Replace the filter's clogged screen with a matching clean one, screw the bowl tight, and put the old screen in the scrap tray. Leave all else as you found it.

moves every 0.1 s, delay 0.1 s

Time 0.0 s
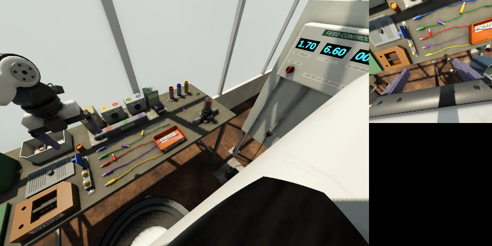C547 R409588313500600499584500554110e407545225

hold
B502498498
B505494494
B511487488
B516480481
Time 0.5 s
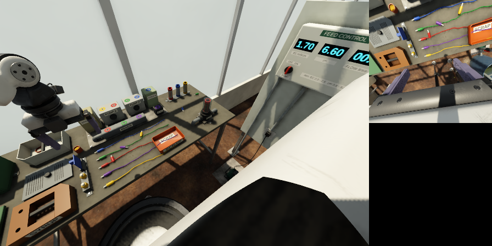C547 R409587313501600500584500554110e407545225

B521474475
B525469470
B529464467
B531461464
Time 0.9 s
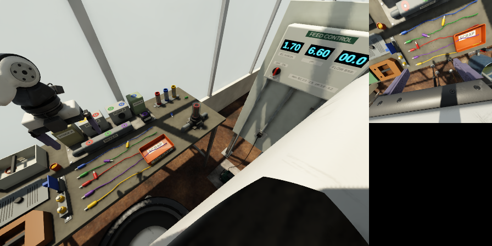C547 R409588313500600499584500554110e407545225

B532458461
B533457460
B534458460
B533459461
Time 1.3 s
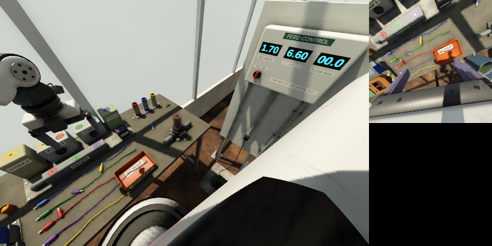C547 R409587313500600499584500554110e407545225

B531461463
B528464467
B525469471
B521474475
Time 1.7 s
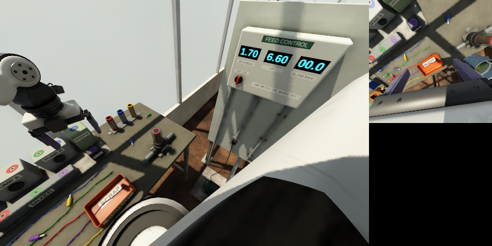C547 R409588313500600499584500554110e407545224

B516480480
B511486486
B506492493
hold
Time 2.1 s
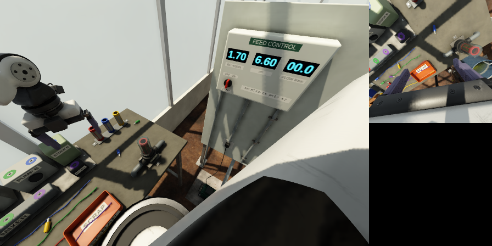C547 R409588313500600499584500554110e407545224

hold
hold
hold
hold
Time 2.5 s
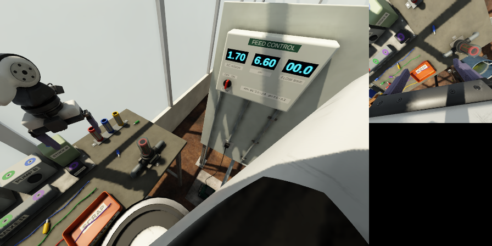C547 R409588313500600499584500554110e407545225

hold
hold
R512506505500508500466
R525512510500515500500
R536517515500518500500
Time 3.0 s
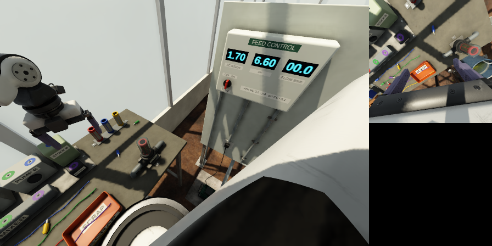C547 R412589315500600499588500548110e406546227

R542520517500518500500
R544522518500519500500
R544522519500518500500e494505530
R544521518500518500500e496503533
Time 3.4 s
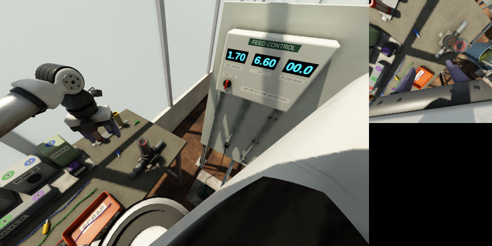C547 R430598322500600499598500522076e403549238

R544520518500518500500
R538518515500518499500
R530514512500517499500
R517508507500511500500
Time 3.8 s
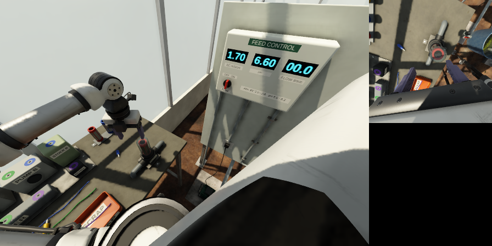C547 R447606329500600499600500495076e402552253

hold
hold
hold
R500500500
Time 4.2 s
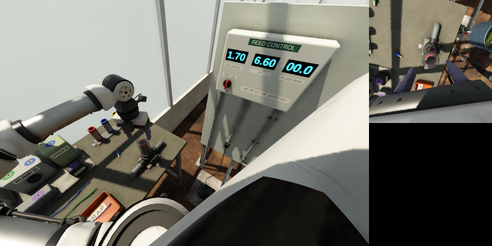C547 R450607330499600499599500489076e402552254

R500502500
R500514500
R501528501
R501538501
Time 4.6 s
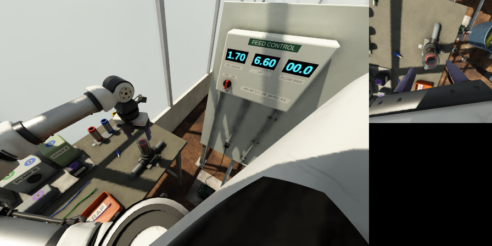C547 R450612330500600499599500489076e401555255

R501541501
R501534500
R501523500
R500511500501500500500
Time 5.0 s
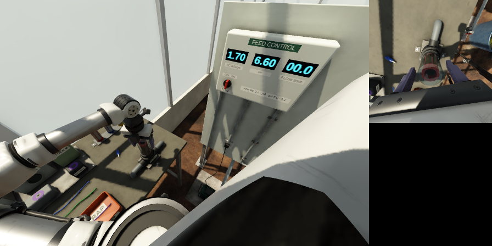C547 R451627330500600499599500489076e400561257

hold
R500500500
R500500500500500500460
R500500500500500500460
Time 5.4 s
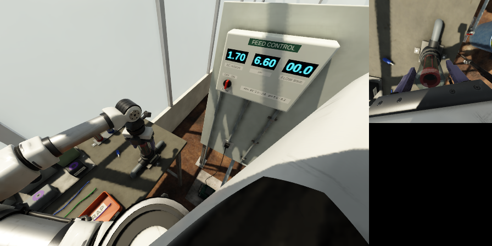C547 R451629330500600499599500489076e400562256

R500500500500500500460
R500500500500500500460
R500500500500500500460
R500500500500500500490
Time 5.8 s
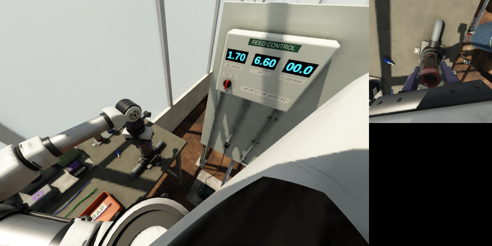C547 R451629330500600499599500489051e400562256

R500500500500500500490
R500500500500500500490
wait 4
R500499500500476500500
R500498500500451499500
R501497500500441499500
R501496500500440499500e504483499
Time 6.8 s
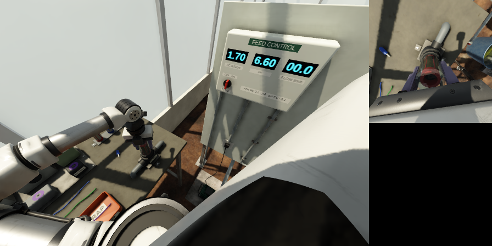C547 R451629330500600499594501533051e401559256

R501495500500440499500
R501495500500441498500
R500495500501441498500
R500495500501441498500
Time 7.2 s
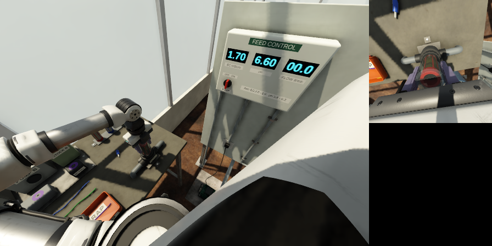C547 R451628330500600499535501594051e403552256

R500495500501441498500e500497495
R500495500501441499500e498503496
R500495500502441499500
R500495500502440499500e500499495
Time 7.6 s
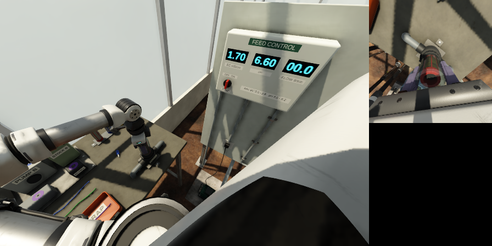C547 R451628330500600499450501587051e403550256

R500495500502440499500e498504494
R500495500502441499500e500497494
R500495500502441500500e499501496
R500495500502441500500e498504496
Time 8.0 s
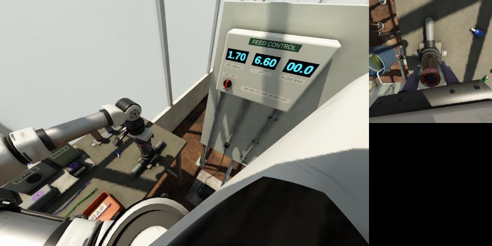C547 R451628330500600499401500517051e403551256

R500495500502441500500e501495496
R500495500502441500500e501497497
R500495500502441501500e499502497
R500495500502441501500e501496498
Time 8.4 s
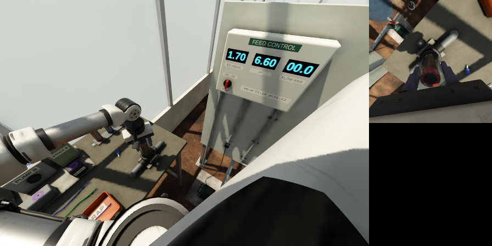C547 R451628330500600499424500435051e403552256

R501495500501441501500e501495499
R501495500501440501500e499501499
R501495500501440501500e501496500
R501495500501445501500e504487500
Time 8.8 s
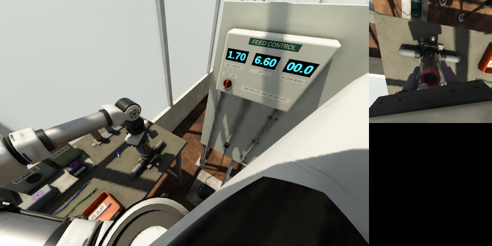C547 R451628330500600499502499400051e403551256

R501495500501466501500
R501495500500487501500
hold
hold
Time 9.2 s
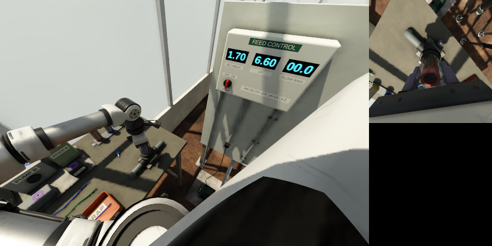C547 R451628330500600499543499410051e404549256

R501495500500501501513
hold
hold
hold
R500500499500504501500
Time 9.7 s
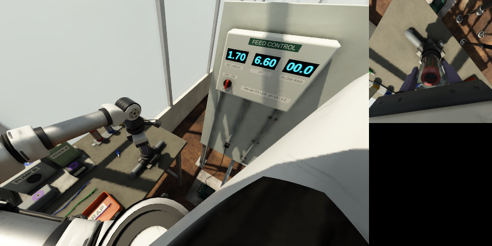C547 R451626330499600500542500409064e404548256

R499502500500525500500
R500502500500547500500
R500502500500558501500
R500502500500560501500
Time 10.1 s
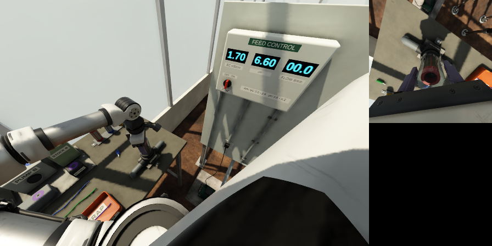C547 R451627330499600500497500400064e402552256

R500502500500560501500
R500502500500559500500e495517498
R500501500500559500500
R500500500500560501500
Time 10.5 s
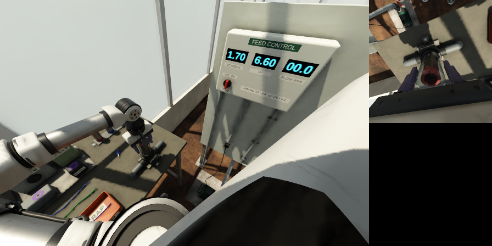C547 R451628330500600501421500439064e400559256

R500500500500560501500
R500500500500560501500
R500500500500560500500
R500500499500560500500e498515500
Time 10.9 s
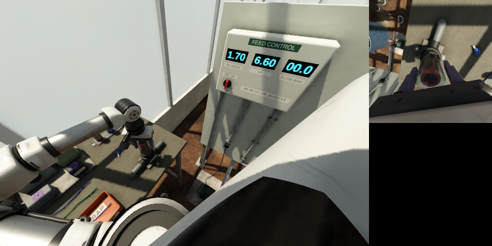C547 R451628330500600501403500523064e400563256

R500500500500560501500
R500500500500560501500
R500500500500559501500
R500500500500559500500
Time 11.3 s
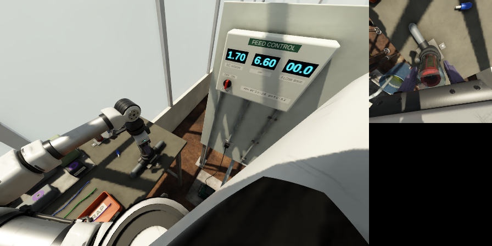C547 R451628330501600500457500590064e399568256

R500500500500560500500
R500500500500560501500
R500500500500560501500
R500500500500560501500e500509503
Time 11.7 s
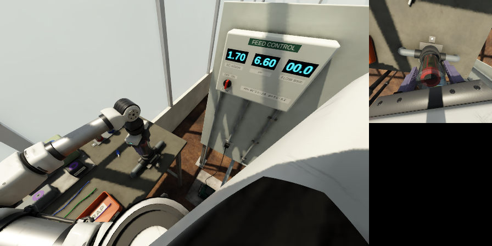C547 R451628330501600500542500591064e399571256

R500500500500560501500
R500500500500556501460
R499500500500535500460
R500500500500513500460
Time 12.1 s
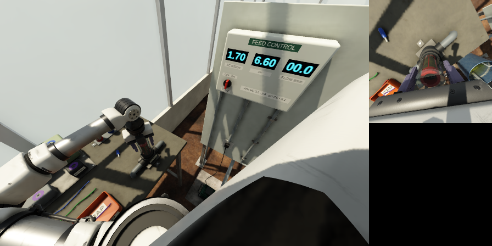C547 R451628330500600499595500530064e399574257

hold
R500500500500500500460
R500500500500499500490
R500500500500495500490
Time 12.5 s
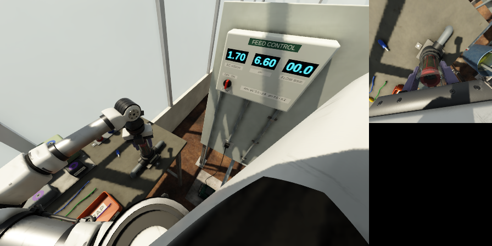C547 R451628330500600499597500526051e399574257

R500499500500475500490
R500498500500454500500
R500497500500443499500
R500496500500440499500
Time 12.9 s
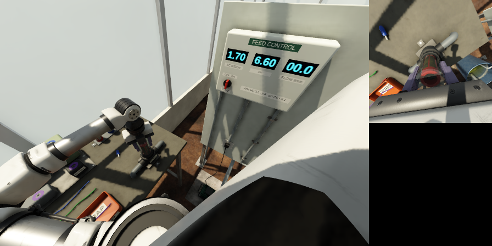C547 R451628330500600500575500566051e399571256

R500495500500440499500e500494498
R500495500500440499500
R500494500500440498500
R500494500501440498500
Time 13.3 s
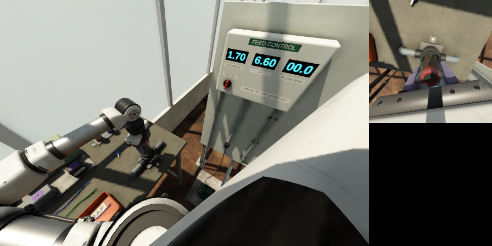C547 R451628330500600499496501600051e399568256

R500494500501440499500
R500494500501440499500
R500495500501440499500
R500495500501440499500
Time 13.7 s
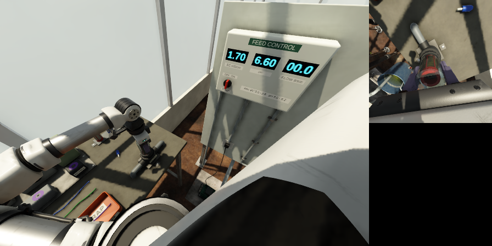C547 R451628330500600499420500560051e400563256

R500495500502440499500
R500495500502440499500e502489496
R500495500501440499500e502489497
R500495500501440499500e503487498
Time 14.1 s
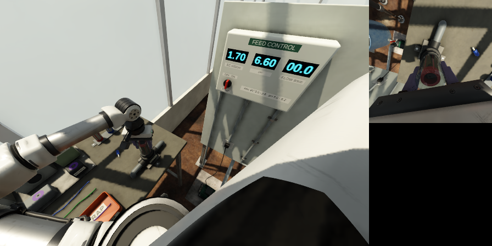C547 R451628330500600500403500476051e401558256

R501495500501440500500e503485498
R501495500501440500500e504484499
R501495500501440500500e504484498
R501495500501440500500
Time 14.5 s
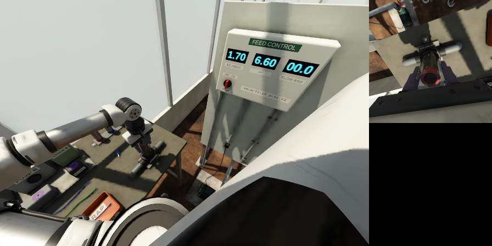C547 R451627330499600499458499409051e403552256

R501495500501440500500e502492498
R501495500501444500500e499502499
R500495500501465500500e498504498
R500495500501487500500
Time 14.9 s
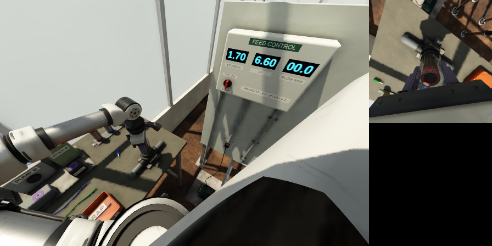C547 R451627330499600499538499407051e403551256

hold
hold
R501495500501500500513
hold
hold
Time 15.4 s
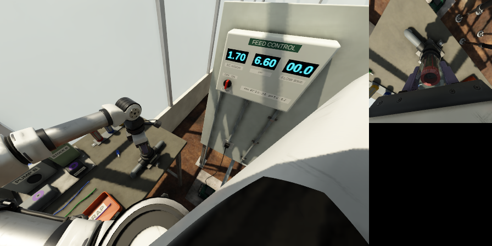C547 R451627330500600499542499409051e403551256

hold
hold
hold
R499502500500504500500
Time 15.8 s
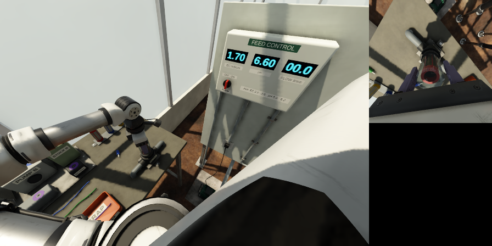C547 R451626330499600500542500409064e403551256

R500502500500525500500
R500502500500547501500
R500502500500558501500
R500502500500560500500
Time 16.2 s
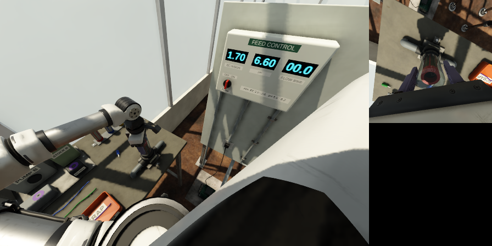C547 R451627330499600500486500401064e402555256

R500501500500560500500e496517499
R500501500500559501500
R500501500500559501500
R500501500500560500500
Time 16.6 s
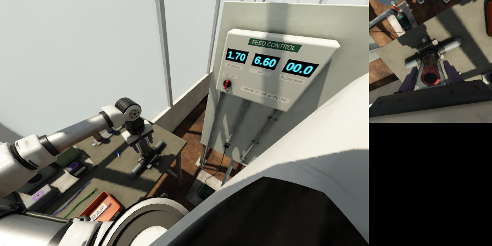C547 R451627330499600500415500448064e400561256

R500500500500560500500
R500500500500560500500
R500500500500560501500
R500500500500560501500e498514501
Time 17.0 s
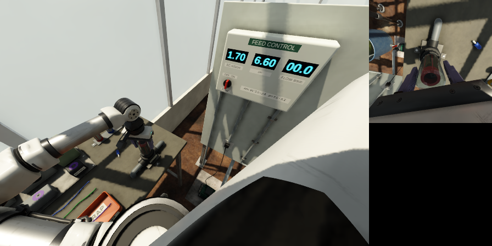C547 R451627330500600501406500534064e399565256

R500500500500560500500
R500500500500560500500
R500500500500559501500
R500500500500559501500
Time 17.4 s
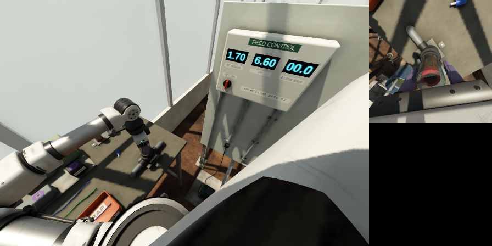C547 R451628330501600500466500594064e399570256

R500500500500560500500
R500500500500560500500
R500500499500560501500
R500500500500560501500e500509503
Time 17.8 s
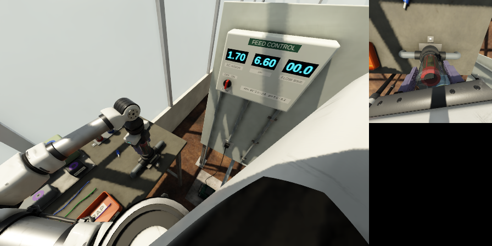C547 R451628330501600500552500585064e399572256

R500500500500560501500
R500500500500556500460
R500500500500535500460
R500500500500513500460
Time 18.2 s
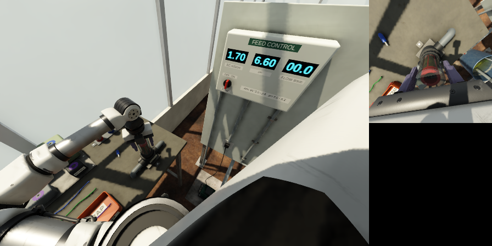C547 R451628330501600499596500528064e399575257

hold
hold
R499500500500499500460
R499499500500496500490
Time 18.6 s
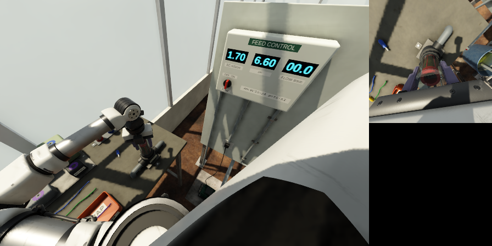C547 R451628330501600499597500526051e399575257

R500499500500475500490
R500498500500453500490
R500497500500442500500
R500496500500440499500
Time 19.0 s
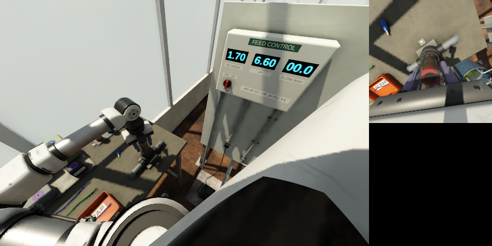C547 R451627330500600499567500574051e399573257

R500495500500440499500e500494498
R500494500500440499500
R500494500500440499500
R500494500501440499500
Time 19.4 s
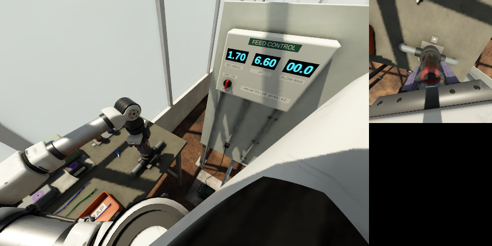C547 R451627330500600500485500599051e399570256

R500494500501440499500
R500494500501440498500
R500494500501440499500
R500494500502440499500
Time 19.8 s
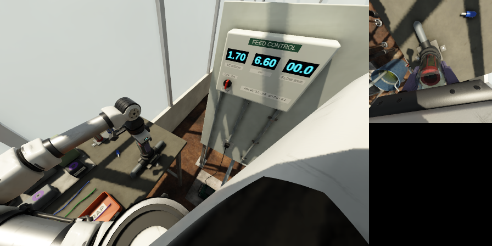C547 R451627330500600499414500550051e400565256

R500494500502440499500e501492496
R500494500502440499500e501491495
R500494500502440499500
R500494500502440500500
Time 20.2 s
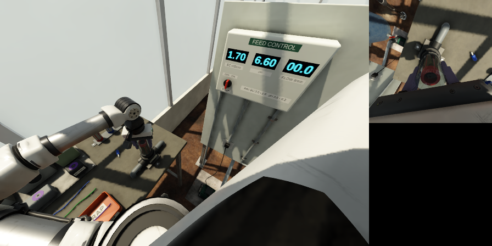C547 R451627330500600499406499465051e400560256

R500494500502440500500
R500495500502440500500
R500495500502441500500
R501495500502441500500e504486498
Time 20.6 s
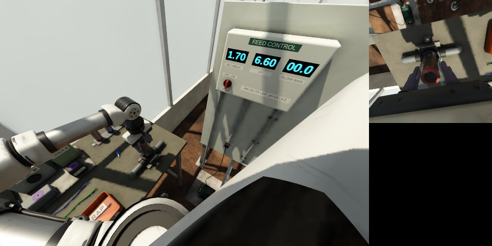C547 R451627330500600499468499405051e402554256

R501495500501440500500e504485499
R501495500501444500500e505484499
R501495500501465501500e503490499
R501495500501487501500e502495499
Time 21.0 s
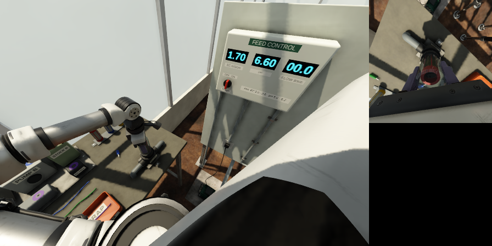C547 R451627330500600499540499408051e403549256

hold
hold
R501495500501500501513
hold
hold
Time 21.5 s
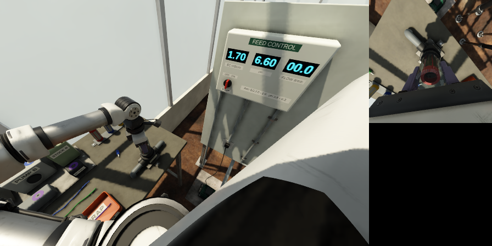C547 R451626330500600499543499410053e404549256

hold
R499500499500505500500
R499502500500525500500
R499502500500546501500
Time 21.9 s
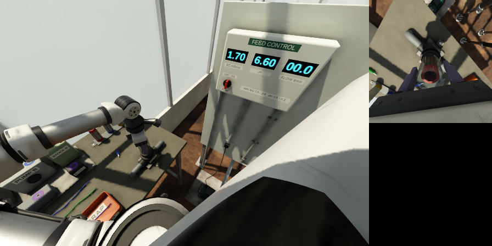C547 R451625330499600500528500404064e403549256

R500502500500557501500
R500502500500559500500
R500502500500560500500
R500502500500560501500
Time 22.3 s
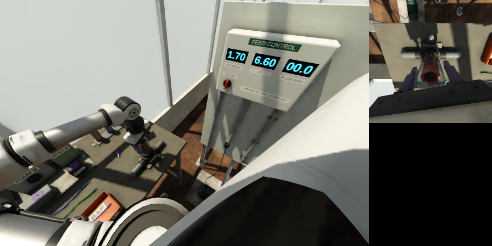C547 R451626330500600500445500416064e401555255

R500501500500559501500
R500501500500559500500e496516499
R500500500500560500500
R500500500500560501500
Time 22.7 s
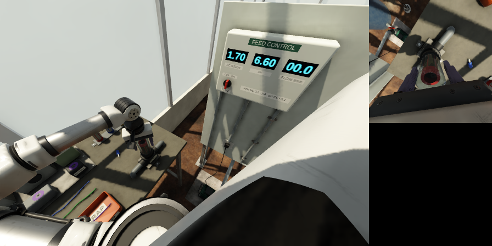C547 R451627330500600501401500489064e400562255

R500500500500559501500
R500500500500559500500
R500500500500560500500
R500500500500560501500e498513501
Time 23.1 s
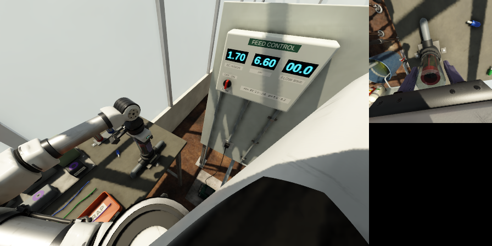C547 R451627330501600500428500570064e399566256

R500500500500559501500
R500500500500559500500
R500500500500560500500
R500500499500560501500
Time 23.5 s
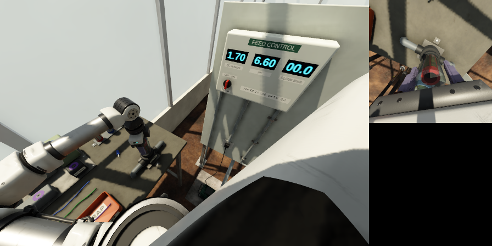C547 R451627330501600500508500600064e399571256

R500500500500559501500
R500500500500555501460
R500500500500535500460
R500500500500513500460
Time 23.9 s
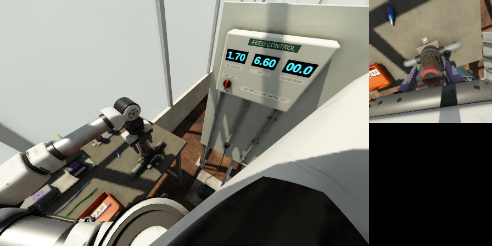C547 R451627330501600499573500568064e399573257

hold
R500499500500500500460
R500499499500500500490
R500499500500496500490
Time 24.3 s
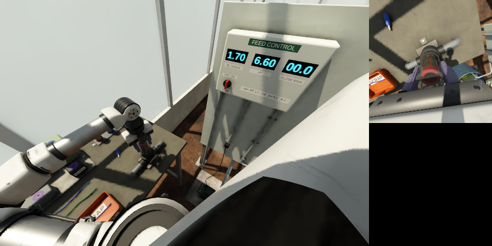C547 R451627330500600499574500567051e399572257

R500498500500475500490e500499500
R500498500500453499500
R500497500500443499500
R500496500500441499500
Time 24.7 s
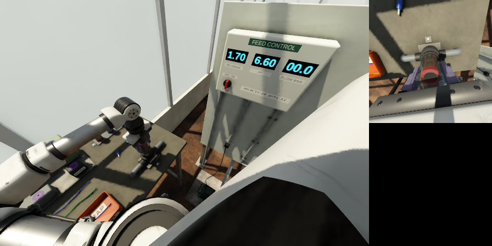C547 R451627330500600499527500596051e399571256

R500495500500440499500
R500494500501440499500
R500494500501440499500
R500494500501441499500e501491497
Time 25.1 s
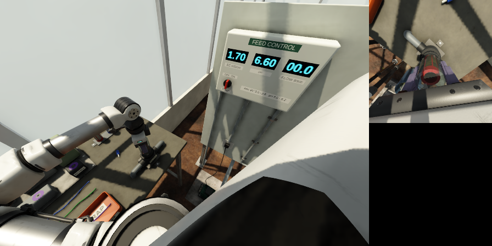C547 R451627330500600499442500582051e399566256

R500494500501441499500
R500494500502440499500
R500494500502440499500
R500494500502441499500
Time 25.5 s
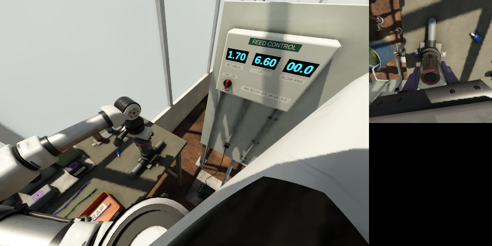C547 R451626330500600499400500507051e400561256

R500494500502441499500
R500494500502440500500
R500494500502440500500e503487498
R500494500502440500500
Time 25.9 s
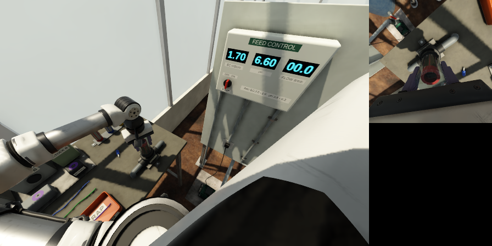C547 R451627330500600499431499428051e401555256

R500494500502440500500
R500493500502441500500
R500488500501441500500e504488497
R500483500501444500500e501497496
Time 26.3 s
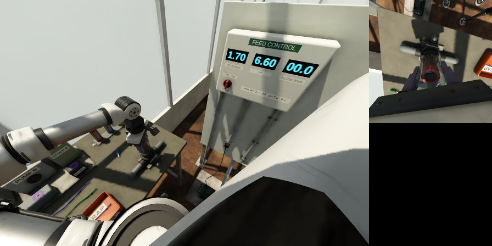C547 R451624330499600500512500401051e403549256

R500491499500465500500e499501497
R500498499499487500500e500500501
hold
R500500500500500500500
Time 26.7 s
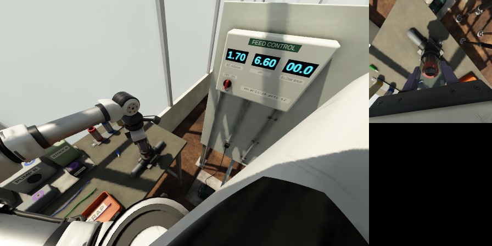C547 R451622330499600499542500409051e403549255

R500497500
R500484500
R500469499
R500456499e505486494
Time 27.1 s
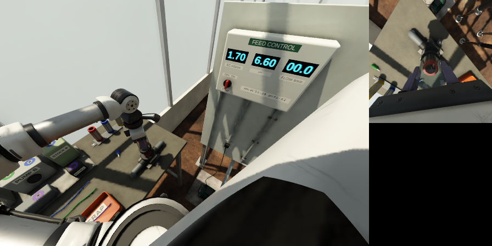C547 R451615330499600500542500409051e404546254

R498451502e501498499
R488457514e500503509
R478469528e502499517
R471482538e503499523
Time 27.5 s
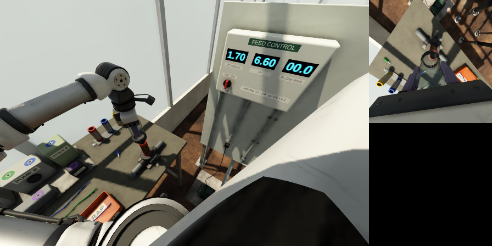C547 R446597336500600500542500409051e405545256

R468492541e503503526
R467505541
R469517539
R475532531
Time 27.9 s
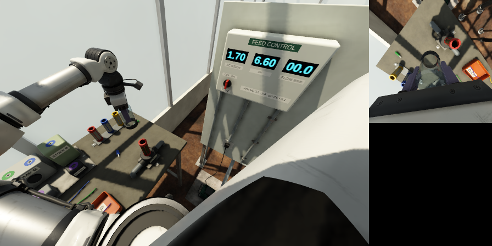C547 R432598353500600499542499409051e406548268

R482544523
R488552515
R492554510
R496555506
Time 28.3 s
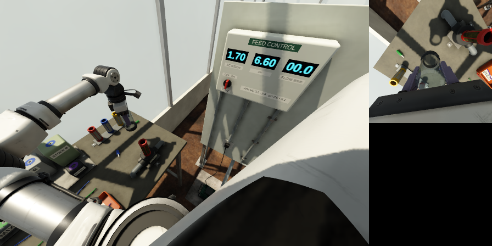C547 R427619360499600499542500409051e405558273

R497554504e496529505
R498550502e497528505
R499543501
R500530501
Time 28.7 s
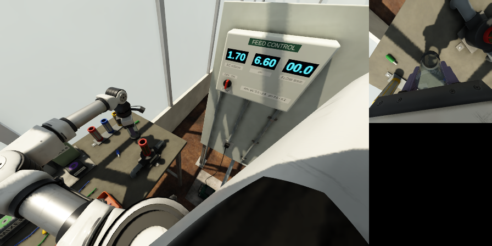C547 R426640361499600499542500409051e403569275

R501517500
R501507500
R500502500
hold
hold
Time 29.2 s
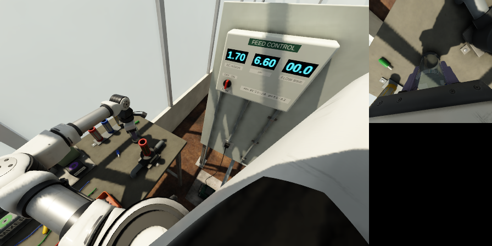C547 R426644362499600499542500409051e403572276

R500502500500500500517
hold
hold
hold
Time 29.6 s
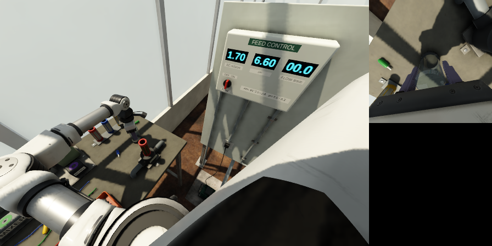C547 R426645362499600499542499409068e403572276

hold
hold
R500491500
R500477500
R500462499
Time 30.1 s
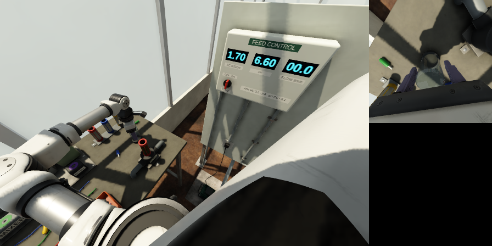C547 R426641362499600499542500409068e403570275

R502452497
R507451490500500500494
R516456480
R524466470
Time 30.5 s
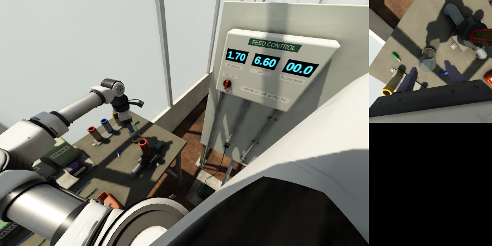C547 R429621357499600500542500409068e404559271

R530477463e497486475
R532485459e497490473
R533490458e498491474
R532492460e499491477
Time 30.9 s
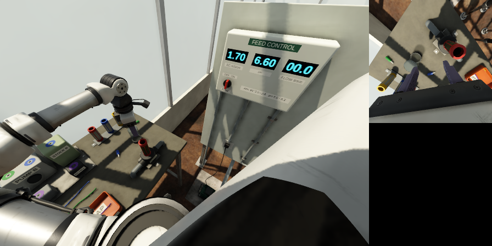C547 R442612341499600500542501409062e403553260

R528493466e499493481
R519496476
R509499489
hold
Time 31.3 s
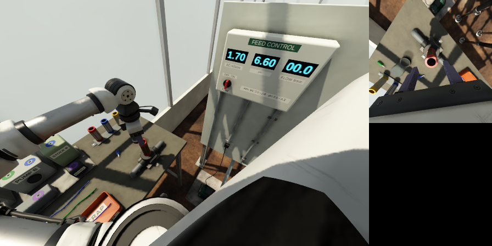C547 R451610330499600500542500409062e403551254

hold
hold
R500512500
R500525501
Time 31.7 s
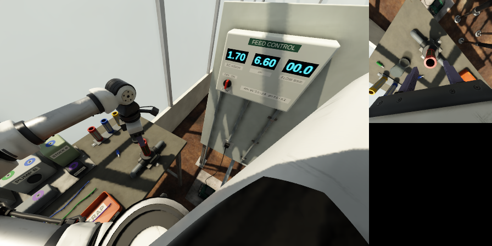C547 R451612330499600499542500409062e402551255

R500534501
R500535500
R500529500
R500519500
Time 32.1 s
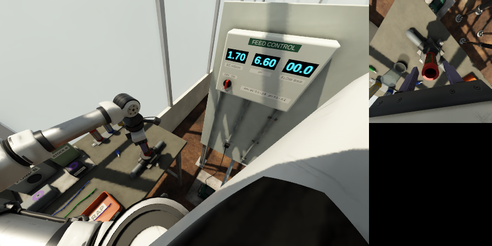C547 R451626330499600499542500409062e401557256

R500509500
hold
hold
R501500500500500500472
hold
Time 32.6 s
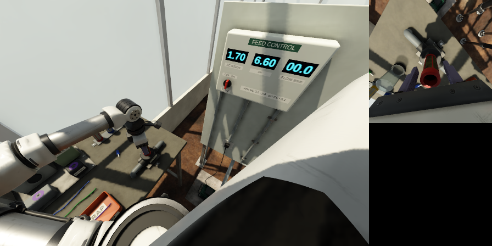C547 R451629330499600499542500409062e401558257

R500500500
hold
hold
hold
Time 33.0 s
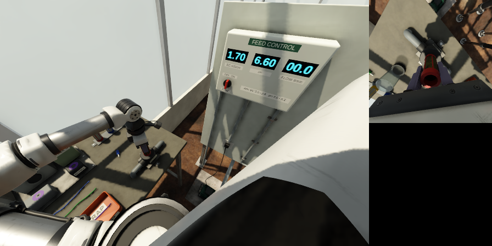C547 R451629330499600499542500409037e401558257

hold
R500500500500500500497
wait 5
R498485500
R494472498
R477473492e500494477
R460483486
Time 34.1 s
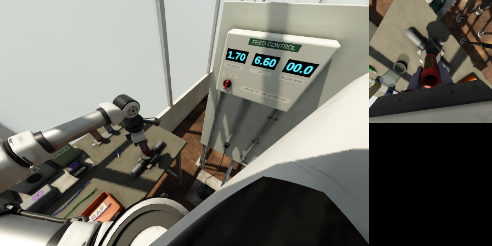C547 R449621330499600500542500409037e401555252

R451495483
R449504483
R449512483
R451517484
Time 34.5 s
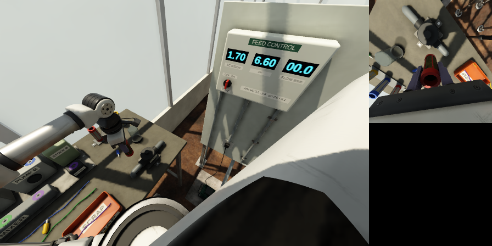C547 R428620323500600500542500409037e401558235

R458528486
R467537489
R479541493e498524492
R490539497e497524497
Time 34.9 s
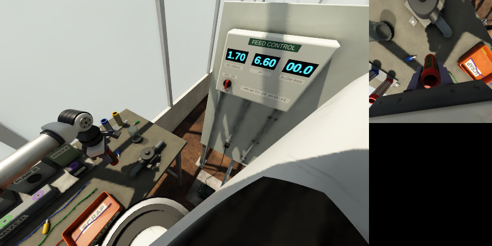C547 R411633317500600499542499409037e400567228

R497530499e498517500
R500519500
R500509500
hold
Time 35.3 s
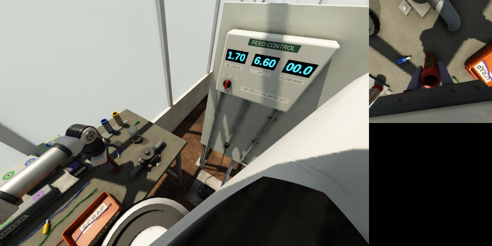C547 R410645316500600499542499409037e400572228

hold
R500502501
R500503501
R500504500
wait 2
R500504500501500500517
hold
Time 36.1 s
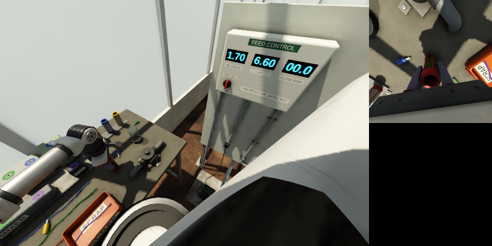C547 R410645317500600499542500409037e400572228

hold
hold
R500502501
hold
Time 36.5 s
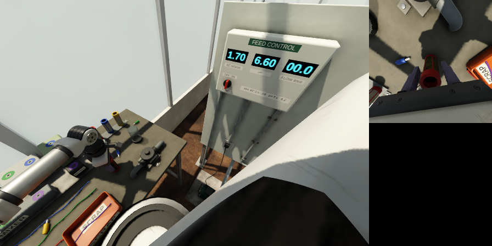C547 R410646317500600500542500409054e400573228

R500490500
R500476500
R497462503
R493453508
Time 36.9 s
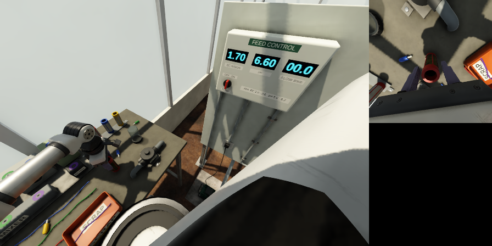C547 R409636317500600500542500409054e400568228

R484458518500500500508
R474472531
R467487540
R464496543
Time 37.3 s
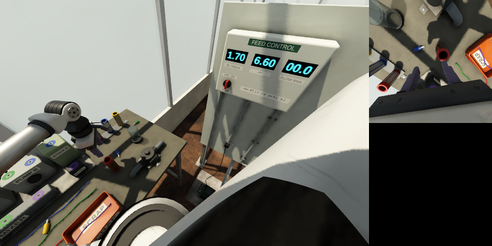C547 R399623329500600500542500409062e400562239

R463500543
R462501543
R462501543
R462502543
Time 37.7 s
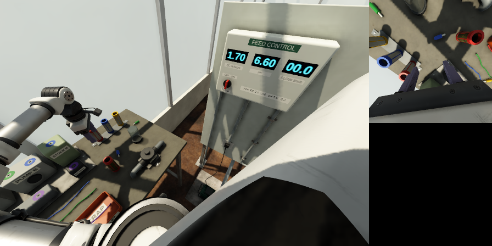C547 R383623347500600500542500409062e400564259

R465502541500500500500
R470502535
R478502524
R489502511
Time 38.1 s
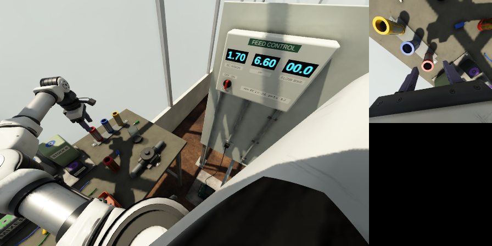C547 R371623362501600500542499409062e405567279

hold
hold
hold
hold
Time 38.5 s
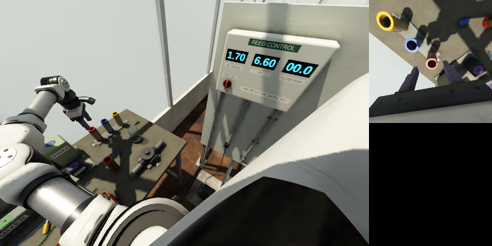C547 R370623363500600500542500409062e405567280

R498512498
R496525495
R497536496
R499538499
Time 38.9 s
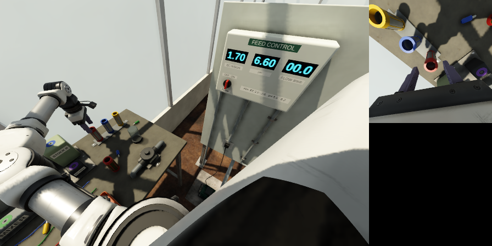C547 R369632361500600500542500409062e404571278

R501531500
R500521500
R500510500
hold
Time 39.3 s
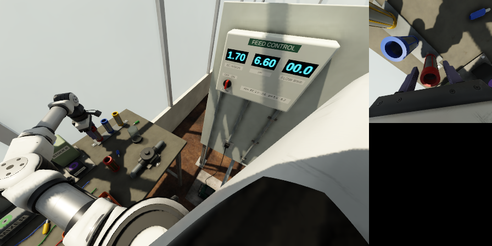C547 R369642361500600500542500409062e404576278

hold
R500500500500500500472
hold
hold
hold
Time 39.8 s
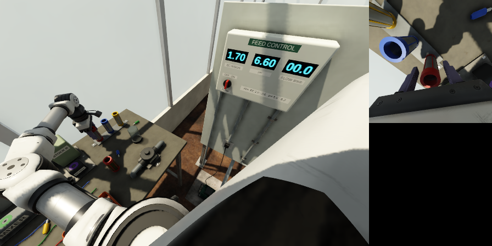C547 R369642361500600500542500409048e404576278

hold
hold
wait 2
R500484500
R503469499
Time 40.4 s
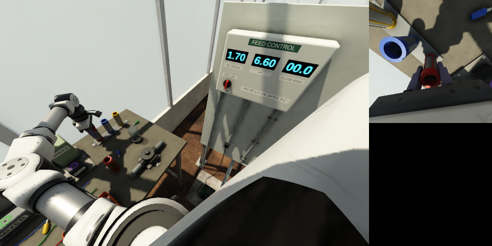C547 R369642361500600500542500409037e404575278

R518465493e495485485
R535471486e492486473
R544479483e493484468
R549486481e494487470
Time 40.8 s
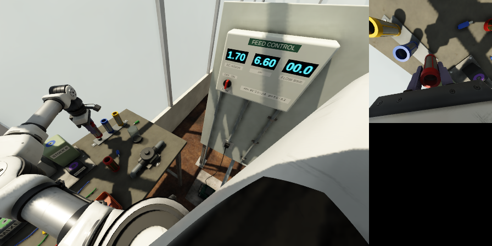C547 R379628358500600500542500409037e401568269

R552491480
R552492480
R552493481
R552493481
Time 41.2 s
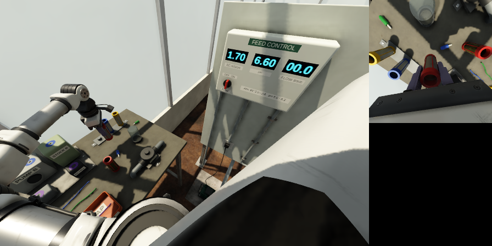C547 R401624349499600500542500409037e400564258

R552493480
R552493480
R553493480
R552493480
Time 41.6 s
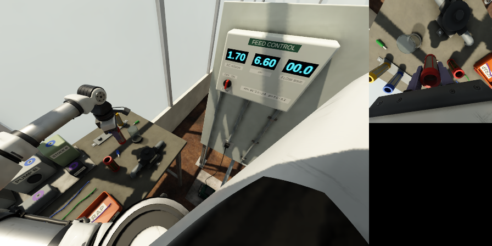C547 R423621341499600500542500409037e400559253

R552494481
R551497481e502495504
R543504485e501499507
R532511488e500502507
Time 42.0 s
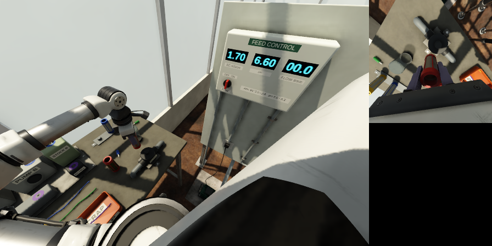C547 R444619333499600500542500409037e401556254

R517509494e500502505
Re500502502
R500500500500500500500
R500500500
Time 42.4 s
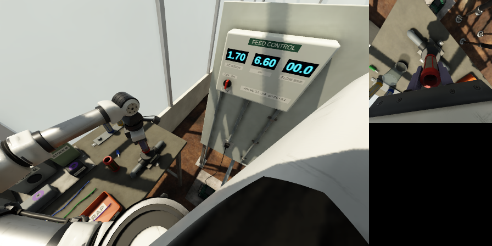C547 R451622330500600500542500409037e401557255

R500501500
R500504500
R500508500
R500510500
R500510500
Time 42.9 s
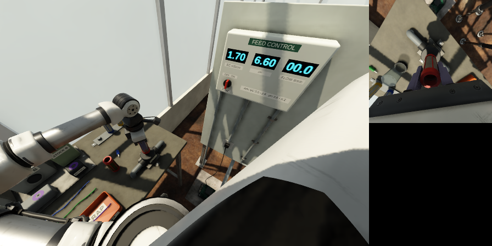C547 R451624330500600500542500409037e401558256

R501511500
R501511500
R500507500
R500503500
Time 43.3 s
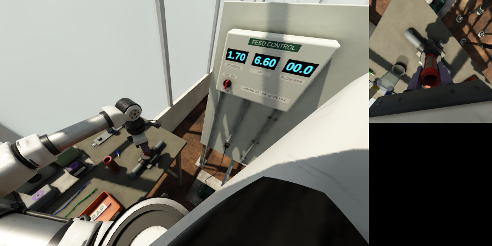C547 R451629330500600500542500409037e400560256

hold
hold
R500502500500500500517
hold
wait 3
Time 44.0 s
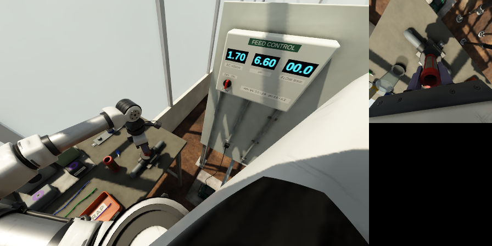C547 R451629330500600500542500409040e400560256

hold
R500499500
hold
R499492500
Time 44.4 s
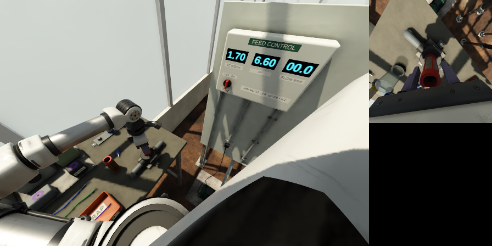C547 R451629330500600500542500409054e400560256

R499479500
R497469503
R492464510
R484470520500500500522
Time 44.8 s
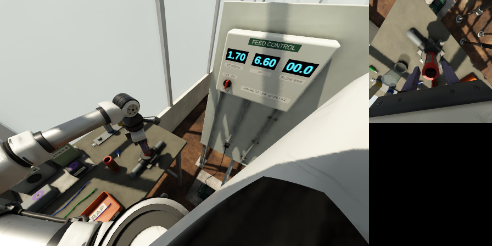C547 R450619331500600500542500409054e402554256

R476485531e502500516
R470499538e501508522
R468505540e502509525
R469509539e503510526
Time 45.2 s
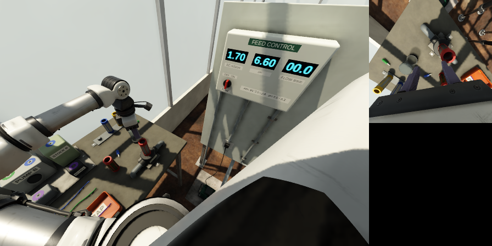C547 R439614345500600500542500409069e403556264

R469513538
R474519533
R482524523
R490521512
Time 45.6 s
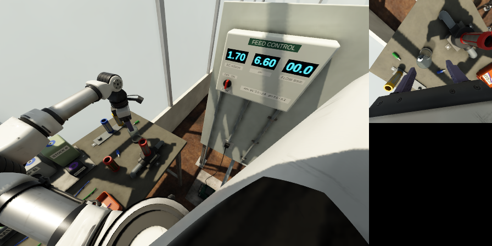C547 R427620360500600499542499409076e404561273

R496511504
hold
hold
hold
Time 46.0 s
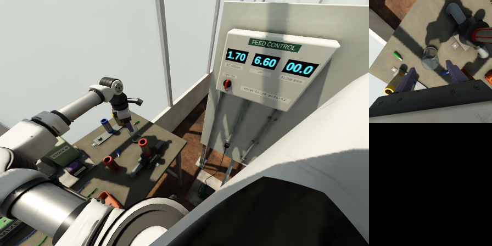C547 R426624362500600500542500409076e404563274

R500513501
R500527501
R500538500
R500540500
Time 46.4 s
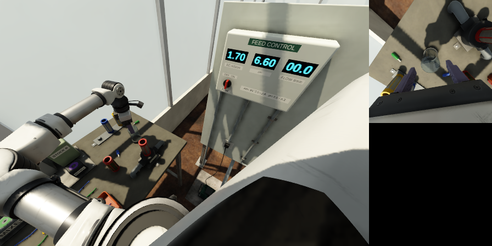C547 R426632362500600500542500409076e403567275

R500533500
R500522500
R500510500
R500503500
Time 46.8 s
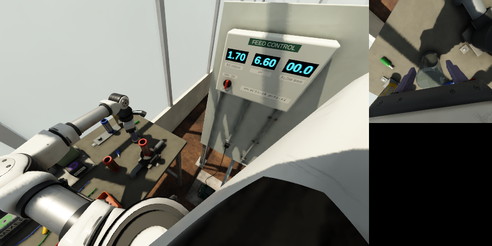C547 R426644362500600500542500409076e403572275

hold
R500500500500500500460
R500500500500500500460
R500500500500500500460
hold
R500500500500500500460
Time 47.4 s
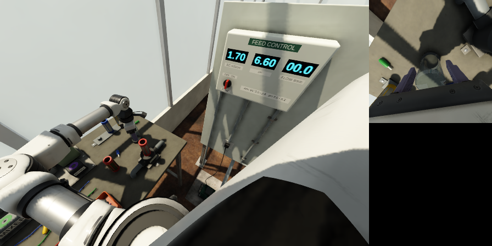C547 R426645362500600500542500409064e403572276

R500500500500500500460
R500500500500500500490
R500500500500500500490
R500500500500500500490
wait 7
R500483500
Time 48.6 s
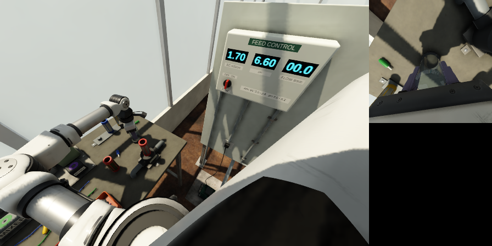C547 R426645362500600500542500409051e403572276

R500466499
R501452498
R502446497
R504443496e503475495
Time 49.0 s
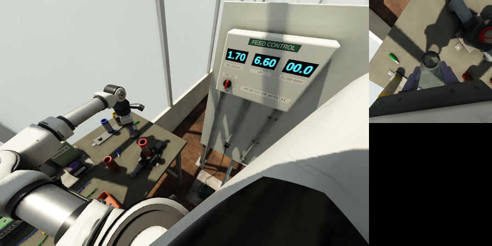C547 R426626361500600500542500409051e404563274

R506443493500501500500
R509446487
R514450481499502500500
R523465472
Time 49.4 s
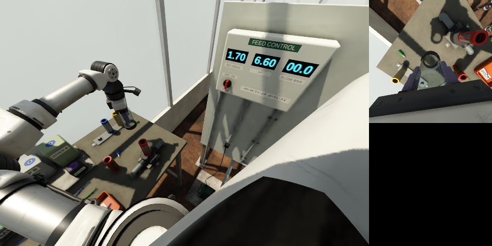C547 R430603356499600500540500408051e405551269

R530481463500502500500
R533495457
R534503457500501499500e496499474
R531507462499502499500e496503479
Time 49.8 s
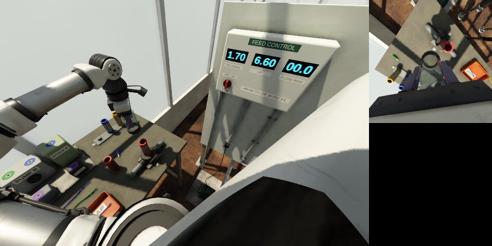C547 R444599339499600501538501408051e404547258

R525507469
R515505482
R505502493
hold
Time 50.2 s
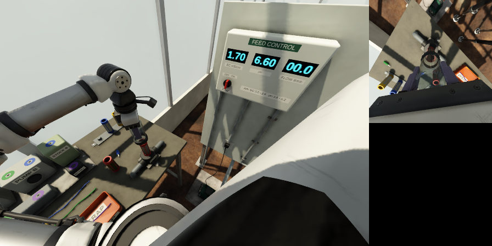C547 R451600330500600500537500407051e404547253

hold
R500510501
R500521501
R500531501
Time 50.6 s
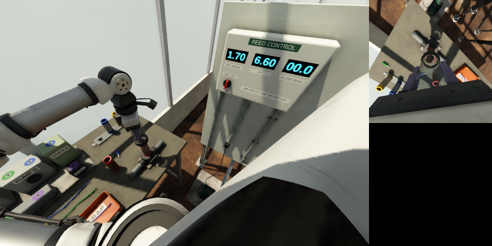C547 R451605330500600500537500407051e403549254

R500538500
R501541500e494520504
R500539500
R500531500
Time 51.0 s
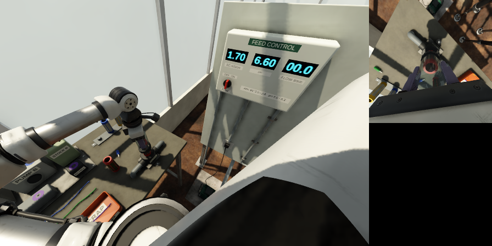C547 R451622330500600499537500407051e401557255

R500521500
R500510500
R500503500
hold
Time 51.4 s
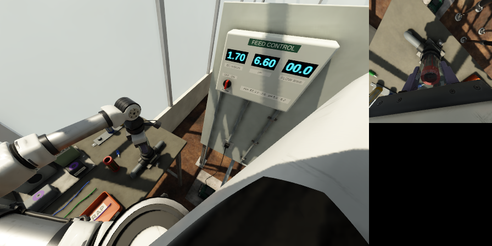C547 R451627330500600500537500407051e400559256

hold
R500503500500525501500
R500503500500549501500
R500503500500559501500
R500503500501560501500e498514500
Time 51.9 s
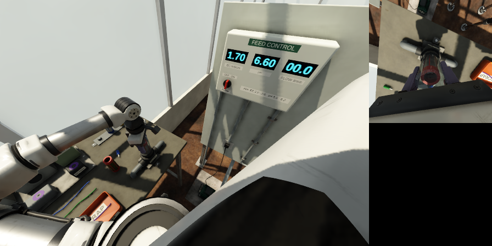C547 R451627330500600499482500402051e400562256

R500503500501560501500
R500503500501561501500
R500503500501561501500
R500503501501560501500e498513500
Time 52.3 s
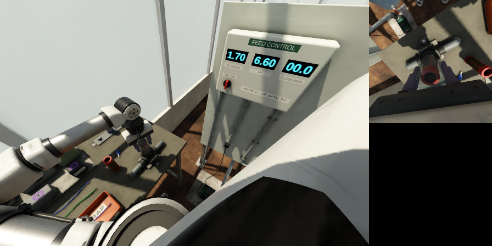C547 R451627330500600499412500452051e399566257

R500503501501560501500
R500503501502560501500
R500503501502561501500
R500502501502561501500
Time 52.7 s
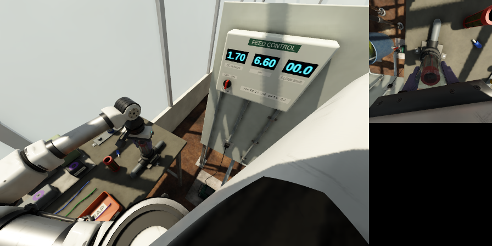C547 R451627330500600499407501537051e399570257

R500502501502560500500
R500502501502560500500e499513498
R500502501502561500500
R500502501502561500500
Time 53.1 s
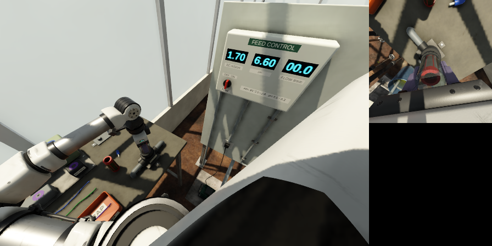C547 R451627330500600499470501595051e399573257

R500502500501560500500
R500502500501560500500
R500502500501560500500
R500502500501560500500
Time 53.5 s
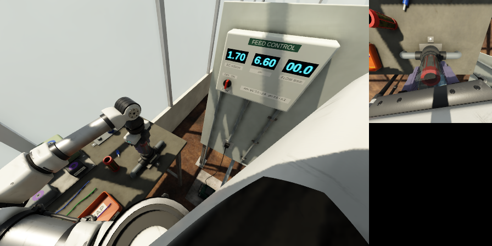C547 R451627330500600499554501584051e399575258

R500502500501561500500e499511498
R500502500501561500500
R500502500501560500500
R500502500501556500500
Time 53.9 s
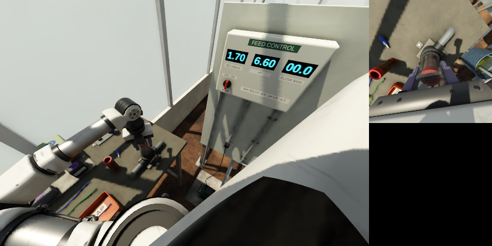C547 R451628330500600499599500511051e399578258

R500502500501536500500
R500502500501514500500
hold
hold
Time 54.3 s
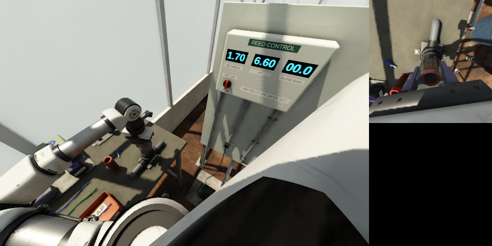C547 R451628330500600499598500479051e399578258

R500502500501500500513
hold
hold
hold
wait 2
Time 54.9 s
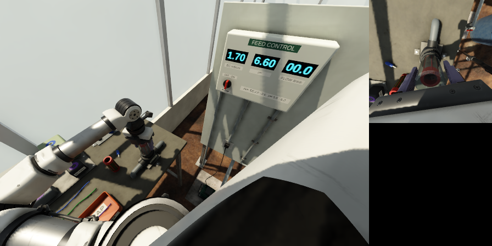C547 R451628330500600500598500479064e399579257

R499500500500496500500
R500499500500476499500
R500499500500453499500
R500498500500442500500e500498501
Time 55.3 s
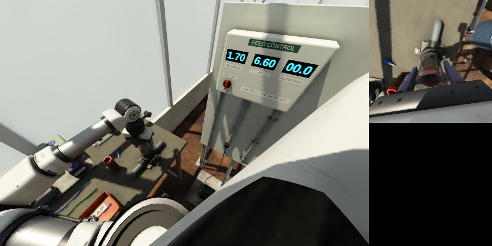C547 R451628330500600500600500503064e399578257

R500499500500441500500
R500499500500441499500
R500499500500440499500
R500499500500440499500
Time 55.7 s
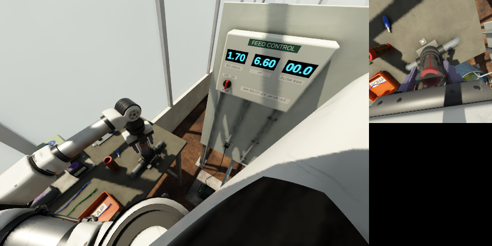C547 R451628330500600500561500579064e399576257

R500500500500440499500
R500500500500440499500
R500500500500440499500
R500500500500440500500
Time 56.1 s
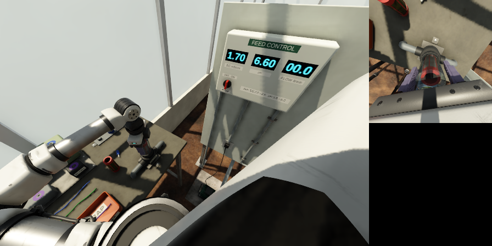C547 R451628330500600500477500597064e399573256

R500500500500440500500
R500500500500440499500
R500500500500440499500e501496500
R500500500500441500500
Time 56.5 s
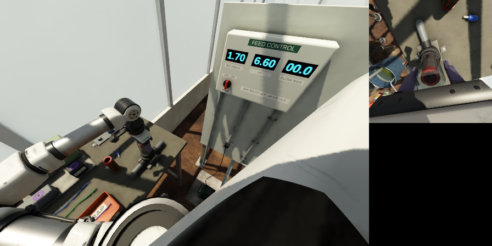C547 R451628330500600500410500543064e399570256

R501500500500441500500
R500500500500440499500
R500500500501440499500
R500500500500440500500
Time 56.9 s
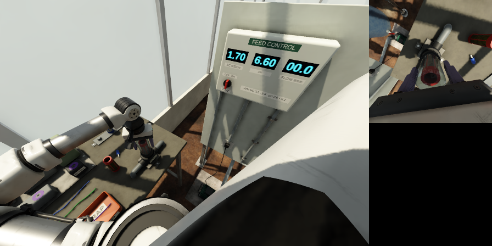C547 R451627330500600500409500458064e399565256

R500500500500440500500e501491500
R500500500500440499500
R500500500500444499460
R500500500500465500460
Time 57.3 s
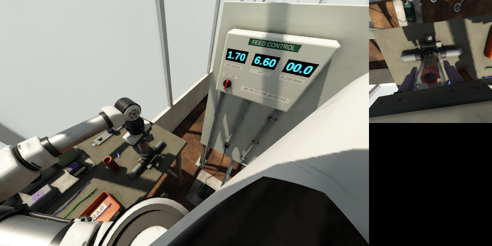C547 R451627330500600500475500403064e400561256

R500500500500487500460
hold
R500500500500500500460
R500500500500501500490
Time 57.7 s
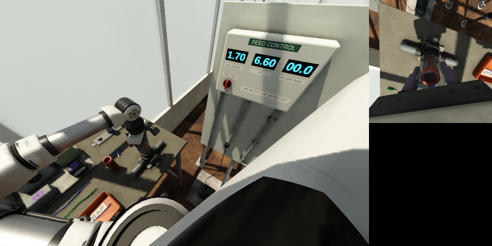C547 R451627330500600500496500400052e400560256

R500500500500505500490
R500500500500525500490
R500500500500547500500
R500500500500557501500e498512501
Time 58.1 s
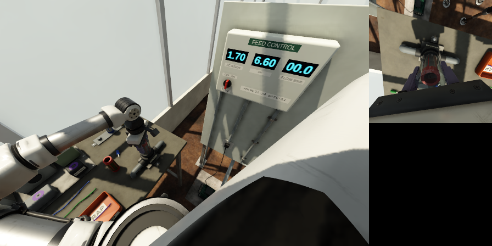C547 R451627330500600500471500404051e400562256

R500500500500559501500
R500500500501560501500
R500500500501560501500
R500500500501560501500
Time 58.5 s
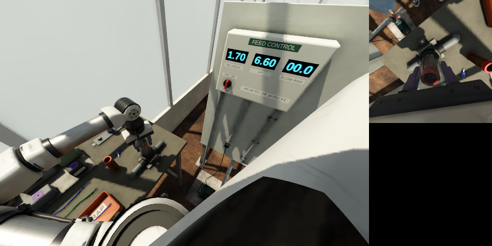C547 R451627330500600500408500461051e399566256

R500500500501560501500e499510500
R500500501501560501500
R500500501501560501500
R500500500501560501500
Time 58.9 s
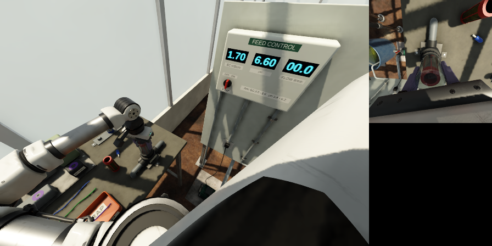C547 R451627330501600499412501547051e399570257

R500500500502560501500
R500500500502560501500e499509498
R500500500502560501500
R500500501502560500500
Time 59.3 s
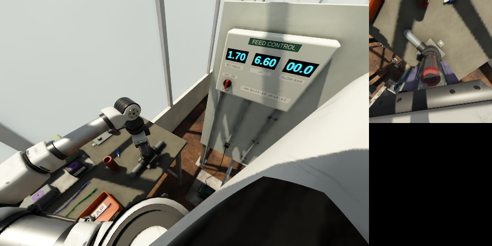C547 R451628330500600499480501598051e399573257

R500500500501560500500
R500500500502560500500e500510499
R500500500501560500500
R500500500501560500500
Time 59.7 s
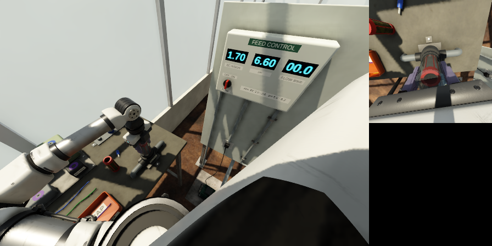C547 R451629330500600499564501577051e399577257

R500500500501559500500
R500500500501560500500e499508498
R500500500501556500500
R500500500501535500500
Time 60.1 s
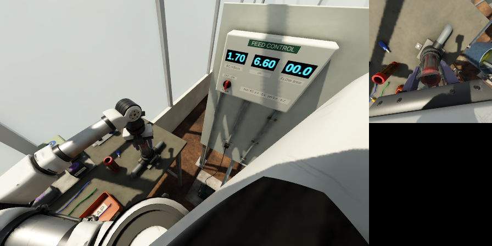C547 R451628330500600499600500500051e399578258

R500500500501513500500
hold
hold
R500500500501500500513
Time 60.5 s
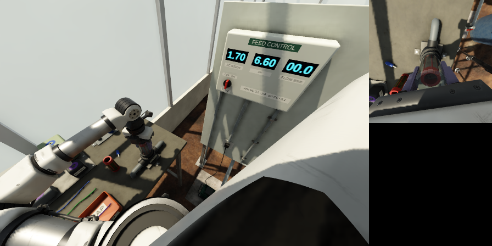C547 R451628330500600499598500479051e399578258

hold
hold
hold
R500500500501496500500
R500500500500475499500
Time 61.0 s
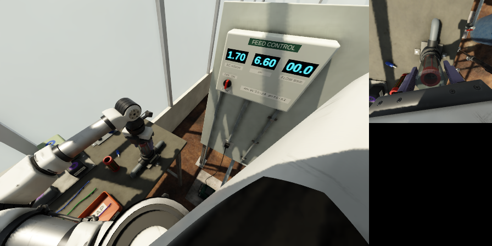C547 R451628330500600500598500480064e399578257

R500500500500453499500
R500500500500443500500
R500500500500441500500e500496500
R500500500500440499500
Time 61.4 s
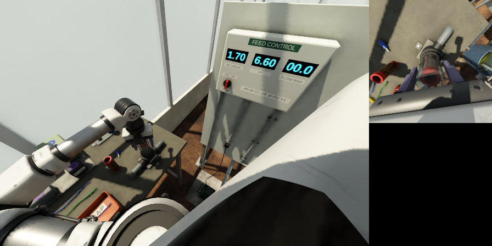C547 R451628330500600500589500545064e399576257

R500499500500440499500
R500499500500440499500
R500500500500440499500e500495498
R500500500500440500500
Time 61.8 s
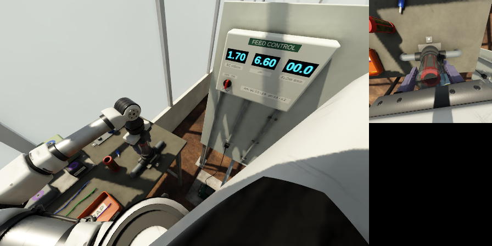C547 R451627330500600500521500598064e399574257

R500500500500440500500e500497500
R500500500500440499500
R500500500500440499500
R500500500500440500500
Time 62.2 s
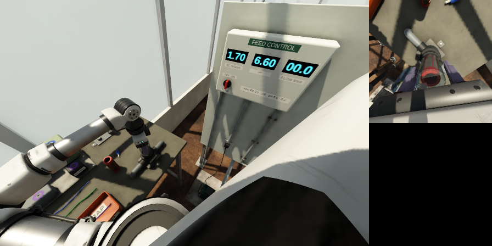C547 R451628330501600500437500578064e399572256

R500500500500440500500
R500500500500441499500
R500500500500441499500
R501500500500440500500
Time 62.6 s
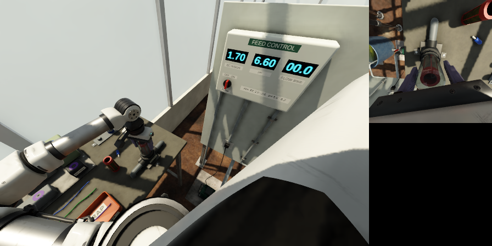C547 R451628330500600500400500501064e399568256

R500500500500440500500e501493500
R500500500500440500500
R500500500500440499500
R500500500500440499500
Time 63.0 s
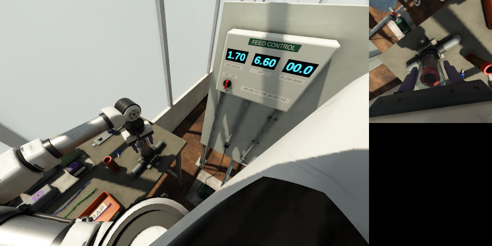C547 R451628330500600500436500423064e400564256

R500500500500444500460e501492500
R500500501500465500460
R500500500500487500460
R500500500
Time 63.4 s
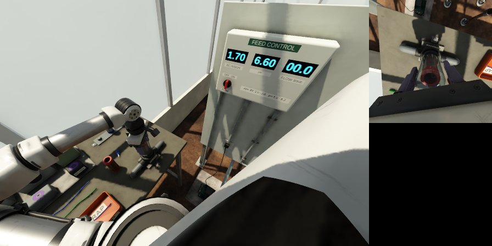C547 R451628330500600500495500400064e400562256

hold
R500500500500501500460
R500500500500505500490
R500500500500525500490
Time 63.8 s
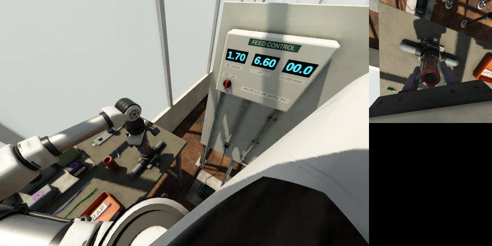C547 R451628330500600500495500400051e400562256

R500500500500547500490
R500500500500557501500
R500500500500559501500
R500501500500560501500
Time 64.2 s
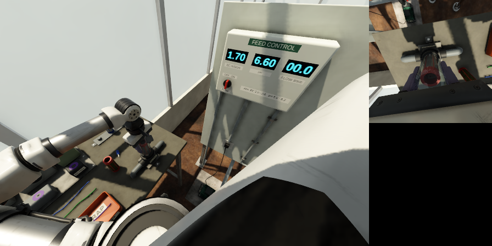C547 R451628330500600500434500425051e399565256

R500501500501560501500e499511500
R500501500501560501500
R500501500501560501500
R500501500501560501500
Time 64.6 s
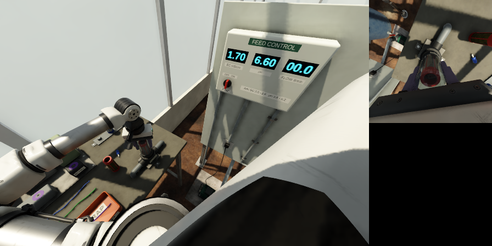C547 R451628330501600499400501504051e399569256

R500501500501560501500e499510500
R500501500501560501500
R500501500502560501500
R500501500502560501500
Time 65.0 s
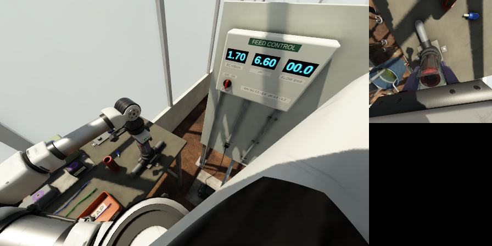C547 R451628330500600499440501580051e399572257

R500500500501560501500
R500500500501560500500
R500500500501560500500e499511499
R500500500501560500500
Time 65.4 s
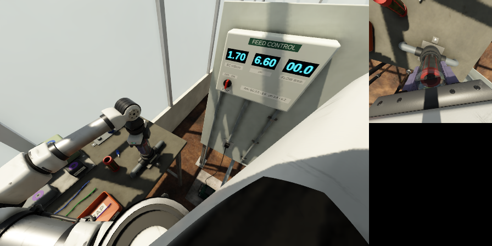C547 R451628330500600499524501597051e399575257

R500500500501560500500
R500500500501560500500
R500500500501560500500
R500500500501560500500e500507500
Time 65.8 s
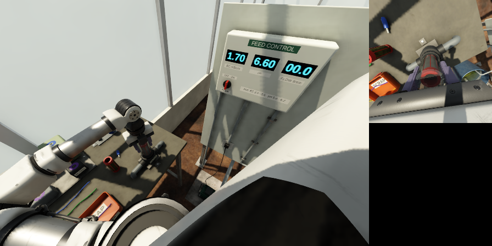C547 R451629330500600499591501542051e399578258

R500500500501556500500
R500500500501535500500
R500500500501513500500
hold
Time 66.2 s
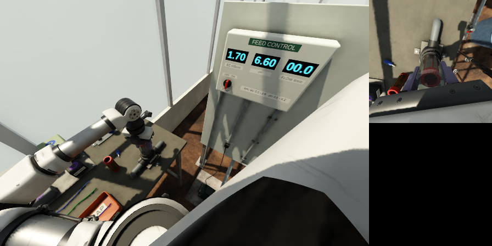C547 R451628330500600499598500479051e399578258

hold
R500500500501500500513
hold
hold
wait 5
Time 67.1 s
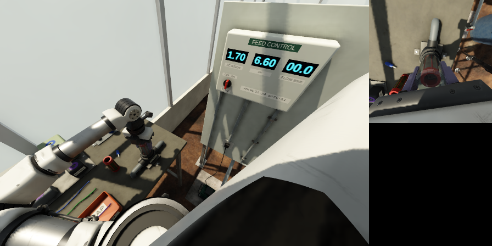C547 R451628330500600499598500479063e399578258

R500500500501496500500
R500500500500477500500
R500500500500457499500
R500500500500448499500
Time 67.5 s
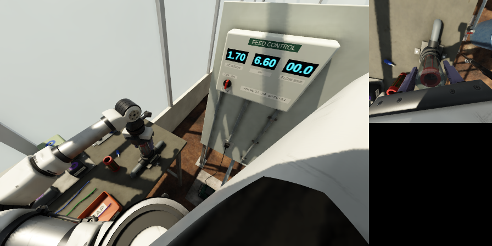C547 R451628330500600500600500502064e399578257

R500500500500446499500
R500500500500445500500e500497500
R500499500500445500500
R500499500500445499500
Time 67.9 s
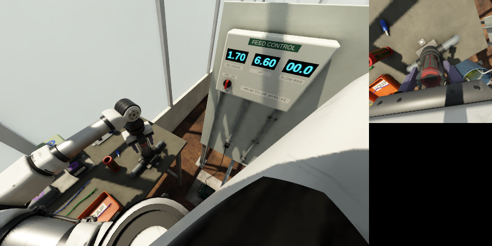C547 R451628330500600500568500573064e399575257

R500500500500445499500
R500500500500445499500e500497499
R500500501500446500500
R500500501500446500500
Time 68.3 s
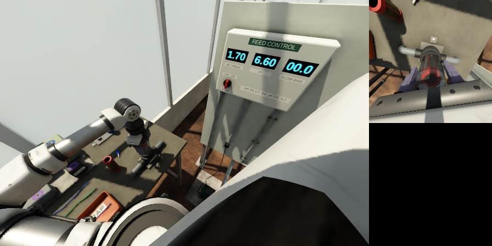C547 R451628330500600500494500600064e399574257

R500500500500445499500
R500500499500445499500
R500500500500445500500e500497500
R500500500500445500500
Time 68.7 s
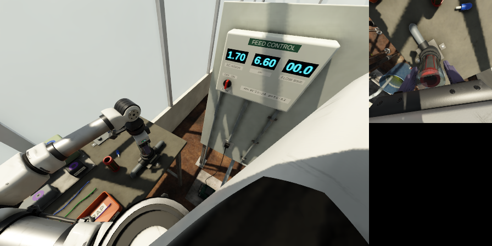C547 R451628330500600500423500564064e399571256

R500500500500446499500
R500500500500446499500
R500500500500445500500
R501500500500445500500
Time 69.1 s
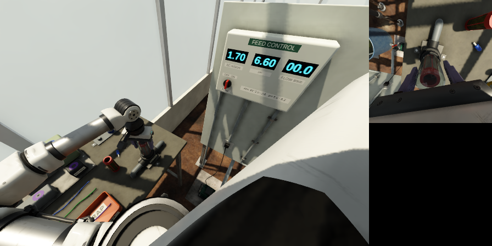C547 R451628330500600500401500489064e399568256

R501500500500449500460
R500500500500468500460
R500500500500488500460
hold
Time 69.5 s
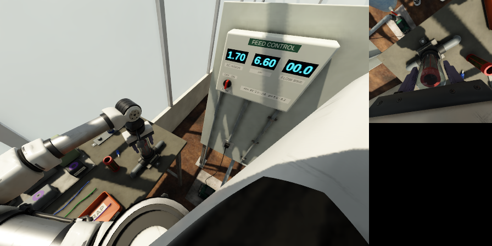C547 R451628330500600500424500435064e399565256

hold
R500500500500500500460
R500500500500504500490
R500500500500524500490
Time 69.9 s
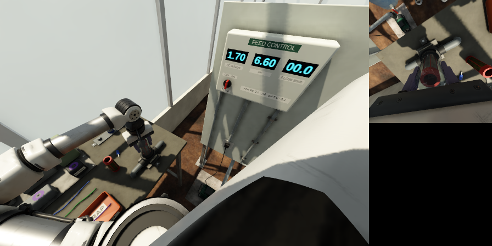C547 R451628330500600500424500435051e399565256

R500500500500546500490e499512501
R500501500500556500500
R500501500500558500500
R500501500500558501500
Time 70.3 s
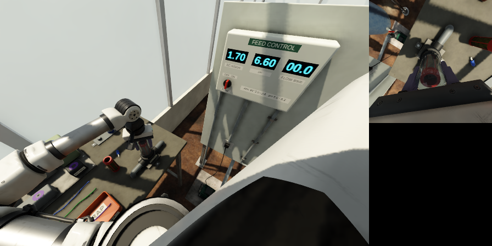C547 R451628330500600500400500495051e399570256

R500501500501558501500
R500501500501558501500
R500501501501558501500
R500501501501558501500e500510502
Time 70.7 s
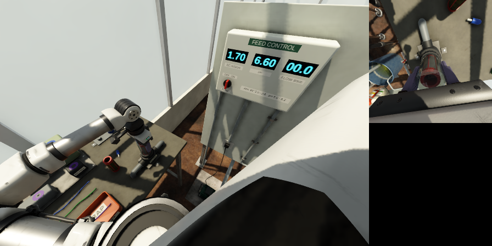C547 R451629330501600499431501573051e399572256

R500501500501558501500
R500501500501558501500
R500501500501558501500
R500501500501558501500
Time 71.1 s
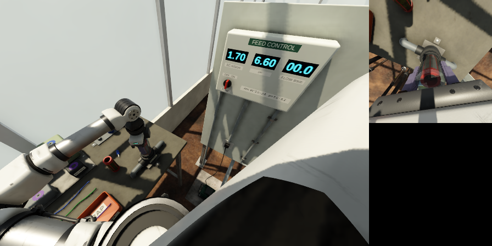C547 R451629330501600499510501599051e399575257

R500501500502558501500
R500501500502558501500
R500501500502557500500e500509499
R500501500502551500500
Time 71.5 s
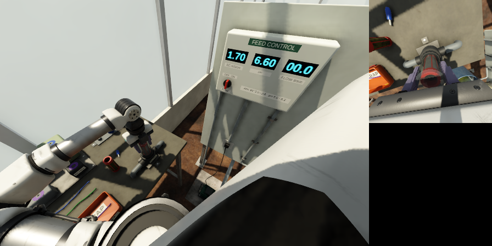C547 R451629330500600498582501558051e399577258

R500501500502544500500
R500501500502536500500
R500501500502530500500
R500501500502524500500
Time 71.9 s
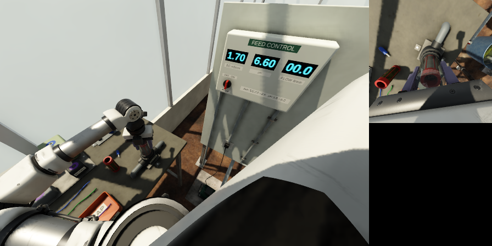C547 R451629330500600499600500502052e399578258

R500501499500521500500
R499501498500514500500
R499500499500507500500
hold
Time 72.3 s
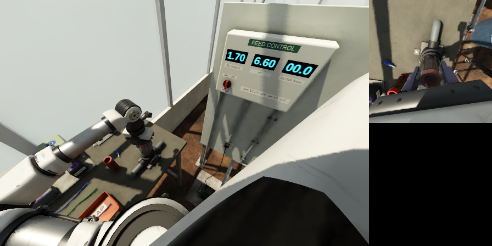C547 R451629331500600500598500482051e398579257

hold
R500500499500503500517
hold
hold
hold
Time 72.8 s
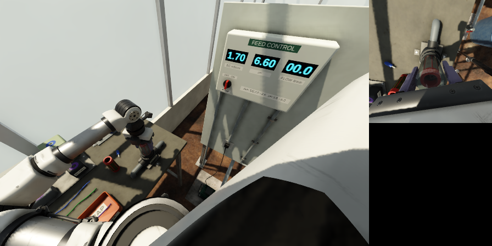C547 R451629330500600500598500480068e399579257

hold
hold
R500493500
R500480500
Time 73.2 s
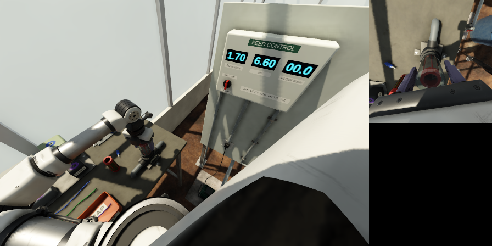C547 R451628330500600500598500479068e399578257

R499467500500498500500
R498457499499494500500
R488460496499491500494
R472473490500491500500e501475473
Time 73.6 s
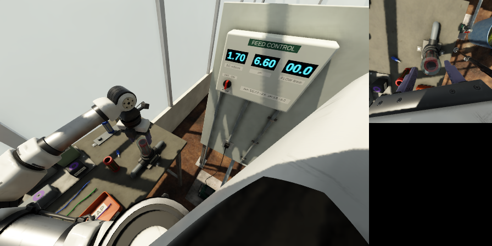C547 R449612330500600500599500486068e399569256

R460490486500491500500e500483461
R455504484500490500500
R454513485500490500500
R454516485500491501500
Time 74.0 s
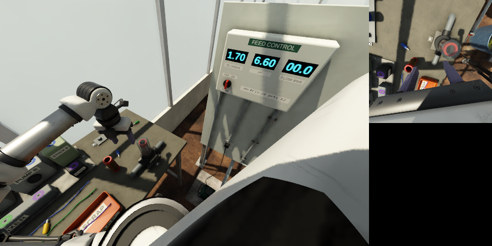C547 R430612323501600500600499501062e399567240

R456518485500491501500
R458522486500490500500
R465526489500490500500
R477527492500491501500
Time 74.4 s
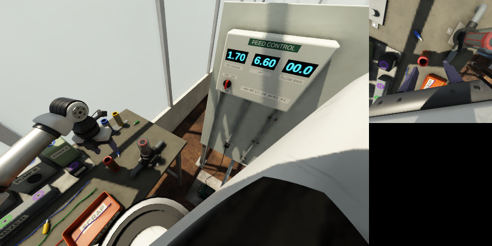C547 R413621318501600500599499515062e400573229

R488521496500493501500
R496510499
R499503500
R500500500
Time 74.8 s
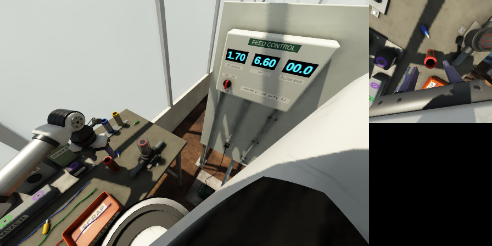C547 R410627317500600500598500521062e400576227

hold
R500506500
R500518500
R500528501
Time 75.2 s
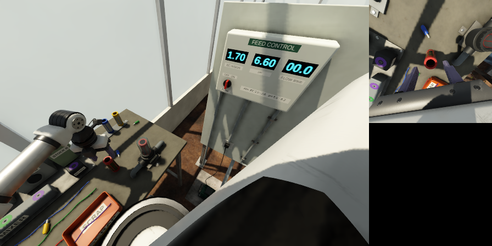C547 R410630317500600500598500521062e400577227

R500534501
R501532500
R500524500
R500514500
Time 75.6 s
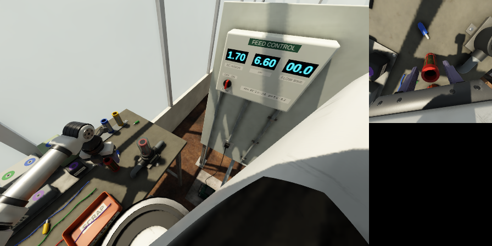C547 R410643317500600500598500521062e400583227

hold
hold
R500500500500500500472
hold
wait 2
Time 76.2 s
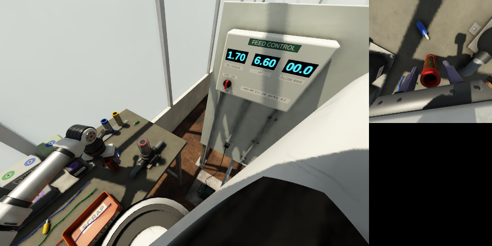C547 R410644317500600500598500521062e400584227

hold
hold
hold
hold
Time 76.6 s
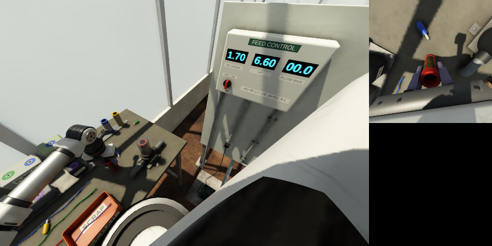C547 R410644317500600500598500521036e400584227

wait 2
R500485496500497500500
R500470489500493500500
R501468472500492500500
R502475457500493500500e513491456
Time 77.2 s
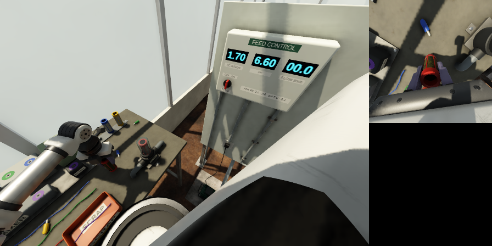C547 R410635311500600500596500528036e401579221

R501483447500493500500e520497447
R501490443500492500500
R501494442499492500500
R502496443499492499500
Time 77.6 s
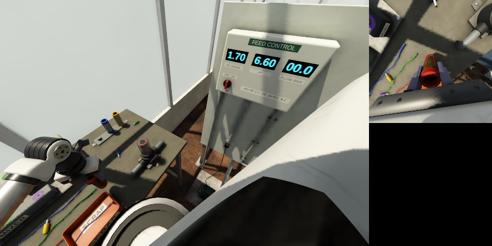C547 R411630287499600500592500539036e412578197

R502502444500493499500
R501511448500493500500
R501525465499492500500
R500535485499493500500
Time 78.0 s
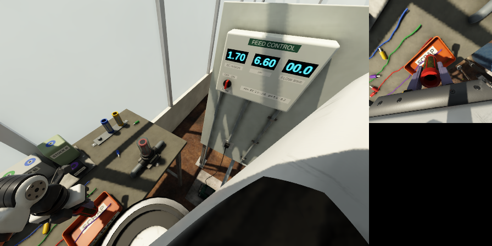C547 R411634267500600500587500549036e428582179

R500532497499496500500
R500520500
R500509500
R500503500500500500500
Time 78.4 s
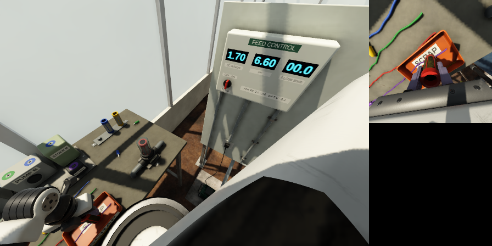C547 R411644266500600500585500552036e429586178

hold
hold
R500502500500500500524
hold
hold
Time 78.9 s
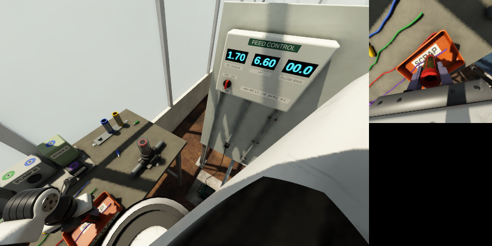C547 R411644266500600500585500552042e430586178

hold
hold
hold
R500492500500500500520e500500500
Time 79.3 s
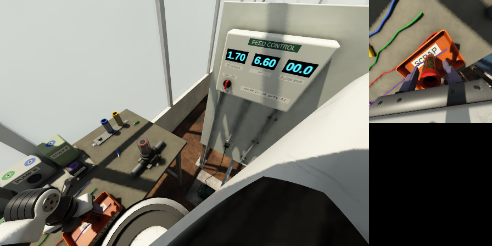C547 R411644266500600500585500552060e430586178

R500479500
R500466500
R500456500
R500455500
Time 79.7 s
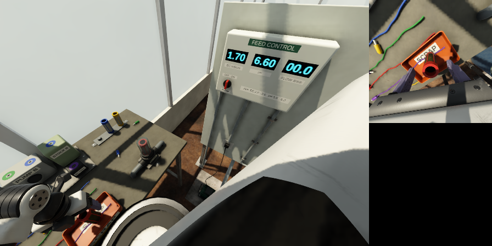C547 R411631266500600500585500552080e429580178

R500461500
R500474500
R500488500
hold
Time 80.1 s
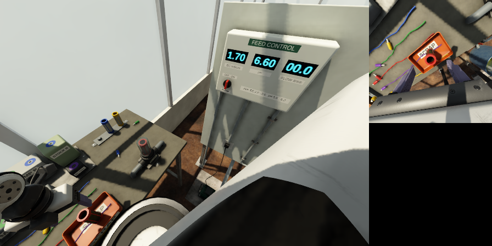C547 R411619266500600500585500552080e428574178

hold
hold
hold
hold
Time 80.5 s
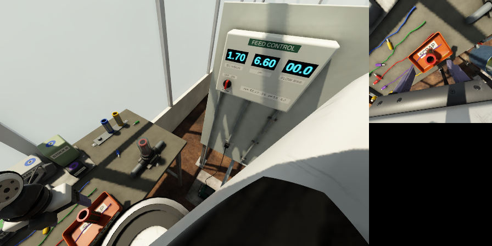C547 R411619266500600500585500552080e428574178

hold
hold
hold
hold
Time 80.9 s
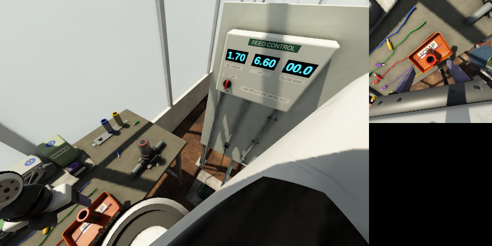C547 R411619266500600500585500552080e428574178

done
